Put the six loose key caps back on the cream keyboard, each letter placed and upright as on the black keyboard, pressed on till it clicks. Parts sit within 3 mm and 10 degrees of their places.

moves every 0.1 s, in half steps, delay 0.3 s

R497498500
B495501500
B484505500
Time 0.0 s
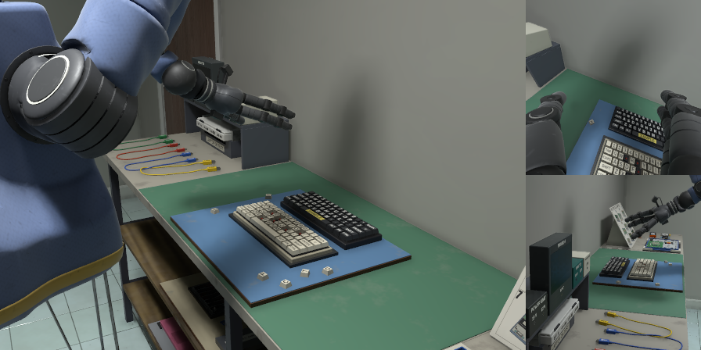C519 R497583596570549552566483427152t500408677i515590678m485590678e482444541

B470510500
B457513501
B450515501
B450515500
B455514500
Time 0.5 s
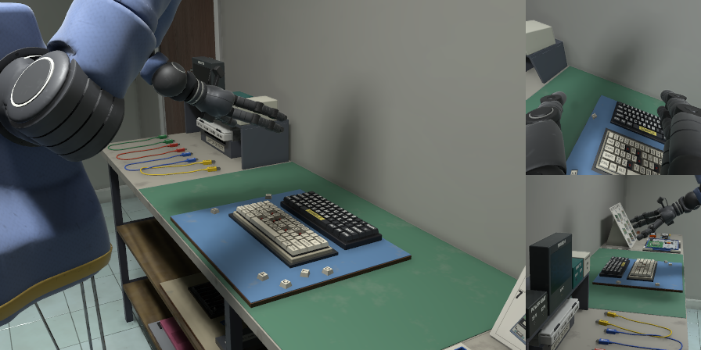C519 R489584592570550552566484427152t500408677i515590678m485590678e475444537

B466510501
B479506500
hold
hold
hold
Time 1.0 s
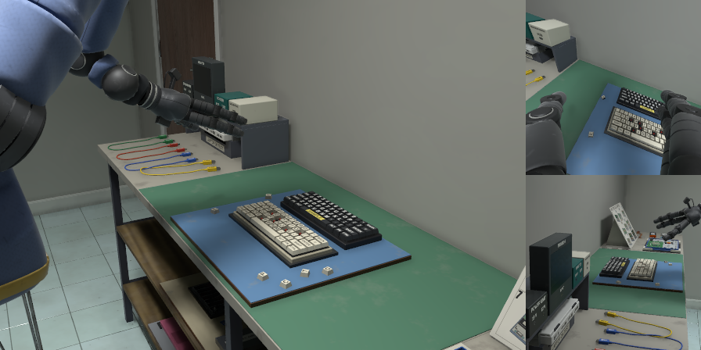C519 R467583580570549552566483427152t500408677i515590678m485590678e454444525

hold
hold
hold
hold
hold
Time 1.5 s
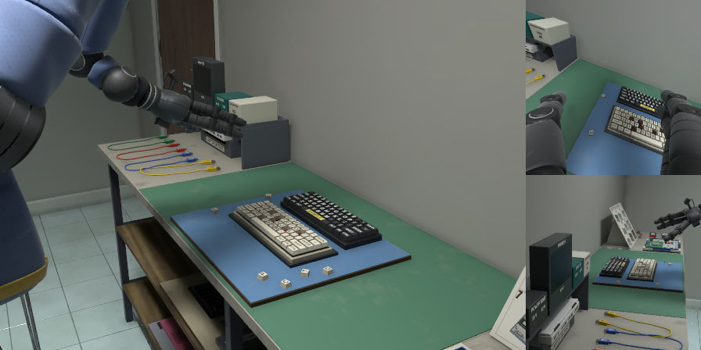C519 R467583579570550552566483427152t500408677i515590678m485590678e452444524

hold
hold
hold
hold
hold
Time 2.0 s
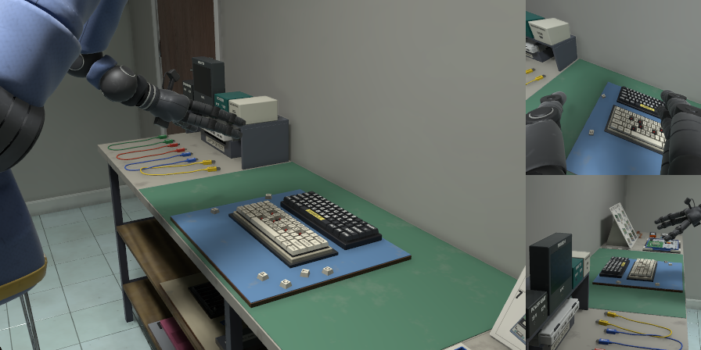C519 R467583579570549552566483427152t500408677i515590678m485590678e452444524

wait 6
R500500500499498502500t500507500i500493500m500493500e505498491
R504502501497496503500t500512500i500488500m500488500e513492482
R513506503493492505500t500511500i500489500m500489500e555498460
R520510507491488508500t500509499i500490499m500490499e602512434
R525516508491484511500t500507499i500489499m500490499e631524411
R526518506490482512500t500506500i500489500m500489500e640532398
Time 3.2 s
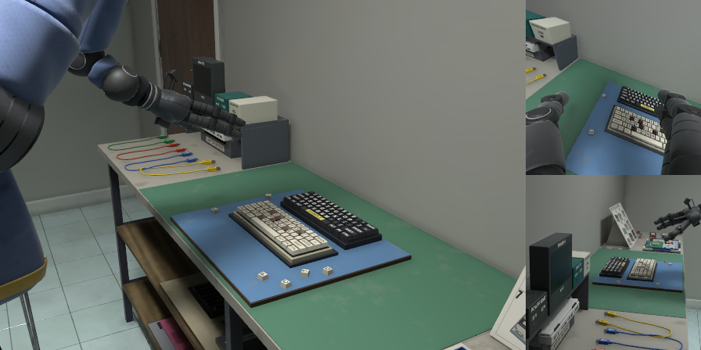C519 R467584580569550553567483428145t500415677i515583679m485583679e452443522

R523518506490480512500t500506500i500495500m500495500
R520516507490480512500t500507500i500495500m500495500
R522518508490478512500t500508500i500496500m500496500
R525518508491476514500t500501501i500495501m500495501
R528520507493476512500t500499500i500499500m500498500
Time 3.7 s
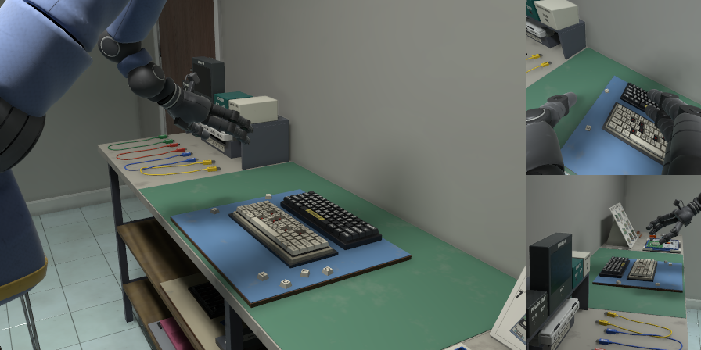C519 R474589582556561556578484440117t500428677i515567678m485567678e482449501

R528520507494474513500t500501500
R526522509494472513500t500510500i500492500m500493500
R528520510496472515500t500503500i500500499m500501500e584602380
R528520510497472513500i500502500m500502500e578616388
R525522508498474512500e568618400
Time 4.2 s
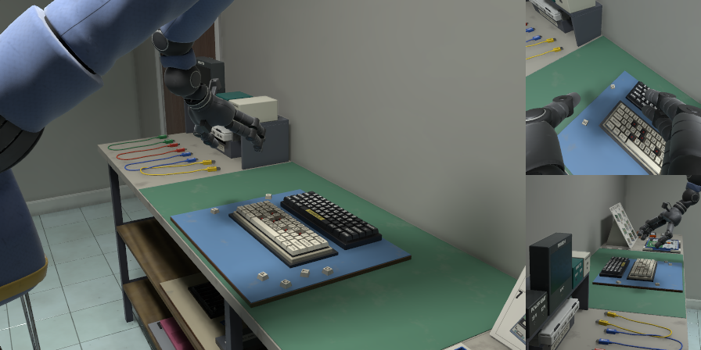C519 R482595584537571560590488459108t500432677i515563678m485562678e511466471

R522520505498476512500e547596419
R515514504501482508500e526560444
R506508502501488506500e515536463
R499504502e511520478
R497502500
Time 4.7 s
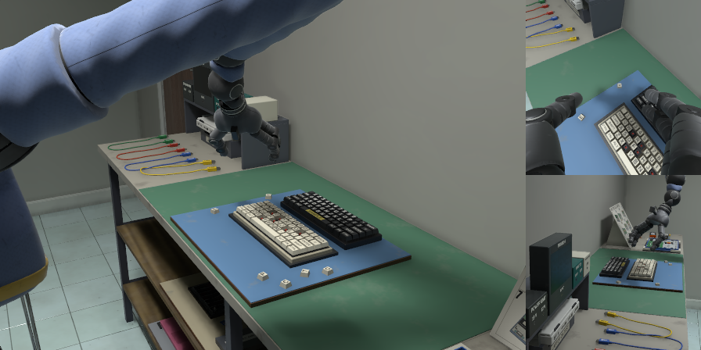C519 R490602586514577563598497482105t500436677i515563678m485563678e528491446

hold
hold
hold
hold
hold
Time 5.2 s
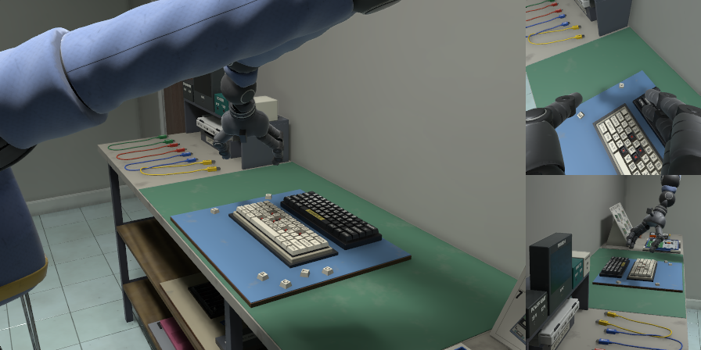C519 R491603586509577564599500487105t500436677i515563678m485563678e529495442

R494496501
R494494501
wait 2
R496498499
Rt500502500i500499500m500499500
R494498501t500511500i500490500m500490500
R493500502498498499500t500512500i500488500m500488500
R487506500494494498500i500488500m500488500
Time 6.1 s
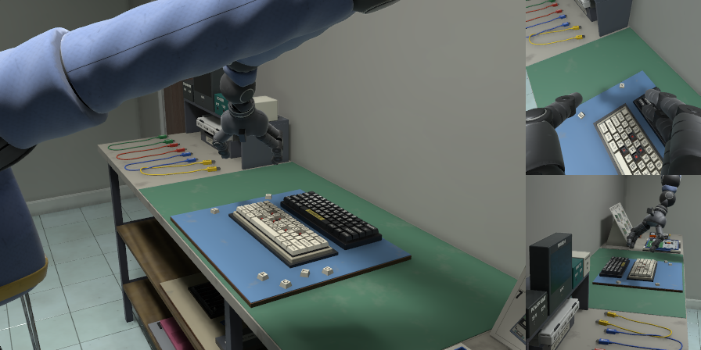C519 R490603586509577564599500487105t500436677i515563678m485563678e529495443

R482512500489492494500t500505499i500488495m500488495
R479518501485490493500i500488490m500488490
R476522501484488492500t500506497i500487483m500487483
R476524501481486492500t500510490i500490487m500490487
R476524501479486491500t500512485i500496493m500496493
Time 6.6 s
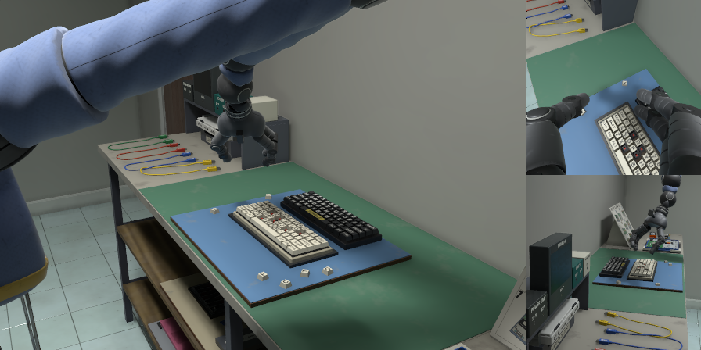C519 R488605587508580560600496492074t500448677i515545675m485545675e529493446

R476524501481486492500t500512487i500501500m500501500e481478560
R474526499481484492500t500510498i500496498m500496498
R474524499480484493500t500497503i500498499m500499499
R476524501480484493500t500498497i500499499m500499499
R476524501481484495500t500500497i500499500m500499500
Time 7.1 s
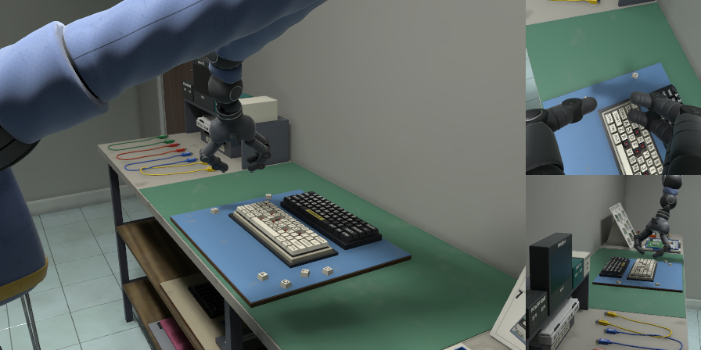C519 R482613586507588546599489506047t500465661i515534661m485534661e524487462

R476526501481484495500t500507496i500494498m500494498
R476526501480484496500t500501498i500501500m500501500
R475526502480484496500m500502501
R476524501480484496500t500498499
R474524499481482497500
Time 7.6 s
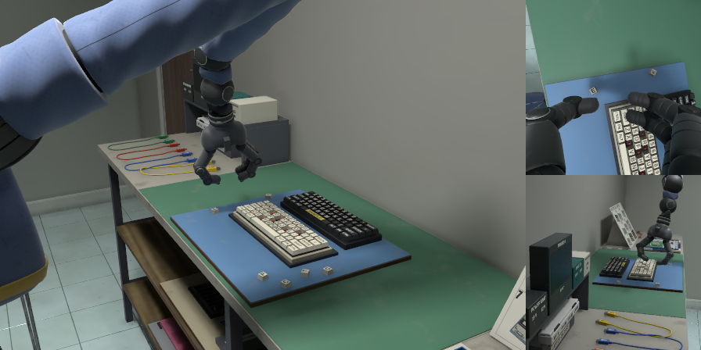C519 R476621586506595530596486524039t500468660i515529659m485529659e519484478

R476526501481482497500
R476526501481482497500e473502561
R480524502483484499500e474504556
R483522502484486500500
R487518500487490500500
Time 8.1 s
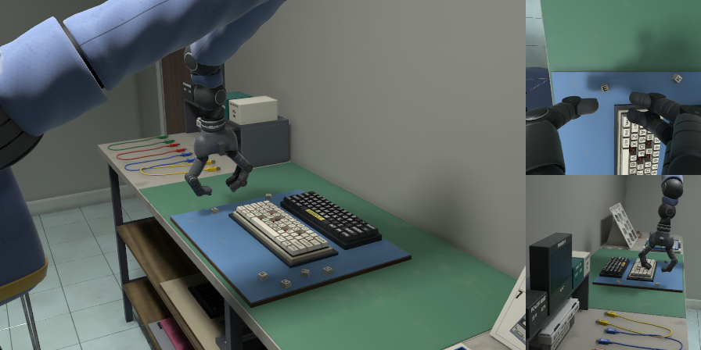C519 R469629586505599514590490541044t500466658i515533660m485532660e513484494

R493512499493494499500
R494506501
R497502500
R497500500
hold
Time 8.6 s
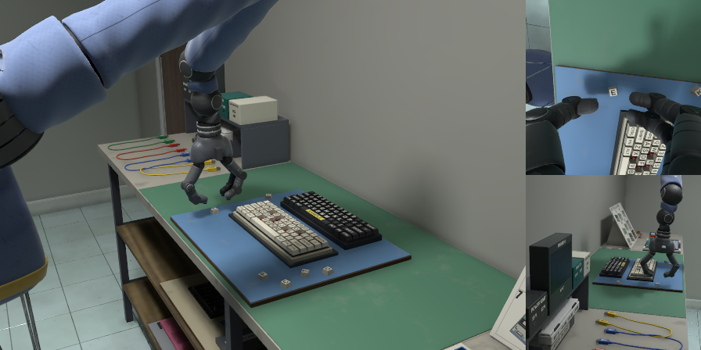C519 R467634586504600503586495551044t500466658i515533660m485532660e507485506

hold
R497502500t500504500i500499500m500498500
R498508499t500507500i500490500m500495500
R498514499m500495500
R497518500i500495500m500495500
R497520500t500502500i500496500m500495500
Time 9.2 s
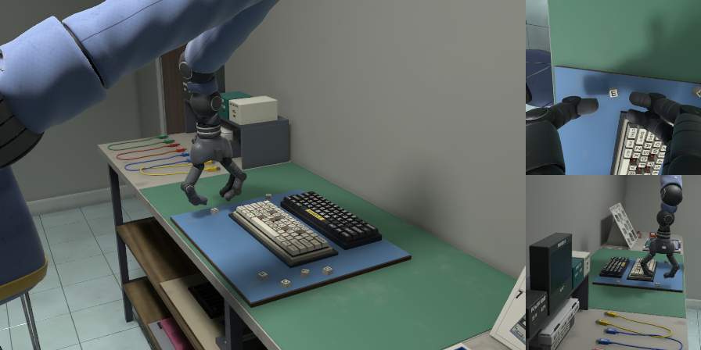C519 R466635586504600503586495551043t500467658i515533660m485532660e507486507

R497520500m500495500
R497518500t500502500
R497516500t500499500m500499500
R497512500t500503499i500497499m500497499
R498510499t500501500i500499500m500499500
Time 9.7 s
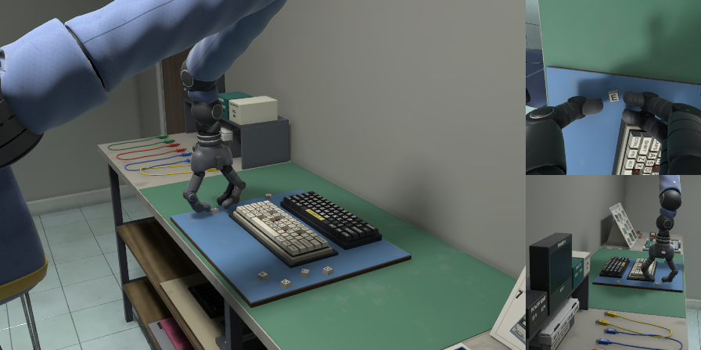C519 R467641586504600503586495551027t500473658i515523660m485524660e508490508

Rt500504499i500498499m500497499
R498502499t500502501i500502500m500501500
Ri500502501
Rt500501502
hold
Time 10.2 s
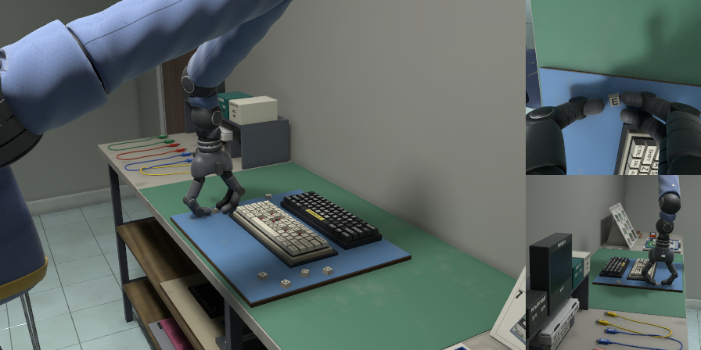C519 R466644586504600503586495551023t500475657i515520659m485521660e509492509

R500496500
R500492500t500500501
R498490499t500502499i500498499m500498499
R498490499t500503498i500497499m500497499
Rt500504498i500496498m500496499
Rt500502501i500497501m500498501
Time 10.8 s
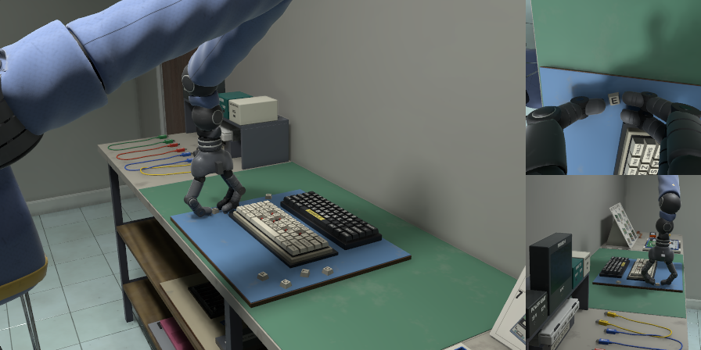C519 R467643586504600503586495551023t500477659i515522660m485522660e509492509

Rt500503501i500496501m500496501
R497500500i500496501m500496501
Rt500503500i500495500m500495500
Rt500504500m500496500
Rt500499500i500499500m500499500
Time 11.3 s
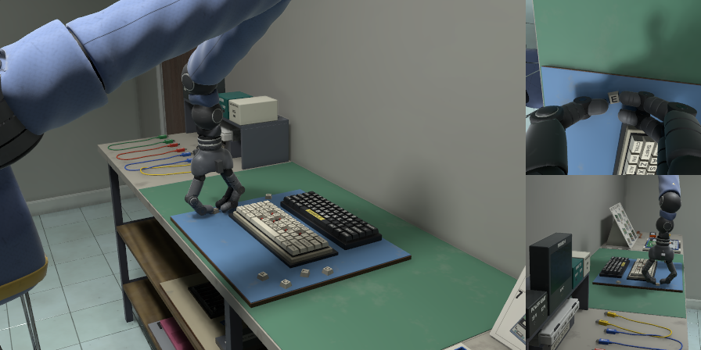C519 R467642586504600503586495551013t500481658i515517660m485517660e509491509

Rt500501499i500498498m500499499
Rt500502498i500497498m500498499
Rt500505498i500495498m500496498
Rm500497499
hold
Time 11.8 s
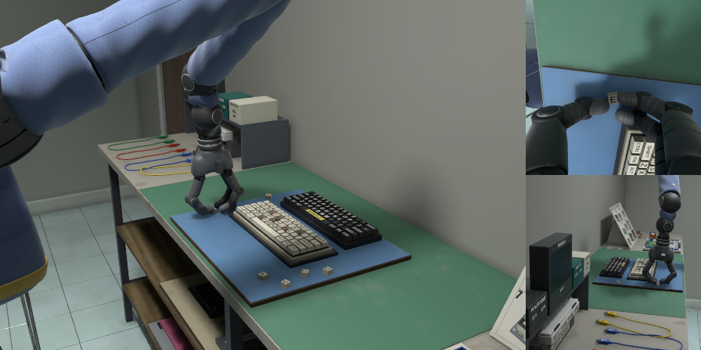C519 R467643586504600503586495551008t500483658i515514660m485513659e509491509

Rm500499500
Ri500493497m500499500
hold
hold
hold
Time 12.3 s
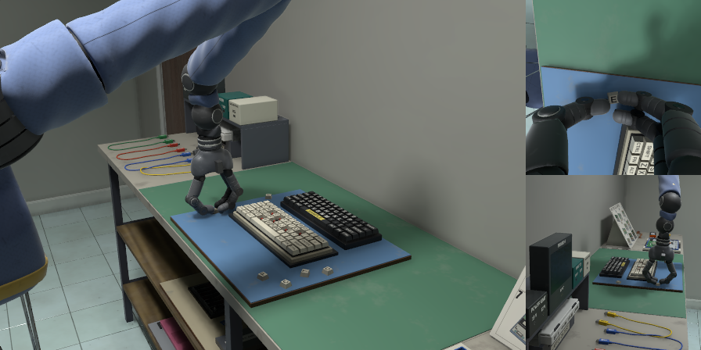C519 R467642586504600503586495551006t500484658i515515661m485510658e509491509

Ri500494497
R498498499
Ri500495498
hold
Rm500501501
Rt500503499
hold
R498490499
R498482499
R504470498500506500500
R512462495500518500500t500502499e501480480
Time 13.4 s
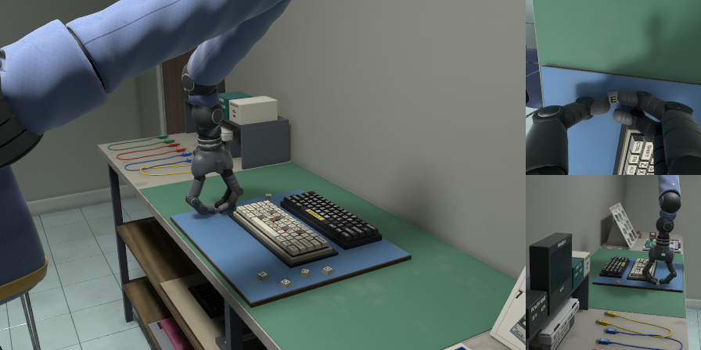C519 R467642586504600503586495551006t500484659i515515661m485510659e509491509

R526458488498538499500i500496498m500501500
R539460481498556499500
R550470477500570500500
R555482475500578500500
R552490475498580499500e527520465
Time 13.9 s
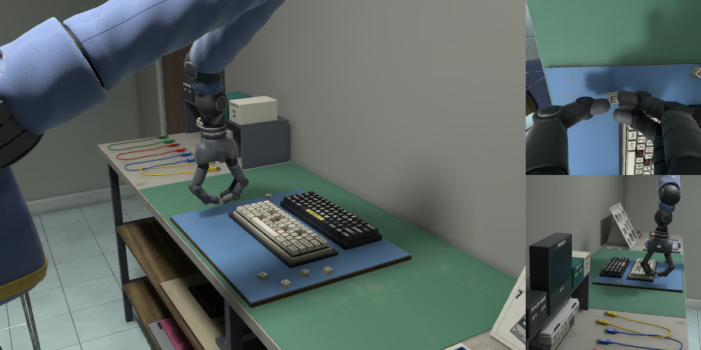C519 R471634584505600502594495532006t500484659i515514661m485510659e509486504

R550496477498582499500e524520468
R550498477498582499500e526520462
R553498474498582499500e526526462
R552498475498582499500e526528462
R549498478498580499500e524528465
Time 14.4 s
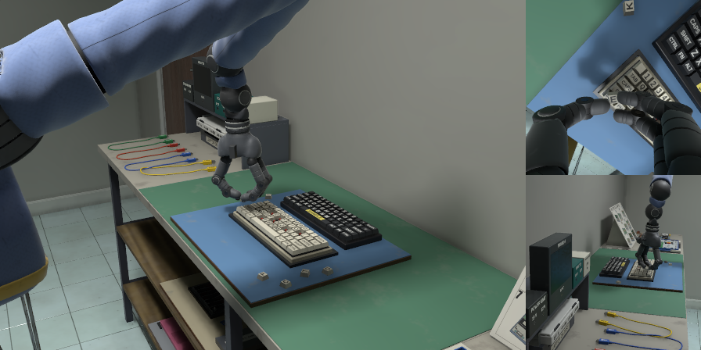C519 R486631577505600498591495460007t500484659i515514661m485511659e516489492

R541500482498570499500e521524468
R530504486498554499500e516522477
R518506491500534497500e512518486
R509508495500518497500e508516494
R503506497e506512499
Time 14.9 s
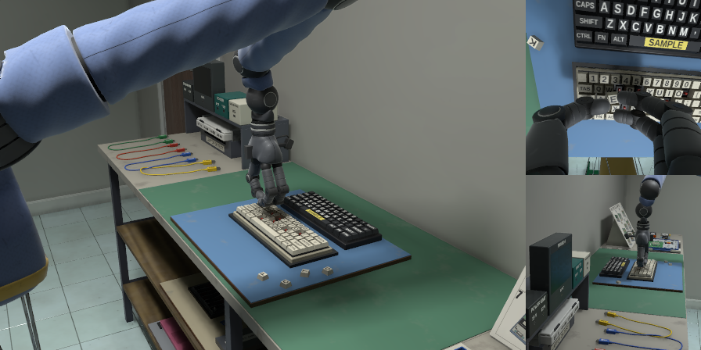C519 R500631571502600495542495409007t500484659i515514661m485511659e523495481

R498504499e503508503
R497500500500500500500e502504501
hold
hold
R497498500
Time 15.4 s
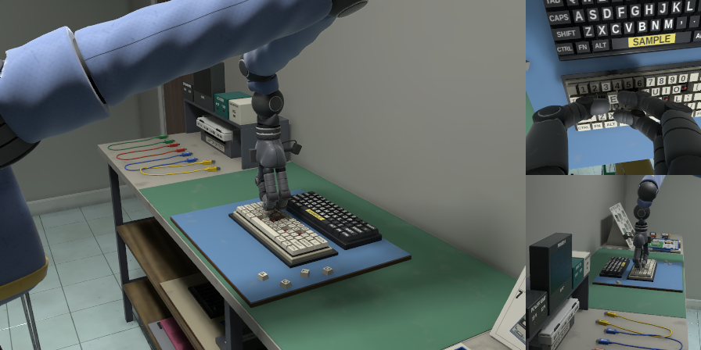C519 R502633570502600495530494405007t500484659i515514661m485511659e525498480

hold
R496500499500498500500
R494504498500496500500
R494506498
R496508499
R496506499
R497504500
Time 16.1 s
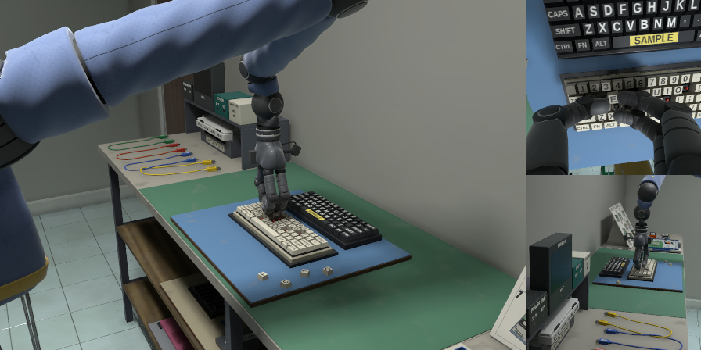C519 R502634569502600495532495405007t500484659i515514661m485511659e525498480

R497502500t500501500i500499500
Rt500499500i500501500m500501500
Rt500497500i500502500m500503500
R497500500t500496500i500504499m500504500
Rt500496501i500503500
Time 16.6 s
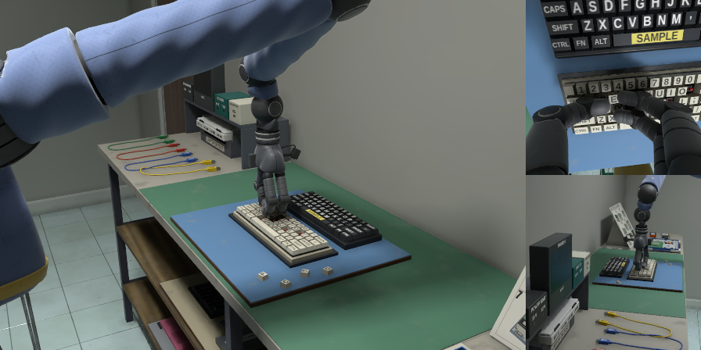C519 R502636569502600495532495405007t500484659i515515661m485511659e525500480

hold
Rt500497502
Rt500496502
R497498500t500493502i500504500m500505500
R500494497t500488502i500507500m500509501
R501488493496500499500t500488502
R510486482490500497500t500491501i500503499
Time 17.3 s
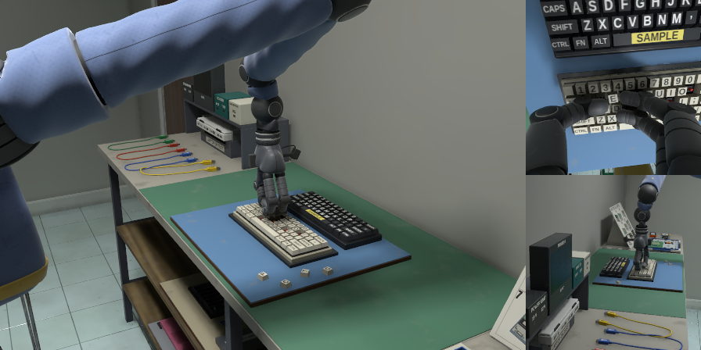C519 R502636569502600495532495405013t500481658i515518661m485515659e525500480

R516486474487500494500t500500499m500502500
R514492477488500495500t500505499
R508500481490500497500m500501500
R503508490
R500514497
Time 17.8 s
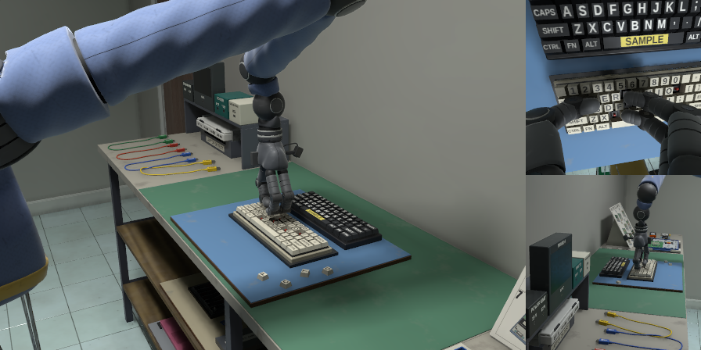C519 R504634566504599489532489406033t500468659i515524660m485524660e524497481

R497518500
R497524500
R497526497
R498528496t500497504
R499528494t500496505
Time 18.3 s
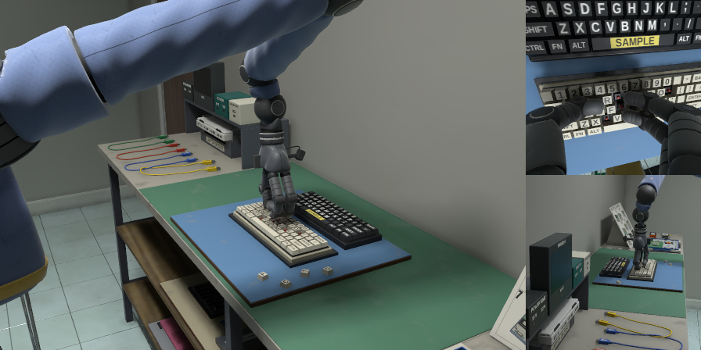C519 R505636564505599486532485406026t500475657i515524660m485524660e523498483

Rt500495506
Rt500494507
Rt500493507
R499522492t500492508
R499506492t500491509e488494527
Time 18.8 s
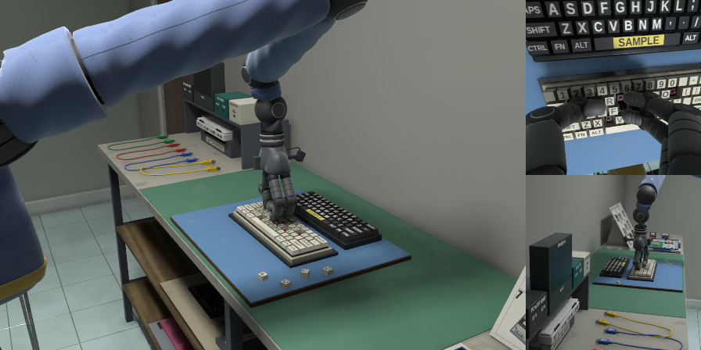C519 R505637564504599489532488406024t500478655i515524660m485524660e525500481

R499488494t500498506i500496500m500496500
R497478500493498496500t500499503i500499500m500499500
R495476509496496499500t500503498i500497499m500497499
R493474530498486499500t500506496i500496499m500496498
R491480555501474498500
R489488576503460500500t500499501i500501501m500500501
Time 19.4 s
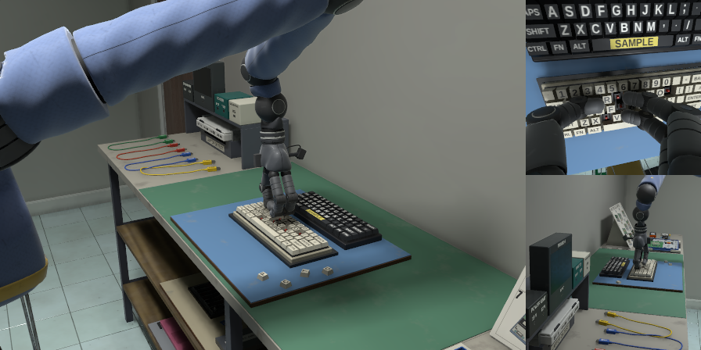C519 R506634564505599487532486406025t500475660i515522660m485522660e523497482

R488496589505450504500t500500501i500500501m500500501
R489498595505446504500t500498501m500501501e470496564
R489498595506444502500t500501499i500497499m500498499e468496564
R489500595507444504500t500500501i500499500m500500501e480520556
R490506588506446505500t500500501i500500501e491540545
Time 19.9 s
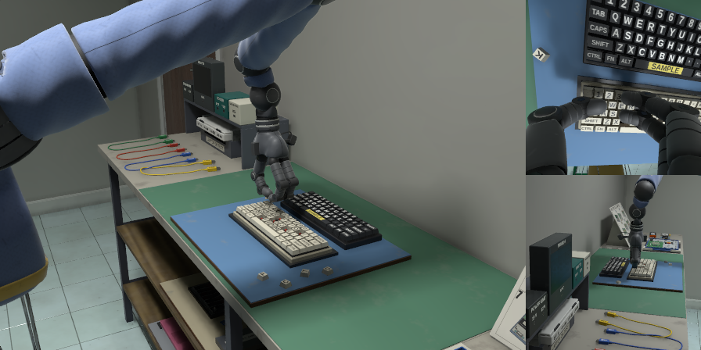C519 R504631580507599490558487419019t500479658i515520660m485520660e517494494

R493514575505452507500i500501501m500500501e490538544
R494522557505462504500i500501500e487528541
R495524537504476501500e491524529
R495524522503486500500
R496518507
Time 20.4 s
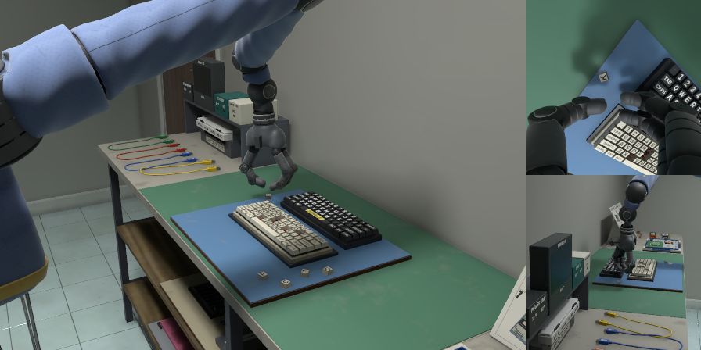C519 R502633604506600496590493457018t500479659i515519660m485520660e511498509

R499510502
R498504499
hold
hold
hold
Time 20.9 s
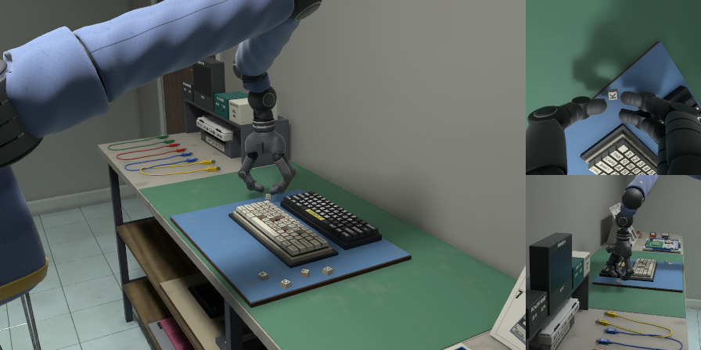C519 R501638610505600498595495469018t500479659i515520660m485519660e509502514

R497504497
R497510497
R497514497
R496512499t500504500i500496500m500495500
R497506500t500505500i500495500
R497502500t500505500i500495500m500495500
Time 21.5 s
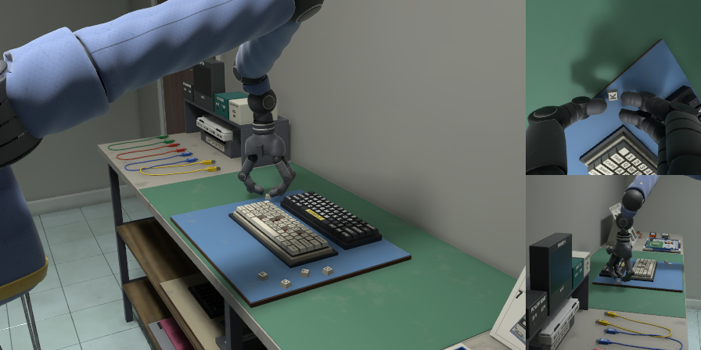C519 R501640609505600499595495469018t500479659i515520660m485519660e510503514

Rt500504500i500496500m500497500
Rt500500499i500499499m500498499
Rt500501498i500497498m500498498
Rt500503497i500496498m500497498
hold
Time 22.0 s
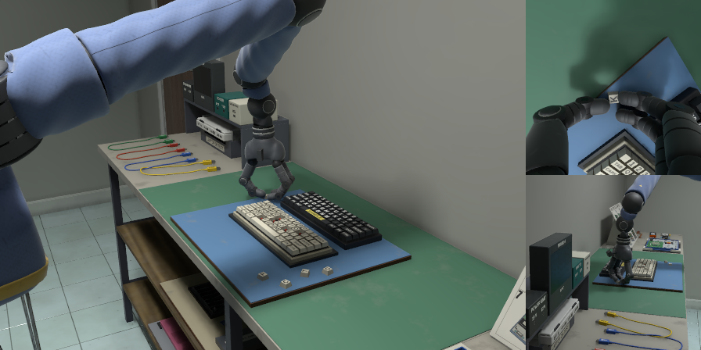C519 R501643609505600499595495469009t500484659i515515660m485514660e510504515

Rt500504498m500497499
Ri500495498
Rt500504498
R497496500m500499500
R497488500t500505498
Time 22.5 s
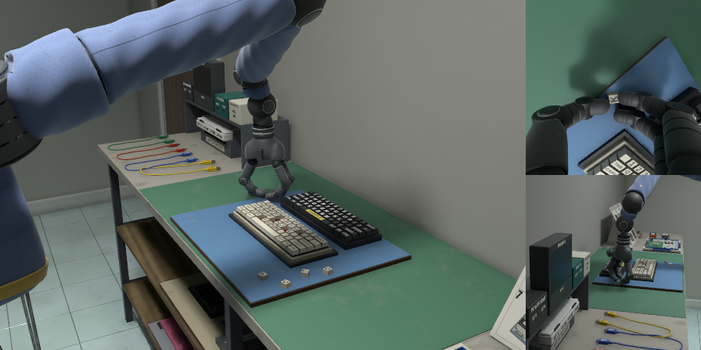C519 R501643609505600499595495469007t500483658i515515660m485511658e510504515

R498480499500502500500i500494498
R501468490500508500500
R501460477500520500500
R503456456500544500500
R507458435500566500500t500503499
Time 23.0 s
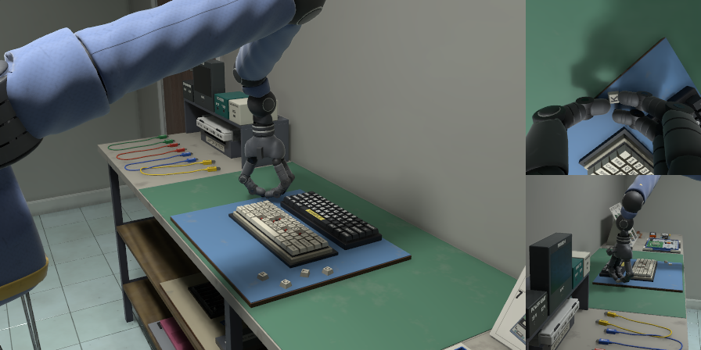C519 R501641609505600499595495468006t500484658i515516661m485509658e510503514

R509464424497582500500t500502499m500500501
R508476421497592500500i500495497e538512433
R508488418497596500500m500501501e539520428
R508494418499596502500t500501500e540526424
R509498417497598500500i500496498e539528418
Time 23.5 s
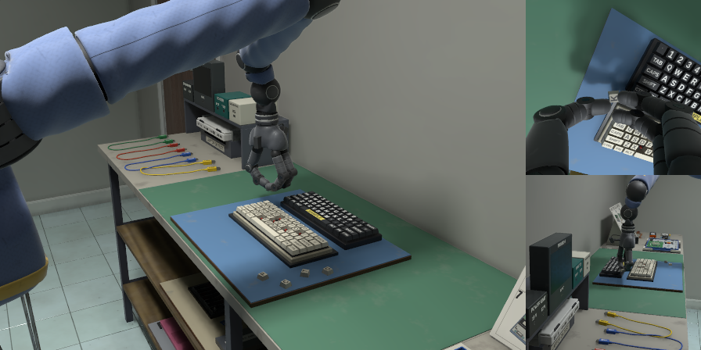C519 R503630596504600497570495428005t500485658i515515661m485509658e517500500

R511498418497598500500e535530420
R509498417497598500500e533532413
R508496418498598499500e529530412
R508498421498596499500t500501499i500497499e525528411
R507498425499592502500m500501501e519522414
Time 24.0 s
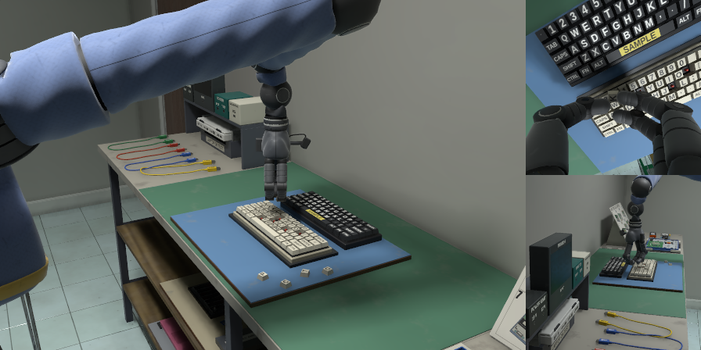C519 R506629573499600495485495401005t500484659i515514660m485510659e528506477

R507504435499580502500e509498430
R505508450497566500500i500498499e504492449
R501512467497542500500
R500514482499520502500
R501510493500508500500
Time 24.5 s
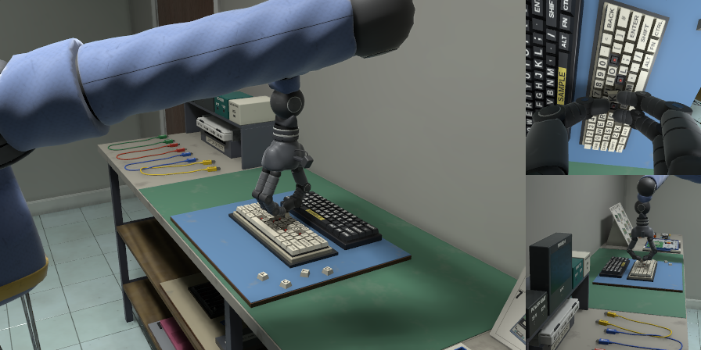C519 R509630552496600498415495447006t500484659i515514660m485510660e533510454

R498506499
hold
hold
R496498499
hold
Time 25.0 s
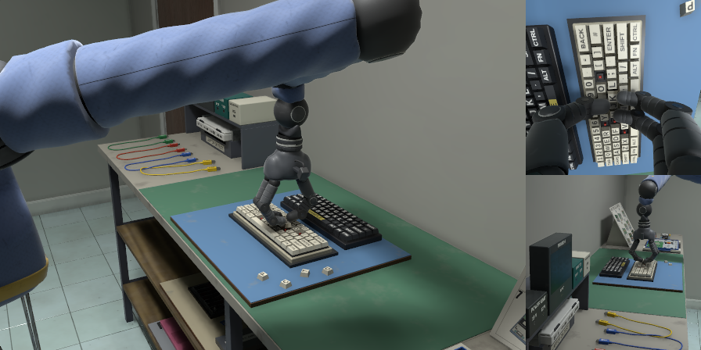C519 R510633548495600498406495466006t500484659i515514660m485511660e534512449

R497498500500498500500
R497500503500494500500
R495502503500492500500
R495506503500494500500
R496508502
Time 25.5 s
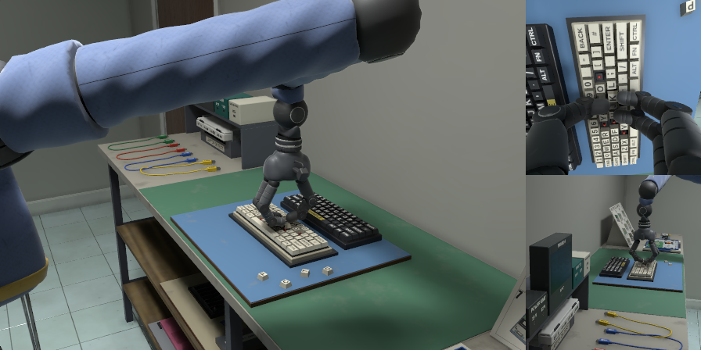C519 R510634548495600498406495466006t500484659i515514660m485511660e534512449

R497506500
R497504500i500499499
R497502500t500501500i500499500
Rt500499501i500501500m500501500
Rt500497501i500502500m500503500
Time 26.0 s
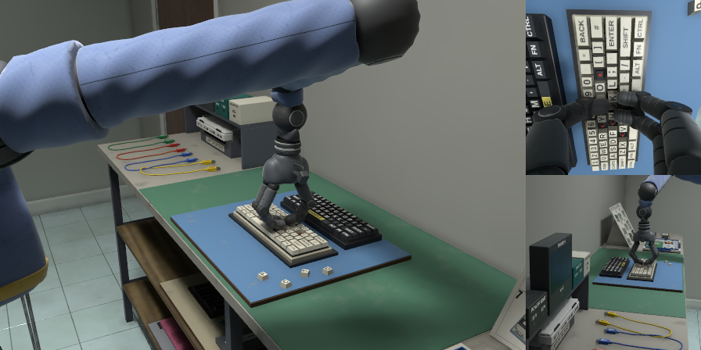C519 R509636548495600498408494462006t500484659i515514660m485511660e534513451

Rt500495501i500504500m500504500
Ri500503500
R498500499t500495501m500502500
hold
Rt500496502
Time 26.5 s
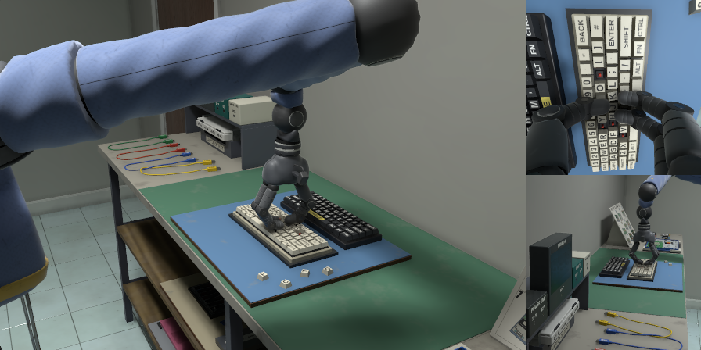C519 R509636548495600498408494462009t500483658i515516660m485513660e534513451

Rt500493502i500503500m500506500
R497494497t500488502i500507500m500510500
R492488494497498503500t500488502
R482486485495498509500t500491502
R474486478494500513500t500501500
R478492479495500512500t500505499e501500490
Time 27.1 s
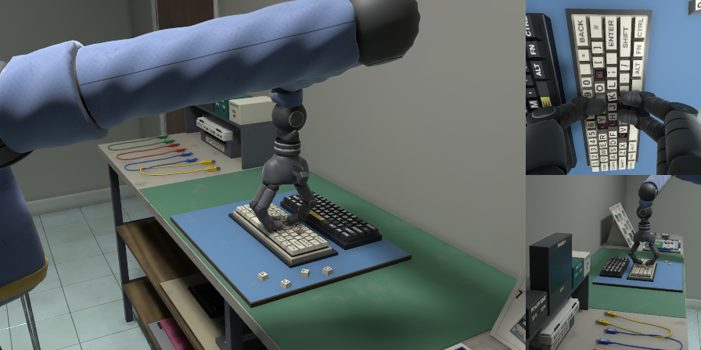C519 R509636548495600498408494462022t500475659i515521661m485520660e534513450

R483500486496500507500e501502496
R489508494t500503499
R496516499
R497518500
R496522499
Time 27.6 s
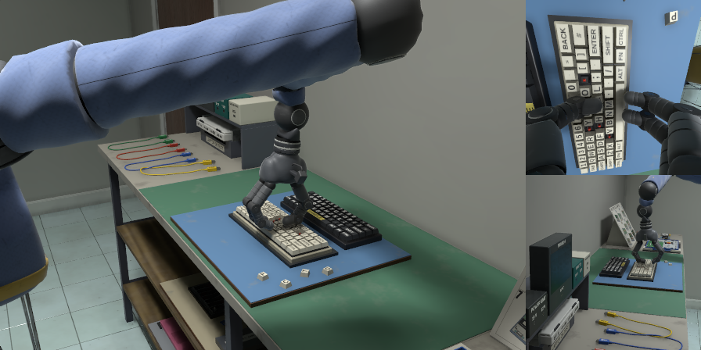C519 R504634543486599494409485461030t500472659i515525661m485525660e534513448

R496526499t500499503
R494528498t500498504
R494528498t500497505
Rt500496506
Rt500495507
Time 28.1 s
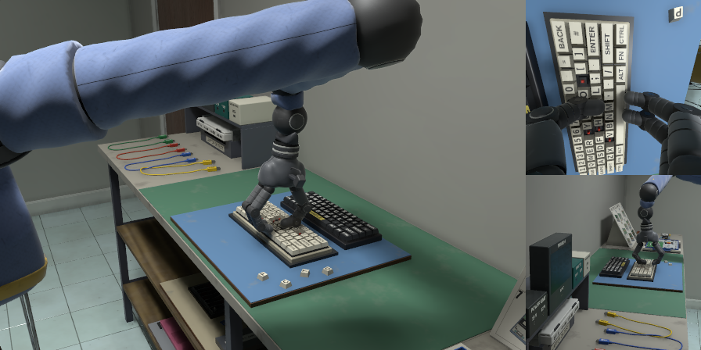C519 R505636544488599495409487462026t500476655i515525661m485525660e535514448

Rt500494508
R491522495t500493508
R491506495t500492509
R493488496t500498506i500495499m500496500
R495480493t500498502i500498499m500499499
R499476489498496506500t500503498i500497499m500497499
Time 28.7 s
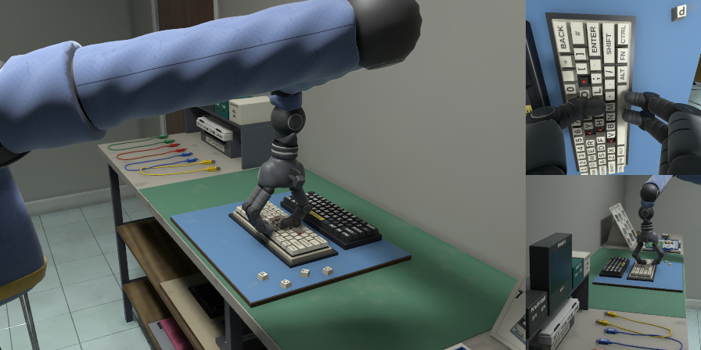C519 R505637544490599496408489462025t500478655i515525660m485525660e535514448

R505476465499488502500t500506496i500496499m500496499e500488466
R516482440501480498500m500496499e498488446
R524490418504470495500t500499501i500500501m500501501e497492422
R528496404504464493500t500500501i500499500m500499500
R528500401504460493500t500498501i500500501m500500501
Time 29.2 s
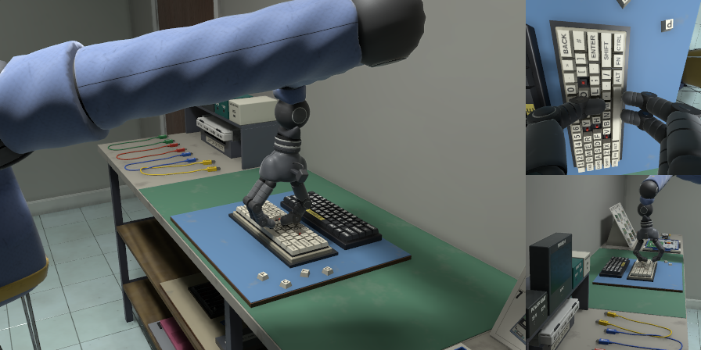C519 R505632540487599494411485458020t500478658i515521659m485521659e534512444

R527506408504460495500t500500501
R523514423504464495500
R517520439502470494500e492518431
R510524459501480496500e495514459
R504522480501490498500
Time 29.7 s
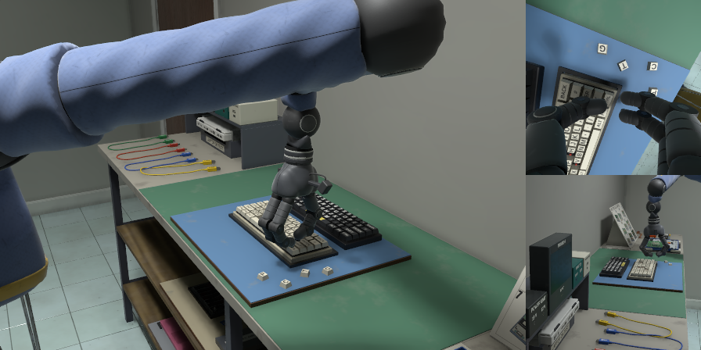C519 R513632515493600495429492430018t500479658i515519660m485520660e533513419

R501518490500496500500
R498510496
R497502500
hold
hold
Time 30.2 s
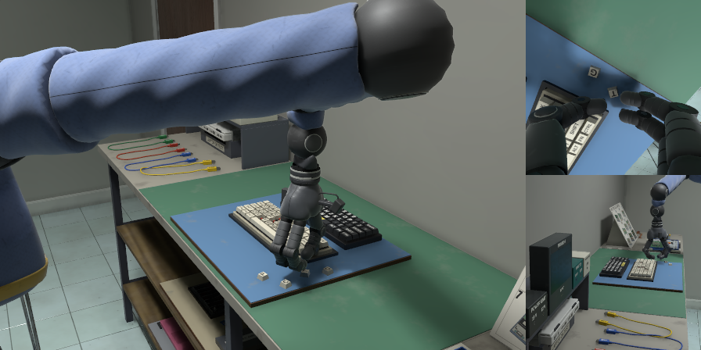C519 R516638505496600496441495419018t500479659i515519660m485520660e532517408

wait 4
R497504500
R498510499
R498514499
R498512499t500504500i500496500m500496500
R497508500t500505500i500495500m500495500
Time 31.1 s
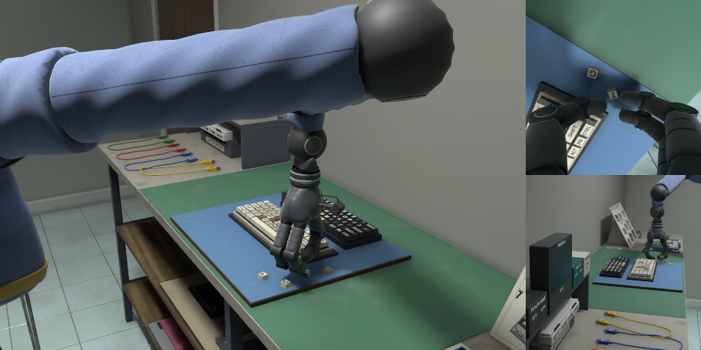C519 R516639505497600496441495419018t500479659i515519660m485520660e532517408

Rt500505500i500495500m500495500
R497498500t500504500i500496500m500496500
Rt500500499i500499499m500499500
R497498500500498500500t500502498i500497498m500499499
Rt500503497i500496497m500498498
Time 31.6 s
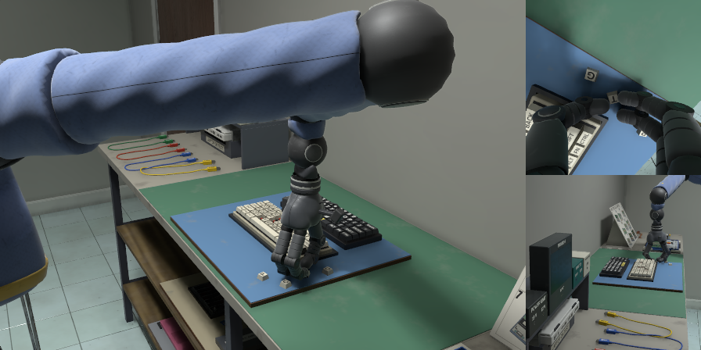C519 R517643505497600496441495419010t500483659i515515660m485515660e532519409

hold
Rt500504498i500495498m500497499
Ri500494498m500498500
Rt500504498
R497496500
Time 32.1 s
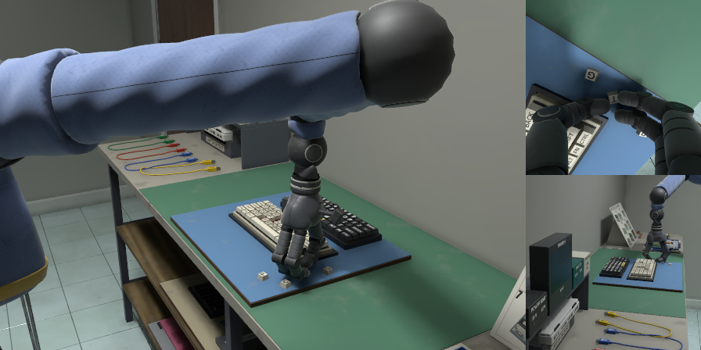C519 R517643505496600496442494419008t500484658i515515660m485513658e532519409

R497490500
R499480502498502499500
R498468509498508499500
R495460519500518500500
R492456540500540500500e501480527
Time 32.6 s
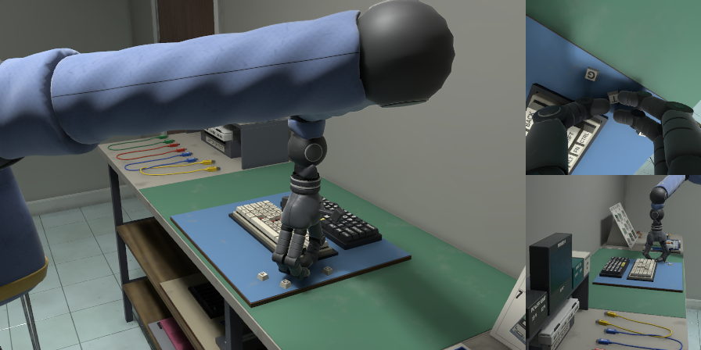C519 R517642505496600496442494419007t500484658i515515661m485511658e532519409

R490458559500560500500e504476542
R490466572500576500500t500505498i500493497m500499500e505482556
R490478575498584499500
R490488575500588500500
R490494575500590500500e508508556
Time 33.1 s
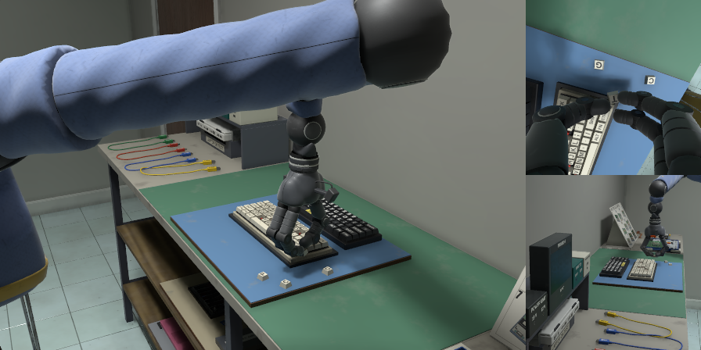C519 R516632514496600497421495439007t500484658i515515661m485511658e532513415

R488498573500590500500t500503498m500501500e507506558
R487498578501590498500t500503499i500493497e505508559
R487498575501590498500t500502499i500494497e504514558
R490496575501590498500m500501501e504516555
R488496573501588498500e502514557
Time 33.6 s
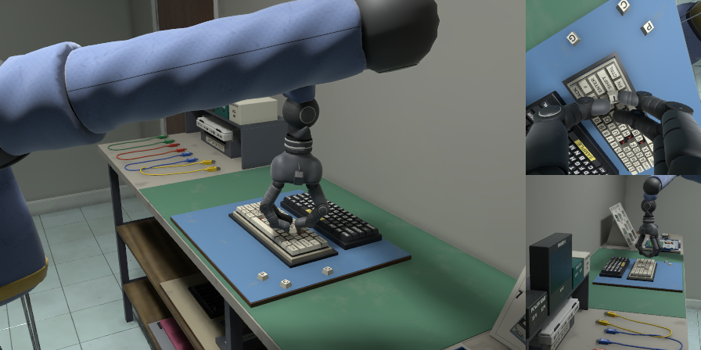C519 R513630534494600500402494517006t500484659i515516661m485510658e534512432

R489498569500586500500e501512555
R488502558500574500500e496496551
R490506546501558498500e492482548
R493506530501538498500e495488527
R496510515503520500500
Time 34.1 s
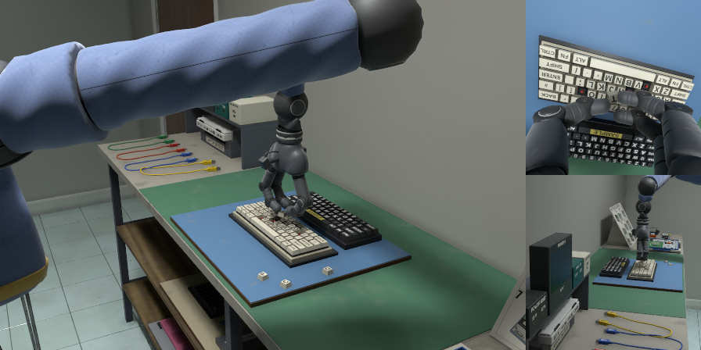C519 R511630555497600504446495584007t500484659i515515661m485511659e535515450

R498510506
R499506502
Rt500502499
hold
hold
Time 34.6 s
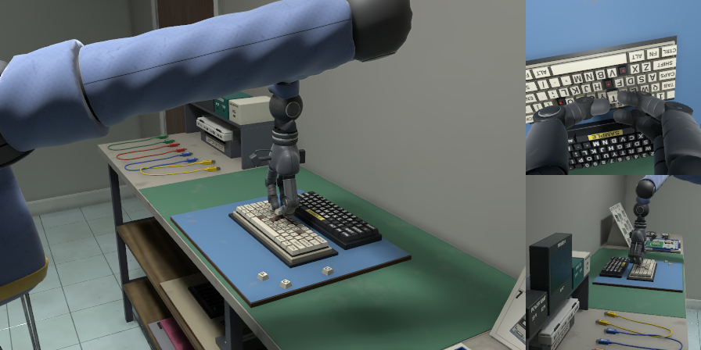C519 R510633562498600505476494597007t500484659i515515661m485511659e533513457

hold
hold
R497498497
hold
hold
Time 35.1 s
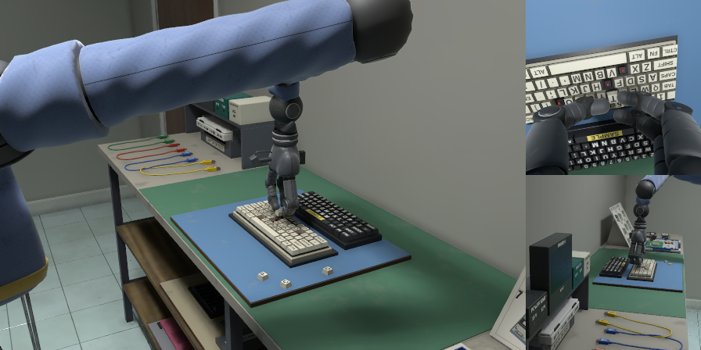C519 R510633562498600506475494597007t500483660i515514661m485511659e534513457

hold
R497500500
R497502500
R497506500
R499506502
R498506499
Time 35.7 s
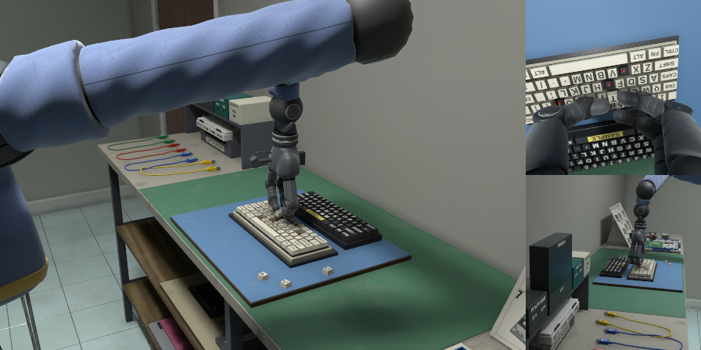C519 R510634562498600506475494597007t500483660i515514661m485511659e534513457

R498504499i500497498
R497502500t500501499i500499499
R497500500t500499500i500501500m500501500
Rt500497500i500502500m500503500
Rt500496501i500504500m500504500
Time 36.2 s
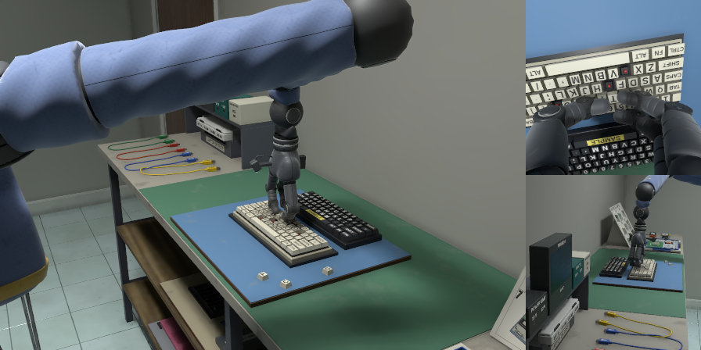C519 R510636562498600506475494597007t500484659i515515661m485511659e534515457

Rt500496501i500503500
hold
Rt500497501
Rt500497501
hold
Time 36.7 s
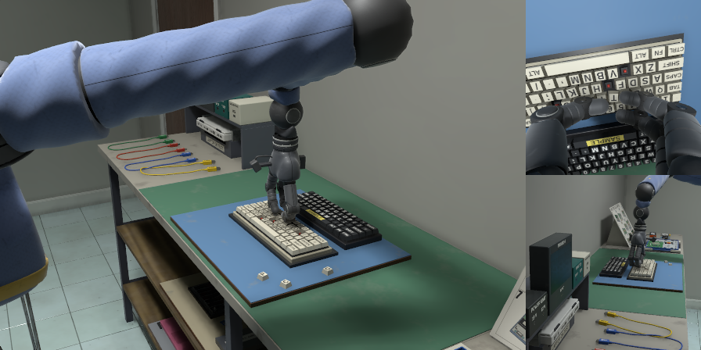C519 R510636562498600506475494597013t500481659i515518661m485515659e534515458

Rt500497502
Rt500497502
hold
Rt500497502
R497500500
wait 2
R497498500t500505500i500494499m500497501
Rt500506500
R497498500500500500500t500506499
Rt500501499i500499500m500499500
R497496500500496500500t500502498i500498499m500497499
R497496500500492500500t500504498i500497498m500496498
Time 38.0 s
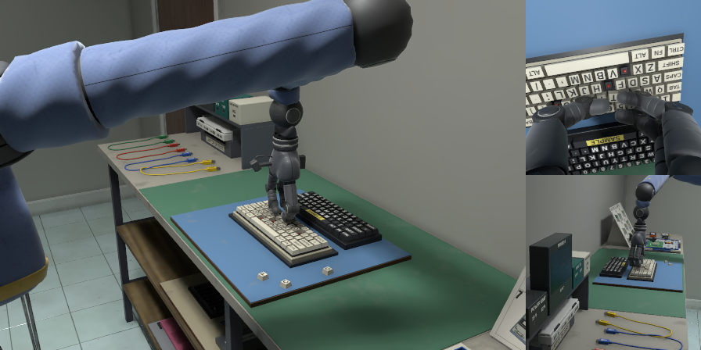C519 R510636562498600505475494597007t500484659i515514660m485513660e534515458

R497496500500490500500t500501501i500500501m500501500
R497496500500490500500t500495502i500506501m500507501
Rt500494501
R497498500500498500500
hold
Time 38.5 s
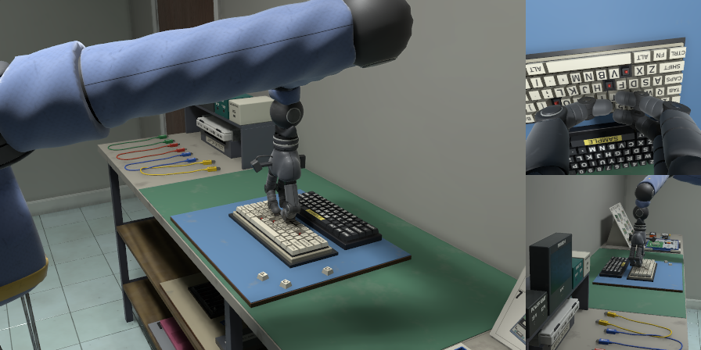C519 R510636562498600505470494595002t500487658i515512660m485511659e534515458

hold
R497496500
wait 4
R496492502t500493501i500507500m500507500
R492486506503500500500
R485486518509500502500t500494500
R478488526515500504500e503506484
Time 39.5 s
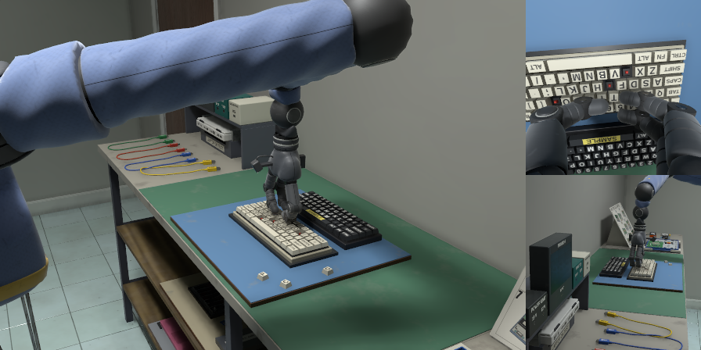C519 R510636562498600505468494595014t500481658i515517660m485517660e534515458

R481494523512500505500e504510485
R486500514509500502500
R492510506
R496514502
R497518500502500501500
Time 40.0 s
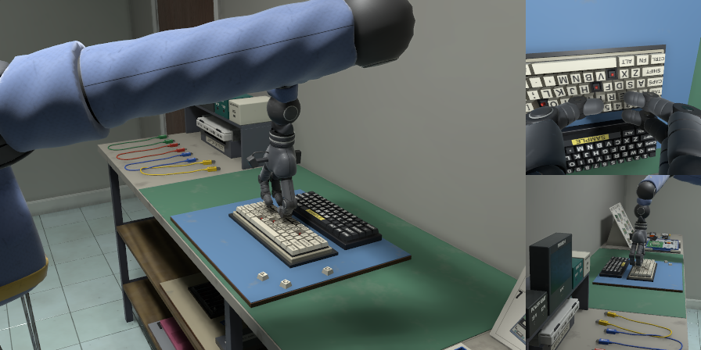C519 R507633567495599513468487594028t500474658i515524660m485524661e534515456

R497520500
R497522500t500498503
R496524502
R496524502t500497505
Rt500496506
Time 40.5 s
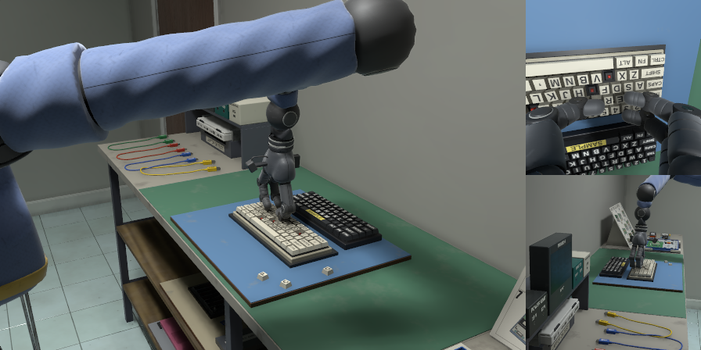C519 R506636568495599514468485594026t500476656i515524660m485524661e535518456

Rt500496507
hold
R496520502t500495508
R496504502t500494508
R496486502t500500506i500496500m500495500e502498476
R497476497506498502500t500499501i500498499m500498499
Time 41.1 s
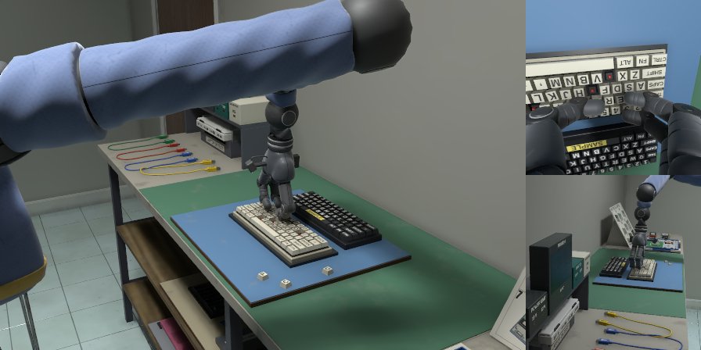C519 R506636568496599512468487594025t500476655i515524660m485524661e534517458

R501472490504494501500t500503497i500497498m500496498
R507470470502480501500t500506496i500496498m500496498
R515476450498464499500t500503500i500498501m500498501
R524488431498450499500t500499500i500500501m500500501e500488443
R530496421497438497500t500499501i500500501
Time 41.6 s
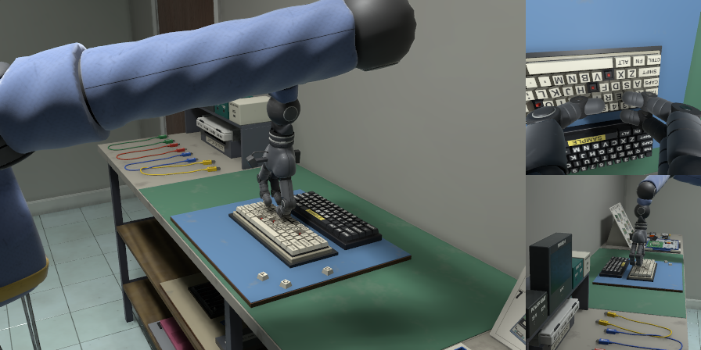C519 R506633567495599514466485593023t500476659i515522659m485521660e534515454

R534498416497432497500
R532498415495428496500
R531496416495428496500t500501500e496490445
R530498413497428495500e494486445
R529496415498428496500e492490444
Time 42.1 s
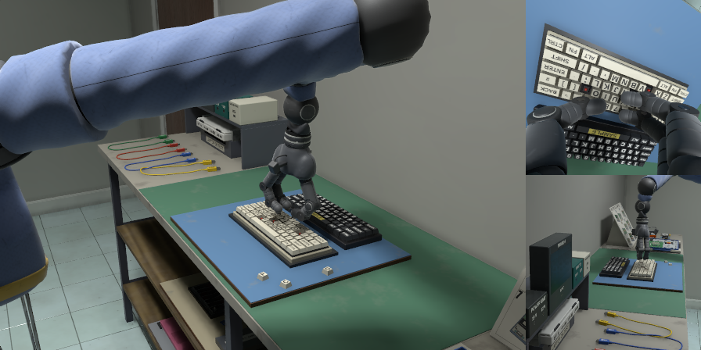C519 R514630548490599509426487566019t500478658i515520660m485520660e534512438

R529498415498428496500e492494441
R529502418499430494500e491500445
R528508422499432494500
R522518433498442496500
R518524450498454496500
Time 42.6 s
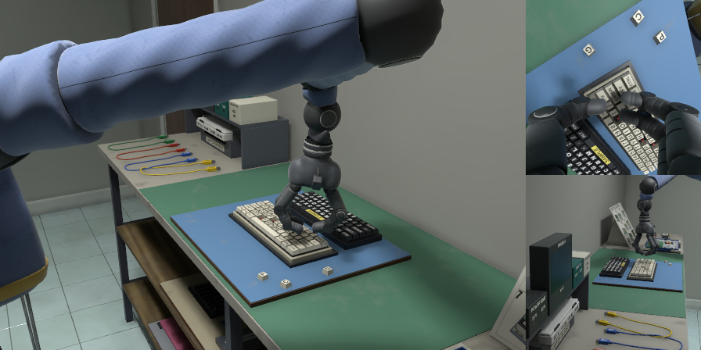C519 R522630525491600501401491505018t500479658i515520660m485520660e532509421

R511526468500470497500
R504524483500484497500
R499516492
R497510497
R497504500500500500500e500500503
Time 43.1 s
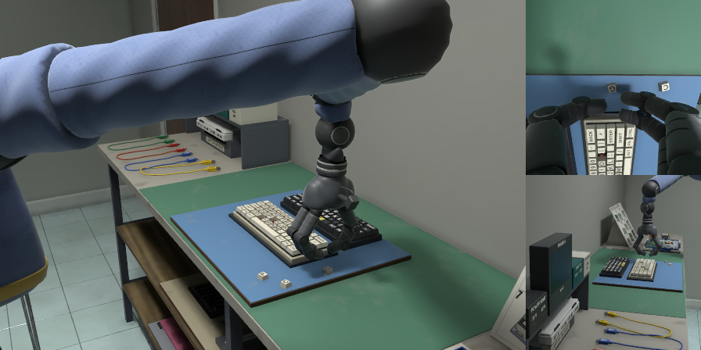C519 R529636509494600498410494457018t500479658i515520660m485520660e531512409

hold
hold
hold
hold
hold
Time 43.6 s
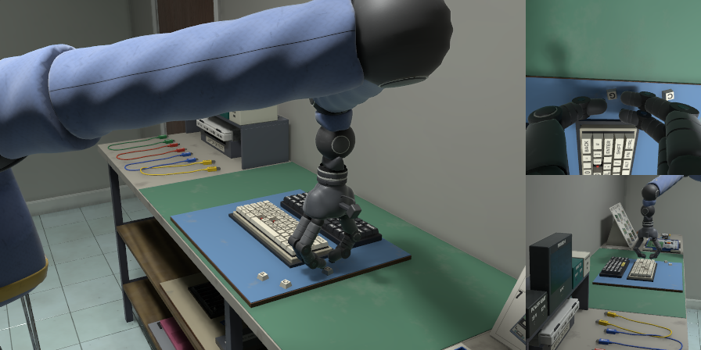C519 R529639507495600497411494455018t500479658i515520660m485520660e531513409

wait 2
R499504502500498500500
R499510502500494500500
R499514502
R497512500t500504500i500496500m500496500
R497508500t500505500i500495500m500495500
Rm500495500
R497498500t500503500i500496500m500496500
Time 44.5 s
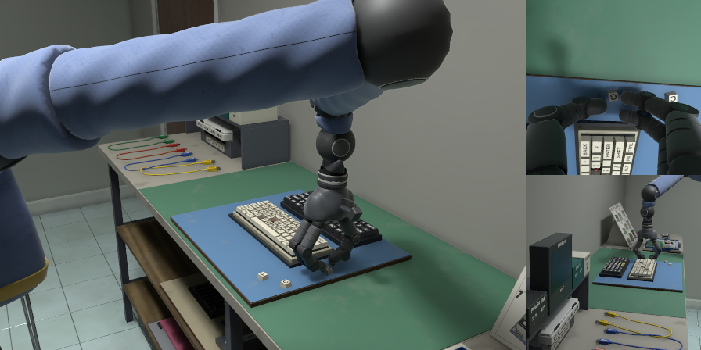C519 R529641508495600497412494453018t500479658i515520660m485520660e531514410

Rt500499500i500499500m500499500
Rt500501499i500498499m500499499
Rt500503497i500497498m500498498
Rt500505497i500496498m500497498
Rt500504498m500497499
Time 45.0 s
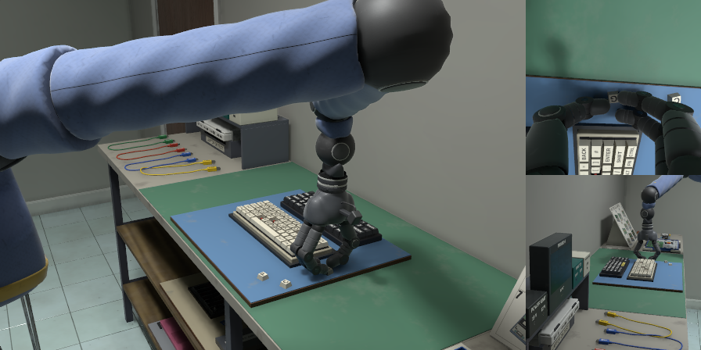C519 R529643508495600497412494453009t500483659i515515660m485514660e532515410

hold
Ri500495498
R497496500
R497490500
R496480502
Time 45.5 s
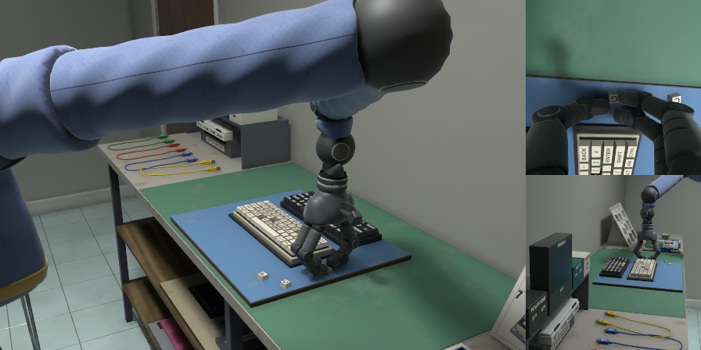C519 R529643508495600497412494453006t500484658i515515660m485511658e532515410

R494468511501508498500
R487460525498520499500
R475456549498542499500e504478539
R464458574500562500500e505478559
R461466585500572500500e507486566
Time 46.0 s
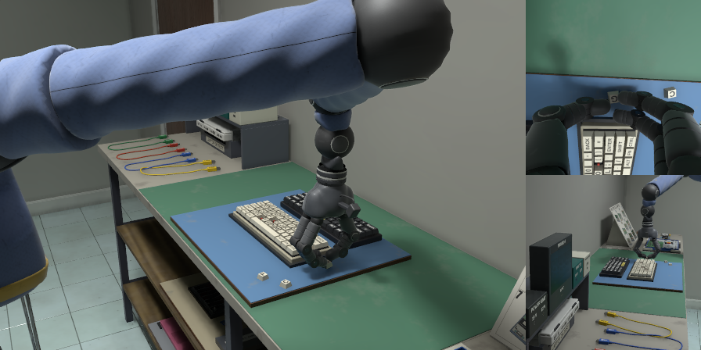C519 R529638509495600498410495457006t500484658i515515660m485510658e531513410

R461478582499576502500e509498565
R459488580500580500500e507502566
R461492582500582500500e506504570
R459496583500582500500e506508570
R459498583500582500500t500504499i500494497m500499500e505514572
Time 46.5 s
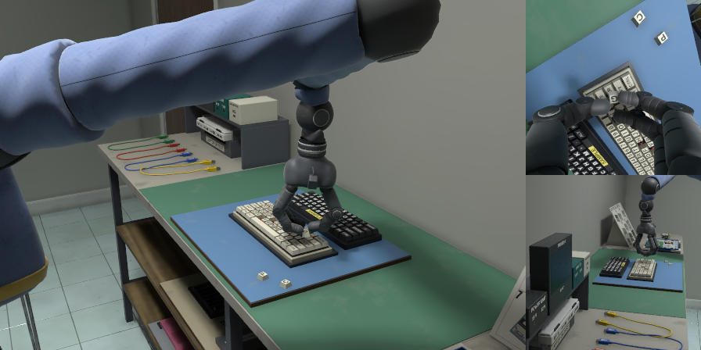C519 R520630530495600500402495517006t500484658i515515660m485510658e533508426

R460498579501582498500e503512565
R466500568503574500500e500514560
R472506555502562501500e500516550
R481510536500542500500
R488510521501522498500i500493497
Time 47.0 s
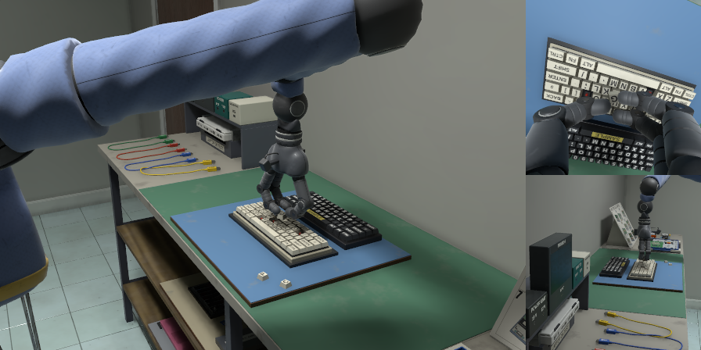C519 R510630552497600503441495580006t500485659i515515660m485510658e533509447

R492508509503510500500
R496504502t500503498
Ri500494498m500500501
Ri500495498m500501501
hold
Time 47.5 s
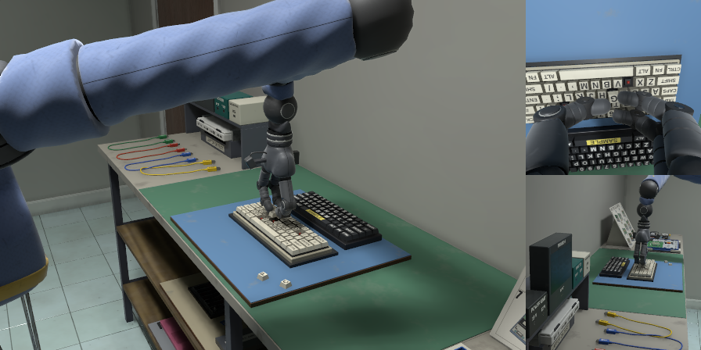C519 R506633559498600505465495594005t500484659i515515660m485510658e533512456

Rt500503499
Rt500502499
R500500500
R500504500i500496498
R497506500
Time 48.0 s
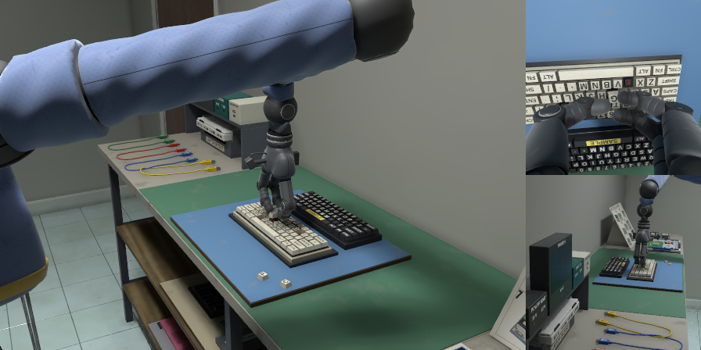C519 R506633559498600505465494594006t500484659i515515661m485510659e534512456

R497506500
R497506500m500501501
R497506500t500501499i500497498m500501500
Ri500499500m500501500
R497500500t500499500i500501500
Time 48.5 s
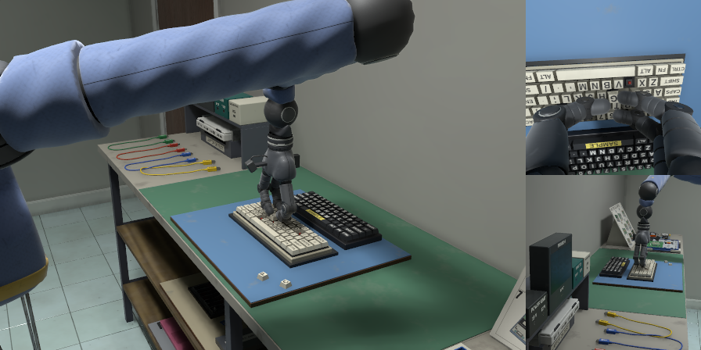C519 R507635559498600505465494594006t500484659i515515661m485510659e534513456

Rt500498500i500503500m500502500
Rt500496500i500504500m500503500
Ri500503500m500503500
hold
Rt500498501
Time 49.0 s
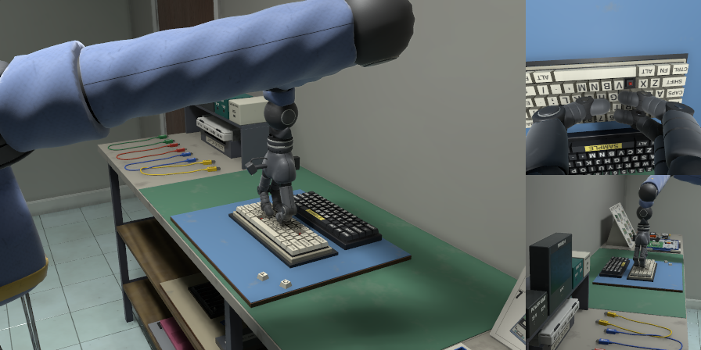C519 R507636559498600505465494594009t500483659i515516661m485512659e534514456

Rt500498501
R497496500t500495501i500503500m500505500
R496492502t500490500i500506499m500509500
R492488506503500500500t500490500m500509501
R483486517509500502500t500497500
R477488525513500506500t500502500
R481494520512500505500e505514481
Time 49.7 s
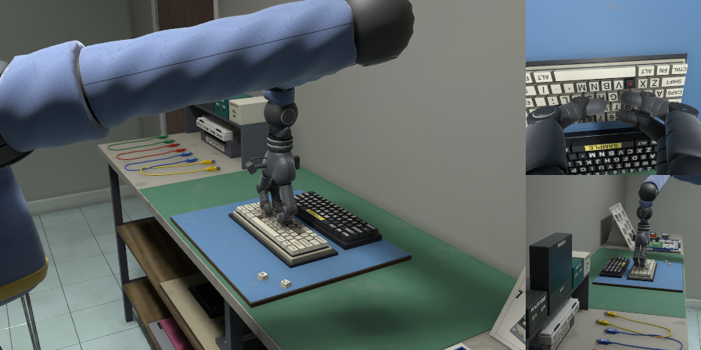C519 R506636560498600505465494594022t500476659i515521660m485519659e534514456

R486500514509500502500e502508491
R491508508
R495514503502500501500
R497518500
R496520499
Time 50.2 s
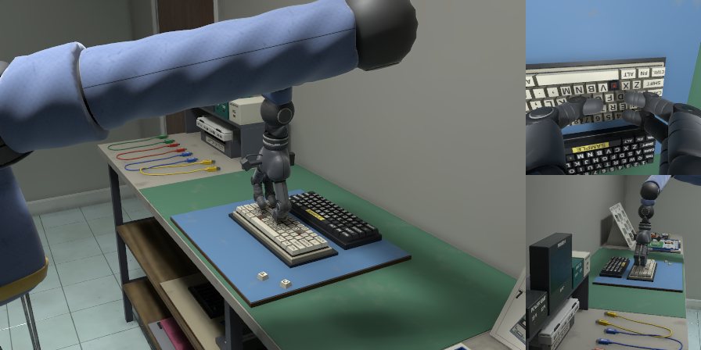C519 R502634565495599514465485593028t500474659i515524660m485524660e534515454

R496522499
R496526502
Rt500497504
Rt500497505
Rt500496506
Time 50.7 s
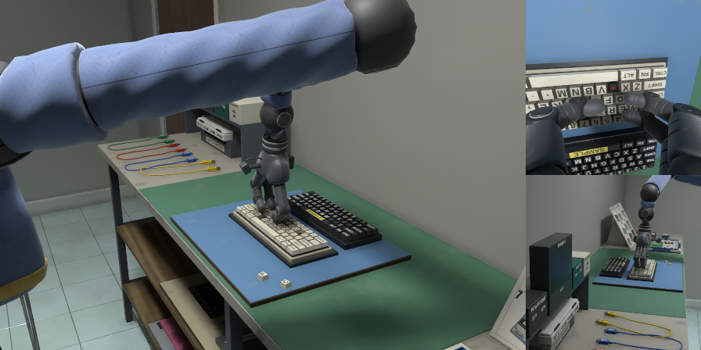C519 R502636565495599513465486593026t500476656i515524660m485524660e535517455

Rt500496507
R496520499
R496504499t500495508
R496486499t500500505i500496500m500496500
R495476496506498502500t500503502i500495500m500495500
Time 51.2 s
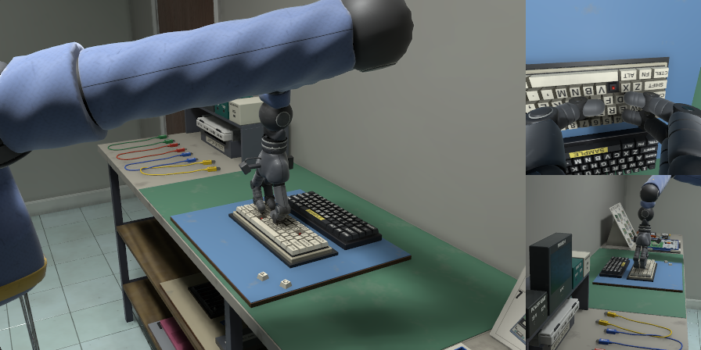C519 R502636565496599512465487593026t500476655i515524660m485524660e534517457

R495472488504494501500t500502498i500499500m500498500e500488472
R491472464502478501500t500504497i500498499m500498499
R490476440500458500500t500502499i500499500m500499500
R491488417497440497500t500500499m500499500
R490496403495424496500t500502499i500497499m500497499e498488436
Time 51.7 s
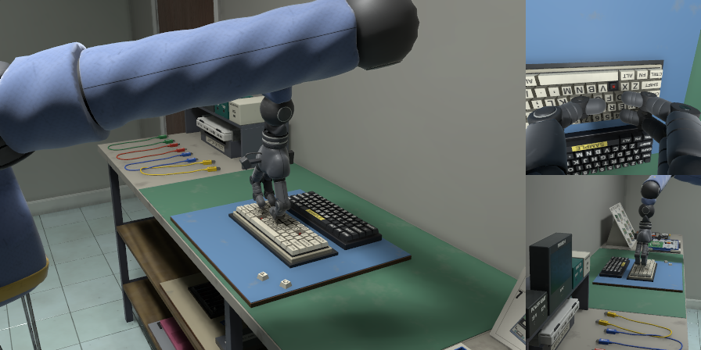C519 R502632563494599514461485591021t500477659i515521660m485521660e534515453

R488498399495416496500t500499500i500501500m500501500e497486435
R485496399495416496500t500501500i500499500m500499500e497490435
R485498396495414496500t500500501i500500501m500501501e495492434
R486500398497414495500t500500501i500500501e494496432
R487502400497414495500e494504435
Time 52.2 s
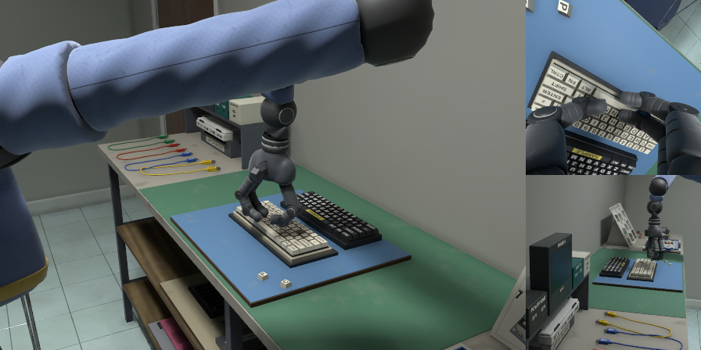C519 R499630539490599507414488549018t500479658i515520659m485519659e534511436

R487508403497418495500e493506437
R488518417498428496500e493512442
R492522438500442497500e495516456
R492526460500462497500
R495524478498480499500
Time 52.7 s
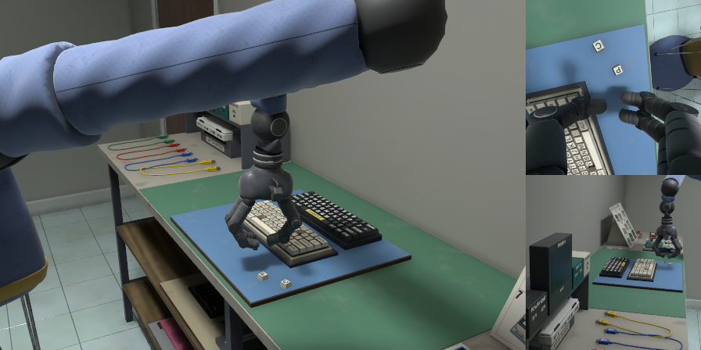C519 R496632512493600499404493474018t500479658i515520660m485520660e532511417

R496520489
R497512497
R497504500
hold
hold
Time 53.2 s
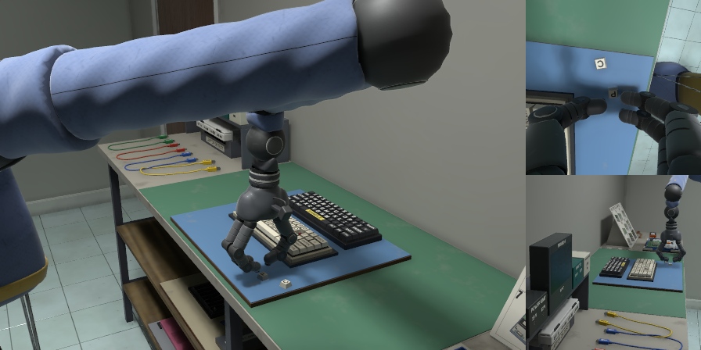C519 R496638503495600497413494451018t500479658i515520660m485520660e532514411

R498504499
R498512499
R497514497
R496512499501498498500t500504500i500496500m500496500
R497508500t500505500i500495500m500495500
Ri500495500m500495500
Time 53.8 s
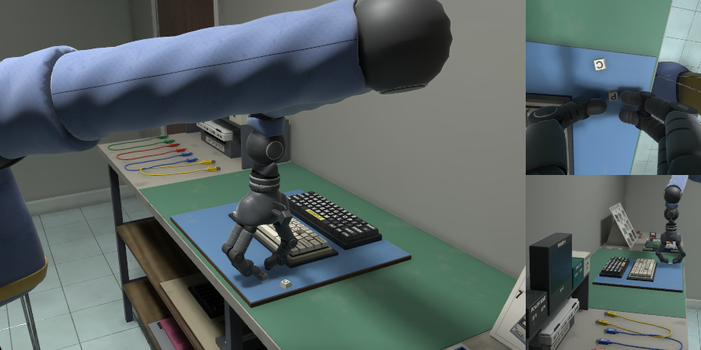C519 R496641503495600497413494451018t500479658i515520660m485520660e532516411

Rt500504500i500496500m500496500
R497498500t500500499i500499499m500499499
Rt500501498i500497498m500498498
Rt500503497i500496497m500497498
Ri500496498m500498499
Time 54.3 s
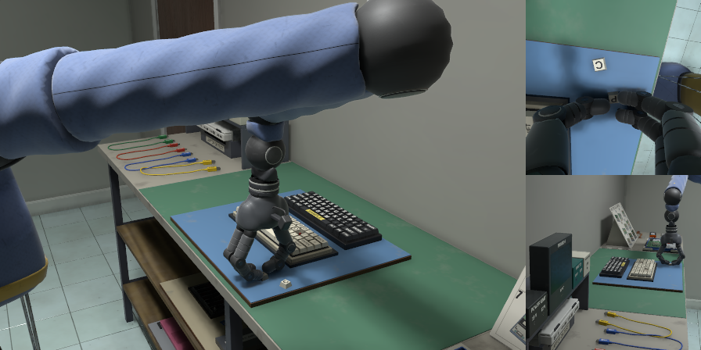C519 R495643503496600497413495450008t500484659i515515661m485514660e532517411

Rt500504499m500498500
Ri500495498
hold
R497496500t500504498i500494498m500499500
R497490500
R499480502500502500500
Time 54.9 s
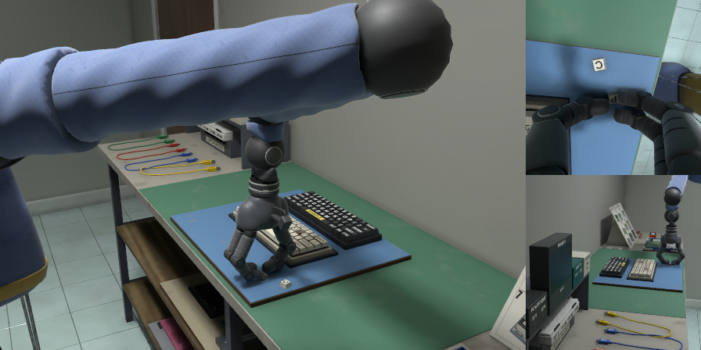C519 R495643503495600497413495450007t500484658i515515660m485511658e532517411

R504468508500510500500
R509460518500520500500
R522458536498542499500e498478514
R535460555498566499500e501478527
R542470569500582500500e503490534
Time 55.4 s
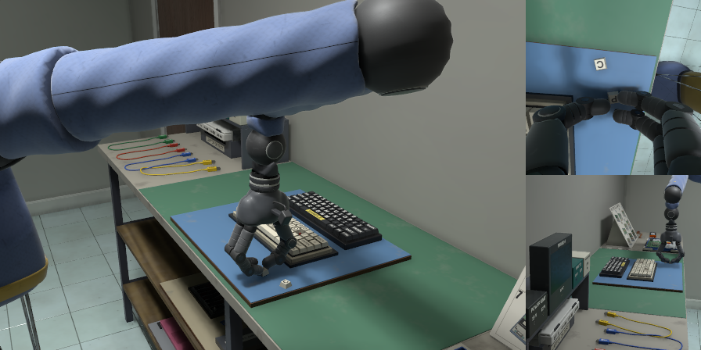C519 R496639504495600498412495453006t500484658i515515661m485510658e532515411

R545480571500592500500e506498534
R546488572500598500500e506502539
R545494571500598500500e507506542
R542498569501598498500t500504499e507508542
R542498566500594497500e507510545
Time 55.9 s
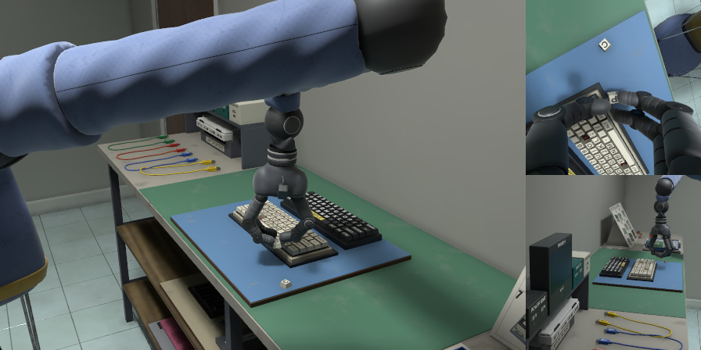C519 R506631519494600500401495514006t500484658i515515661m485510658e532511419

R535500555500582497500e506510536
R527506543501568498500t500503498e505516528
R517506527501544498500i500495497e504514517
R507508514501522498500t500502499m500501501e504512508
R501508506501510498500i500495498
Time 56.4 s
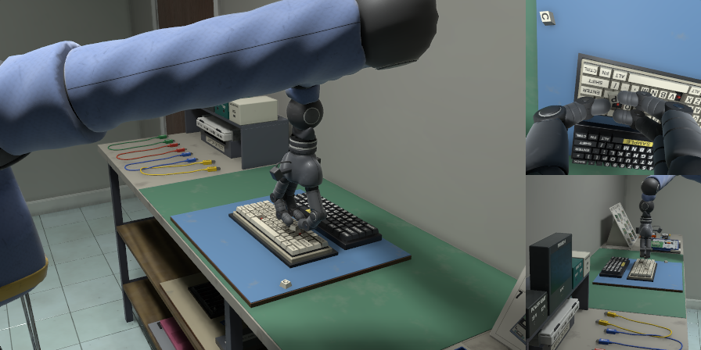C519 R518631537497600503448495585006t500484659i515515661m485510658e534512432

R497504503
R497500500
R497498500i500496498
hold
hold
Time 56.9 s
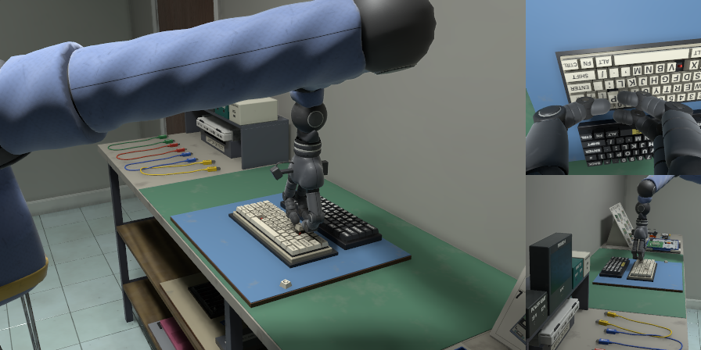C519 R521633541498600505469495595006t500484659i515515661m485511659e535514435

R497500500500498500500m500501500
R497502500500496500500t500502499
R499506502500496500500
R499508502
R498506499t500502498
R498504499t500502499i500497499
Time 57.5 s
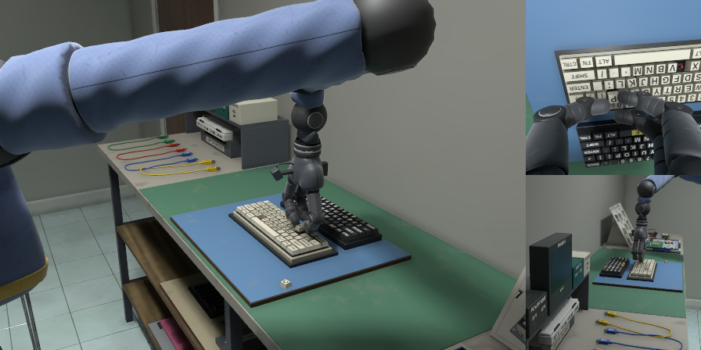C519 R521634541498600505467495594007t500484659i515515661m485511659e535514435

R497502500t500501500i500499500
Rt500499500i500501500m500501500
R497498500t500497500i500502500m500502500
Rt500496500i500504500m500504500
hold
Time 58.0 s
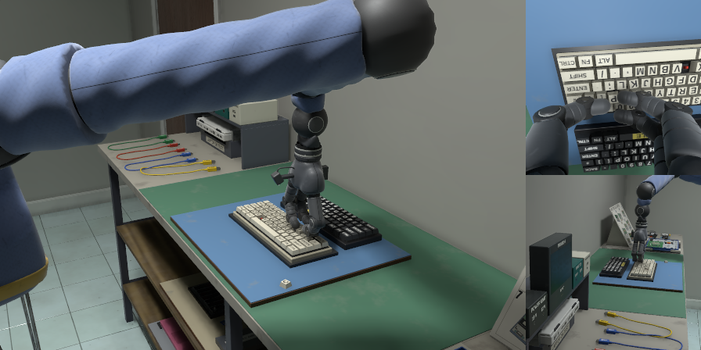C519 R521636541498600505467495594007t500484659i515515661m485512659e535515436

Rt500497501
hold
Rt500498501
Rt500494501i500503499m500505500
R496492502503500500500t500490500i500506499m500508500
R492486506504500501500t500490501
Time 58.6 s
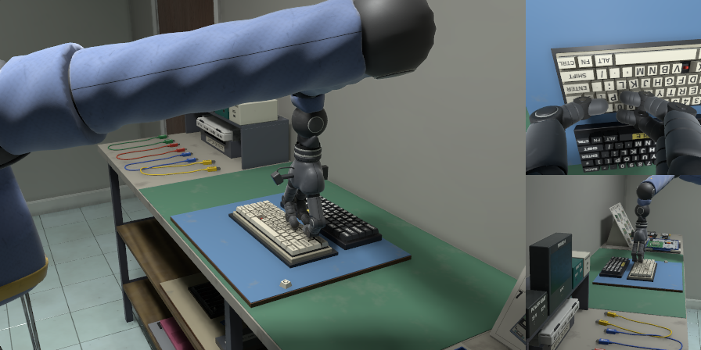C519 R521636541498600505467495594014t500480659i515519661m485516659e535515436

R484486516509500502500t500496500m500505501
R477488525512500505500t500501500
R478494523512500505500t500503500
R486500517510500503500t500503499
R494508508e501508493
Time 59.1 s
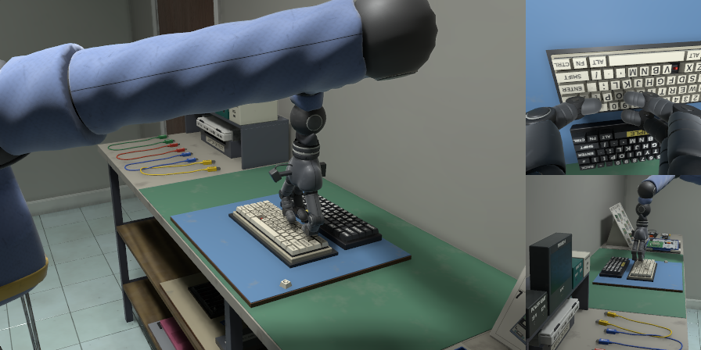C519 R519634544497600509467490594031t500471659i515524660m485524660e535515434

R496514502
R497516500
R497520500
R496524502t500498503
R496526502
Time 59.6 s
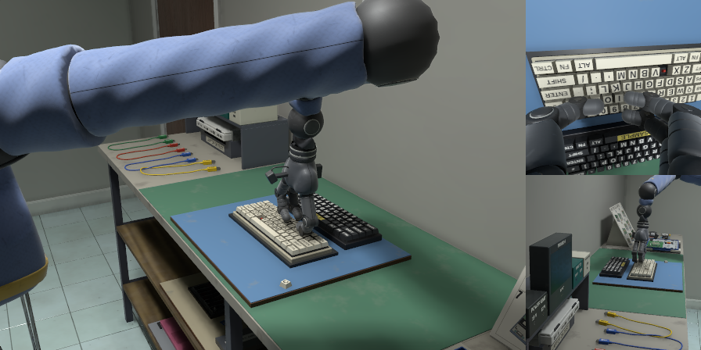C519 R517636547495599515467485593027t500475657i515525660m485524660e535517432

R496526502t500498505
Rt500497506
hold
Rt500496507
R496520502t500496508
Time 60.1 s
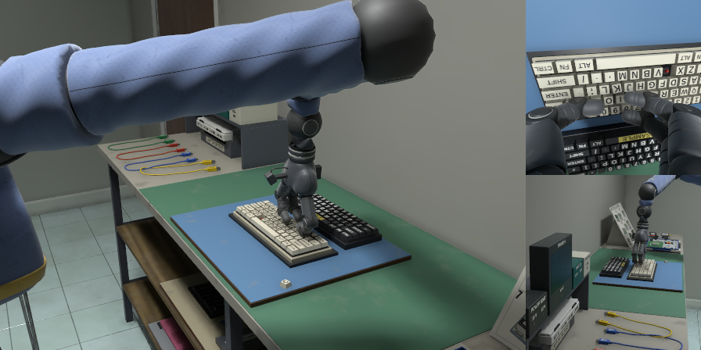C519 R517636547496599512467487594026t500476655i515525660m485524660e535517435

R496504502t500495508
R494486501t500500506i500495500m500496500
R494478498t500503502m500495500
R495474488504498501500t500502498i500498499m500498499
R493474468500496500500t500504496i500497499m500497499e496490461
R490478450498494499500t500505496i500496498m500496498e494492454
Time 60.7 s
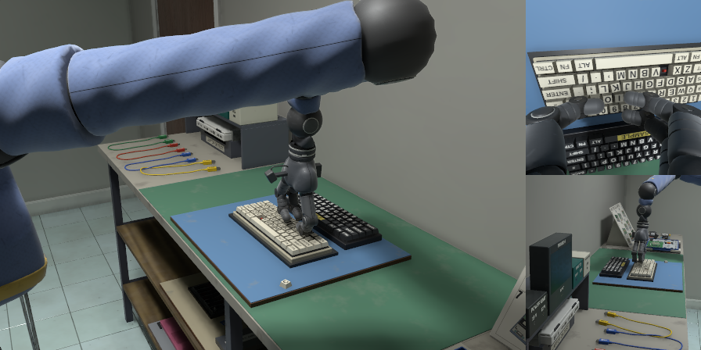C519 R517635547495599513467486593027t500474660i515524660m485524660e535517434

R487488432498492499500t500499500i500499500m500500501e493500437
R487494419496488499500t500501500i500499500m500499500
R486498413494488498500t500499502i500501501m500501501
R486498413494488498500t500500501i500501501
R485498412494488498500
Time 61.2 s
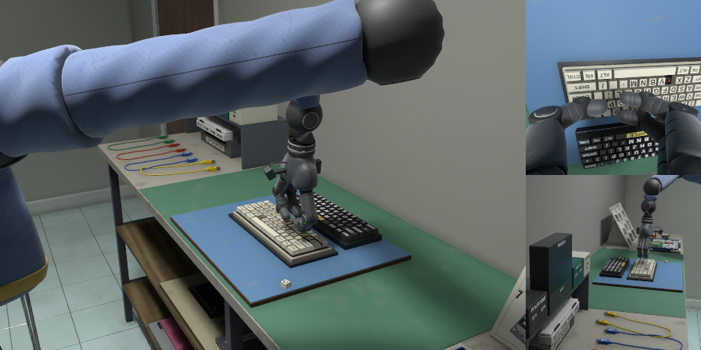C519 R515630537495599513463486592016t500480657i515518659m485518659e534515422

R486498413494488498500e483512426
R486502413493488499500e482514431
R486506420494488498500e483522433
R488516433494490498500e485522449
R491522448496492499500
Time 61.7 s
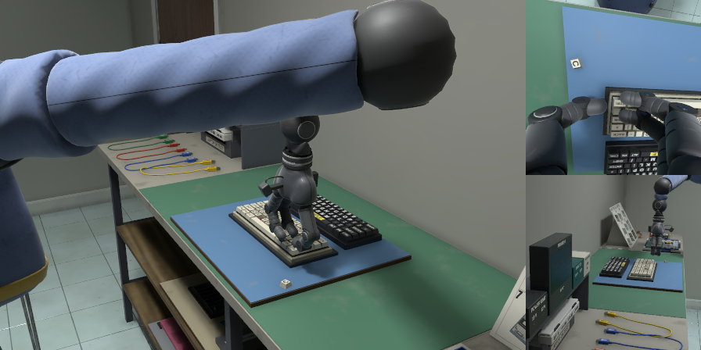C519 R512631512496600509452490587018t500479659i515519660m485519660e530519402

R493524465
R495524481498498499500
R496518492
R497512497
hold
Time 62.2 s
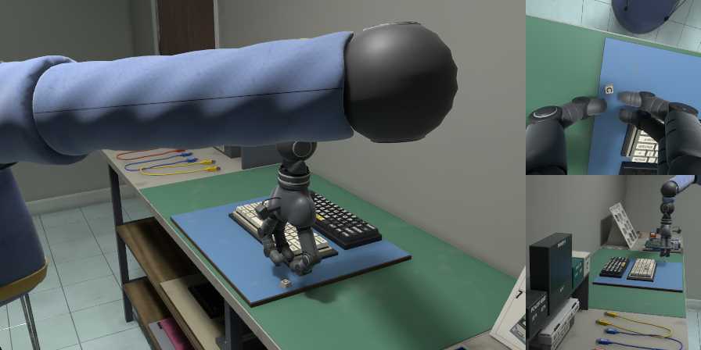C519 R510635496496600505445494583018t500479659i515519660m485519660e526524388

hold
hold
R497504500
R497512497500498500500
R497514497
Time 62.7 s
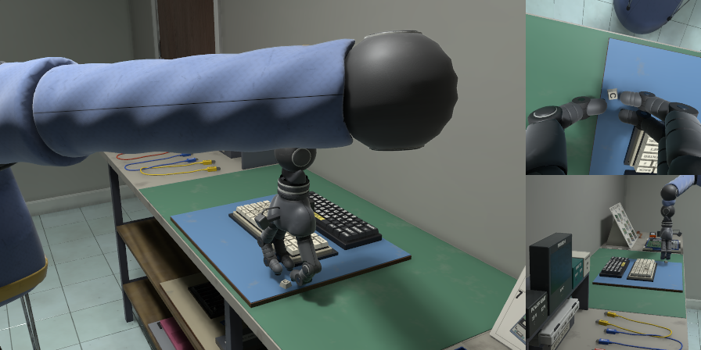C519 R510639495497600505445494583018t500479659i515519660m485519660e526525388

R498512499t500504500i500496500m500496500
R497508500t500505500i500495500m500495500
Rt500505500i500495500m500495500
Rt500504500i500496500m500496500
Rt500500499i500499499m500499499
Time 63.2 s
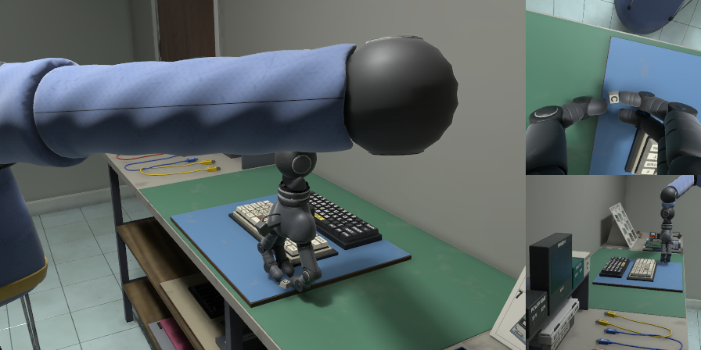C519 R510642494497600505444494583014t500481659i515517660m485517660e527527388

R497498500t500502498i500497498m500499499
Rt500503497i500496497m500498498
Rm500498499
Rt500504498i500495498m500498499
hold
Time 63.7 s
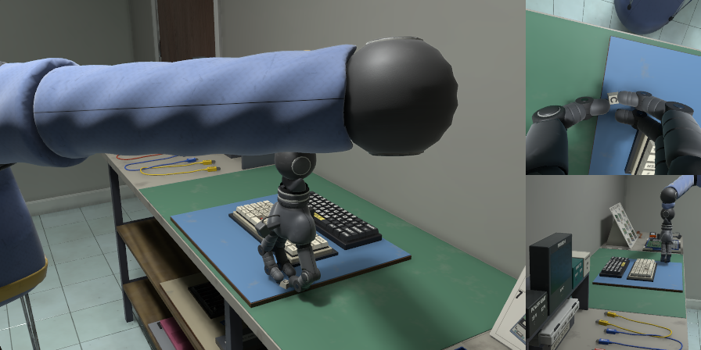C519 R510643494497600505444494583008t500484658i515515660m485513659e527527388

Rm500499500
R497496500m500499500
R497490500
R497480500498498499500
R496468505498492499500e499484502
R494460513500480500500
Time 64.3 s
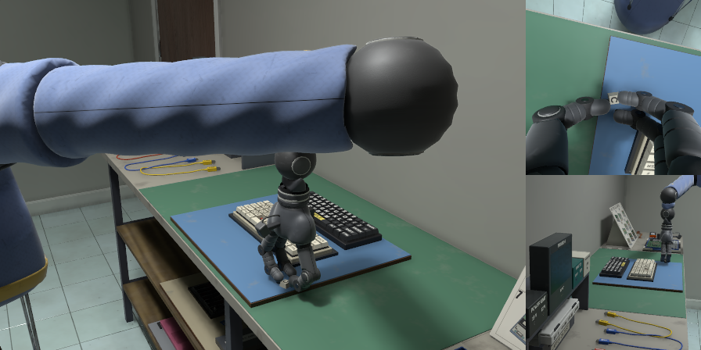C519 R510643494497600505444494583006t500484658i515515660m485511658e527527388

R494456526500458500500
R492456538500436500500
R491466545500420500500e512466554
R489474548500410500500e513466563
R487484549500406500500i500493497m500499500e513472568
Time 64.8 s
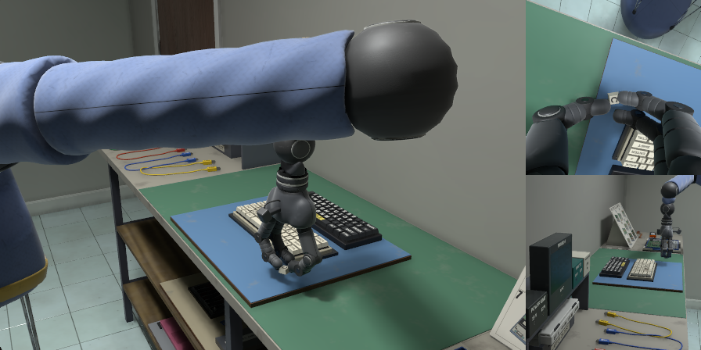C519 R509634497496600504431495572006t500484658i515515660m485510658e527522391

R487494547500406500500e513480566
R489498548500406500500e512482570
R489498548500406500500e511484569
R489498548500406500500e507480566
R487496547502406501500e503480565
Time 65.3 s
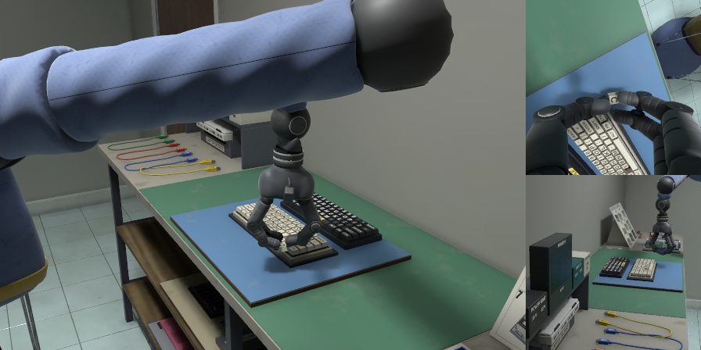C519 R507629510495600500400495498006t500484658i515515661m485510658e531514409

R487496547503406500500t500504499e501482561
R487498547503406500500e500480560
R487498547500406500500
R489496548500406500500i500494497m500501501
R489496548503406500500t500503498i500495497e495486553
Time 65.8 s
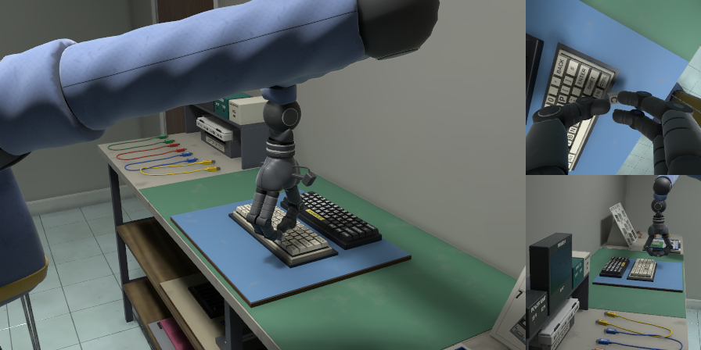C519 R504629523497600495440494421006t500484658i515515661m485510658e533507429

R488498545503408500500e493484549
R487496547503406500500e493486549
R487496547500406500500t500502498i500496498m500501500e494488547
R487496547500406500500e493488546
R488498545502406501500e491486539
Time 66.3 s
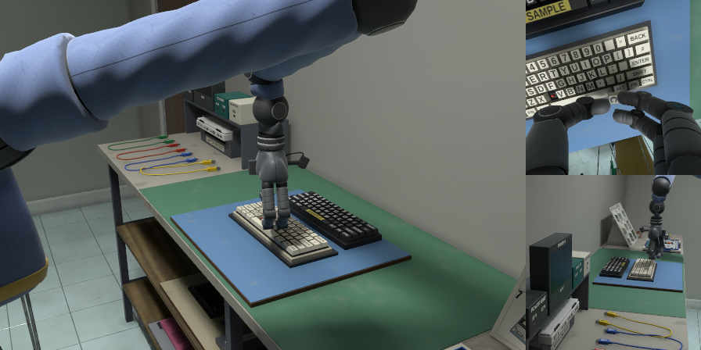C519 R502629536501600495523495403006t500484659i515515660m485510659e531501446

R488498545503406500500t500503499i500495498
R488498545503408500500t500504498m500499500
R488496545500408500500
R490498544500412500500e490488534
R491502536503428500500e491492526
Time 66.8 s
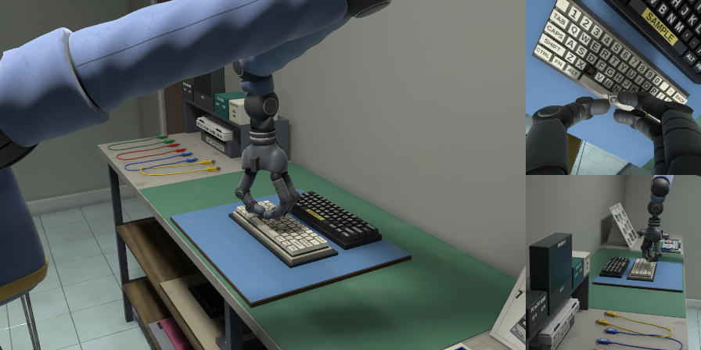C519 R499629549505600498590495457007t500484659i515515660m485511659e529497459

R493506528503448500500
R494510516500470500500
R495512509500486500500
R496510505m500501500
R497506500t500503499
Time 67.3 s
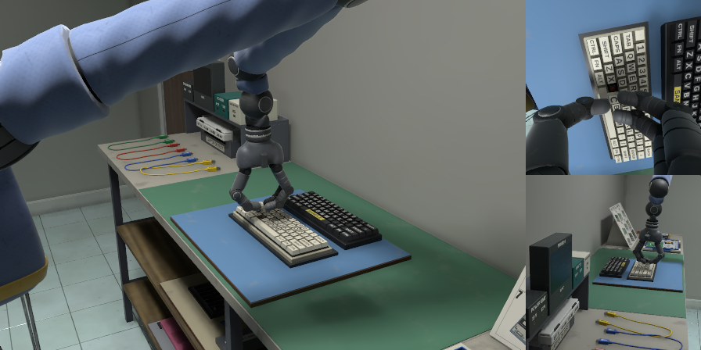C519 R498630560505600501596495527006t500484659i515515661m485510659e526494468

hold
hold
hold
R497500500500498500500
R497504500
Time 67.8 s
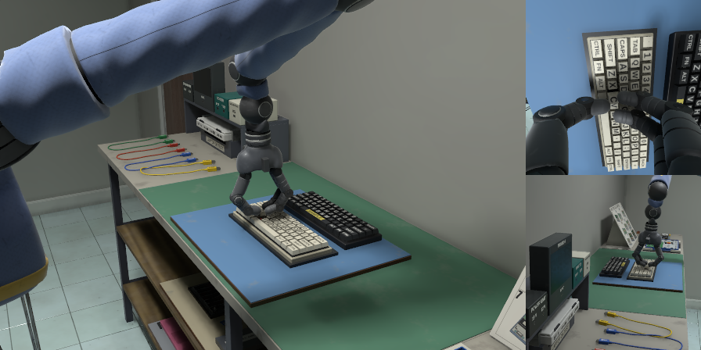C519 R497633561505600502594495533006t500484659i515515661m485511659e526496470

R498506499500498500500
R498506499i500496498
R497506500
R497506500t500502498i500497498
Rt500501499i500499499
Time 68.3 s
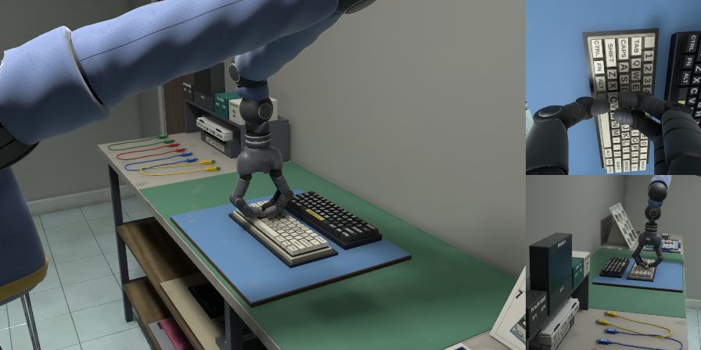C519 R497634561505600502594495534007t500484660i515515661m485511659e526496470

R497500500t500499500i500501500m500501500
Rt500497500i500502500m500503500
Rt500496500i500504500m500504500
Rt500496501i500503500
hold
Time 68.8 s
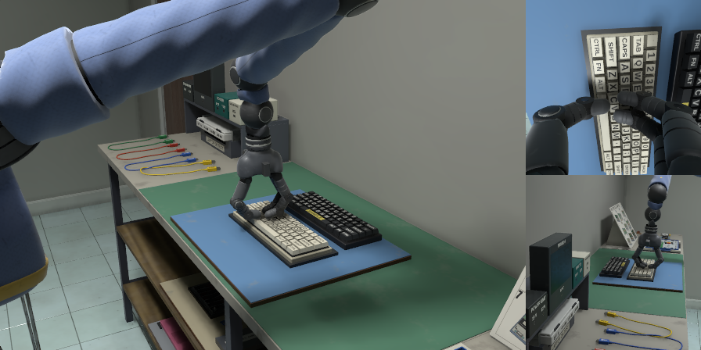C519 R497636561505600502594495534007t500484659i515515661m485511659e527497470

Rt500498501
Rt500498501
Rt500494501i500503500m500505500
R500492500501500498500t500490501i500507500m500509501
R505486504501500496500t500490501
R514486512503500490500t500496500
R523488519506500487500t500501499i500501499
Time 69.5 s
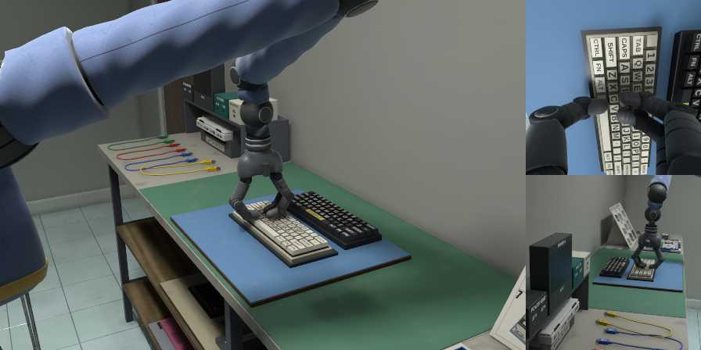C519 R497636561505600502594495534016t500479659i515519661m485516659e527497470

R520494517505500488500t500503499m500501500
R514500512502500491500
R506508505
R500514500
R496518499501500498500
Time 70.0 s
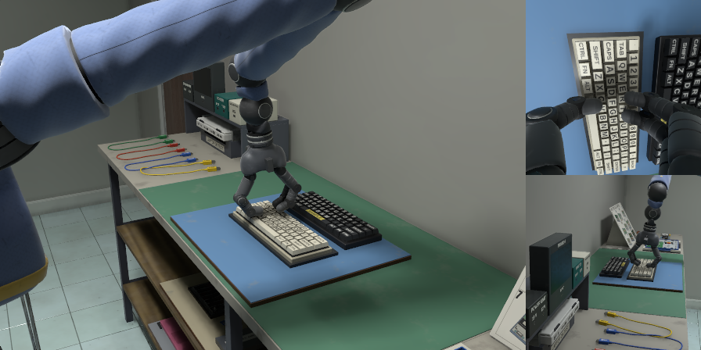C519 R502634564512599505593487534029t500473659i515525660m485524660e526496472

R497520500e502512507
R500522500t500498503
R500526500
Rt500497504
Rt500496506
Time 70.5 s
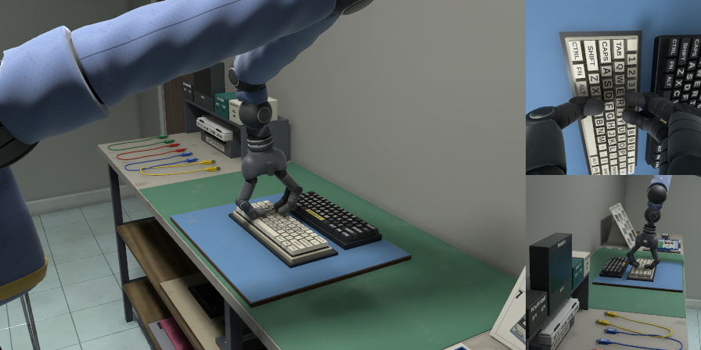C519 R503636565514599506593485534026t500476656i515525660m485524660e526497473

hold
Rt500494507
R500518500t500494508
R502496501t500493509
R500470500t500488508i500504500m500505500
R488460495504508495500t500479508i500513504m500513504
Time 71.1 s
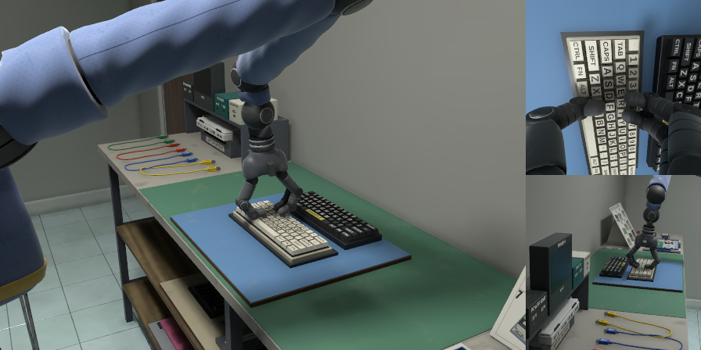C519 R503637565511599505593488535025t500477655i515525660m485524660e526497473

R472458490508516499500t500481510i500520517m500520517
R452462486515532504500t500479513i500518515m500518515
R433468481519548508500t500488510
R424474479523560506500t500495504i500509504m500509504e516520462
R426478480527564505500t500498501e513518472
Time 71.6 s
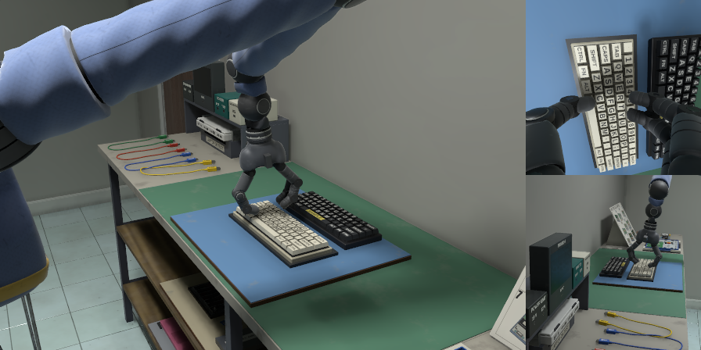C519 R501630564513599507595485528058t500457667i515537667m485537667e525494469

R433482481527562502500t500501499
R443484484525556498500
R448486488524554496500
R452486489522552495500e477476559
R459488490519550493500e465466583
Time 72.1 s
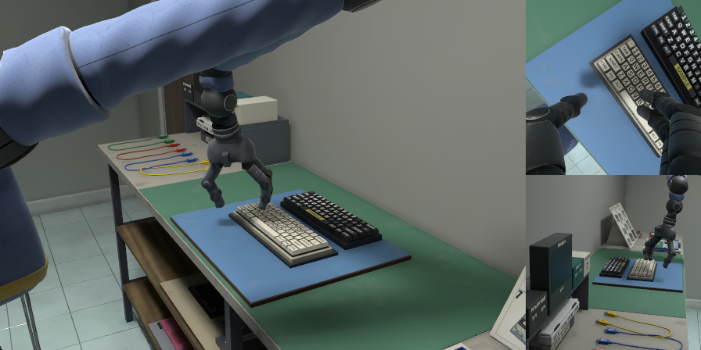C519 R483623559517596522596489473086t500445677i515553678m485553678e527495463

R465490492516546490500e454464602
R470490493516544490500e442464613
R471490494515544489500
R475492495513542487500
R478492498512542486500
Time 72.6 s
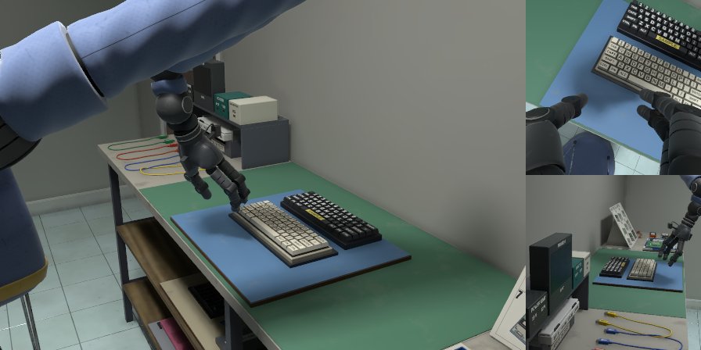C519 R472620556535589530572495431085t500446677i515553678m485553678e519487483

R481492497510542485500e403476620
R484492497507538485500e397466605
R488492498505530488500e399456577
R493492499504518493500e434468544
Re477490515
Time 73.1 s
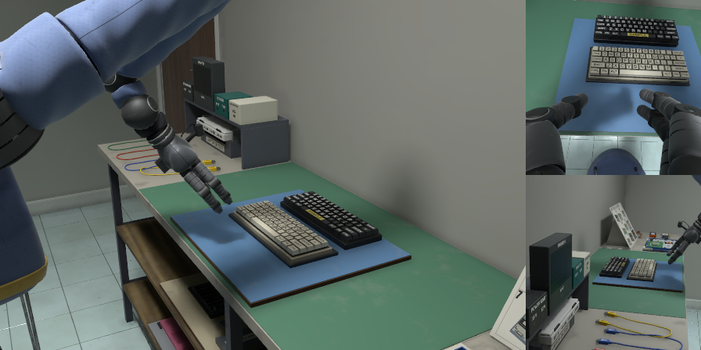C519 R467618555555580523540499408085t500446677i515553678m485553678e496478516

hold
hold
hold
hold
hold
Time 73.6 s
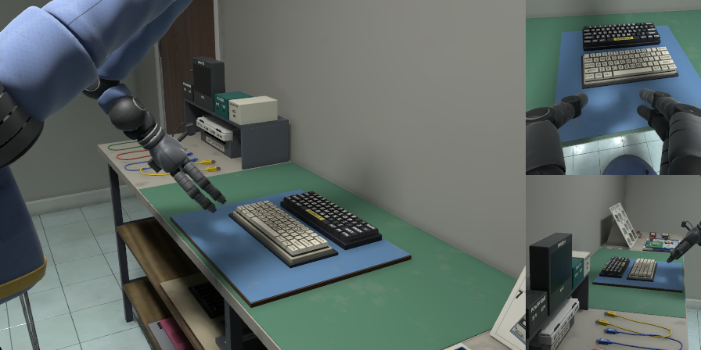C519 R466617555562576517526501403085t500446677i515553678m485553678e481471527

R496498499
hold
hold
hold
hold
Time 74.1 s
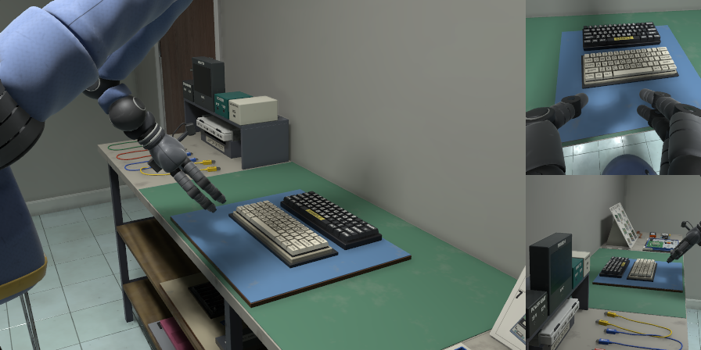C519 R465617555562577517526500403085t500446677i515553678m485553678e481471528

R497498500
hold
hold
hold
hold
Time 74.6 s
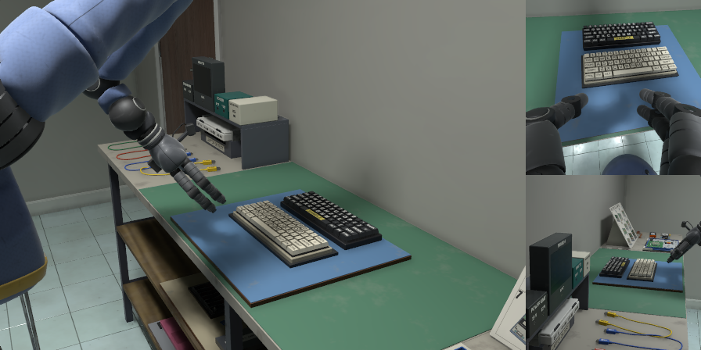C519 R465617555562577517526500403085t500446677i515553678m485553678e481471528

done
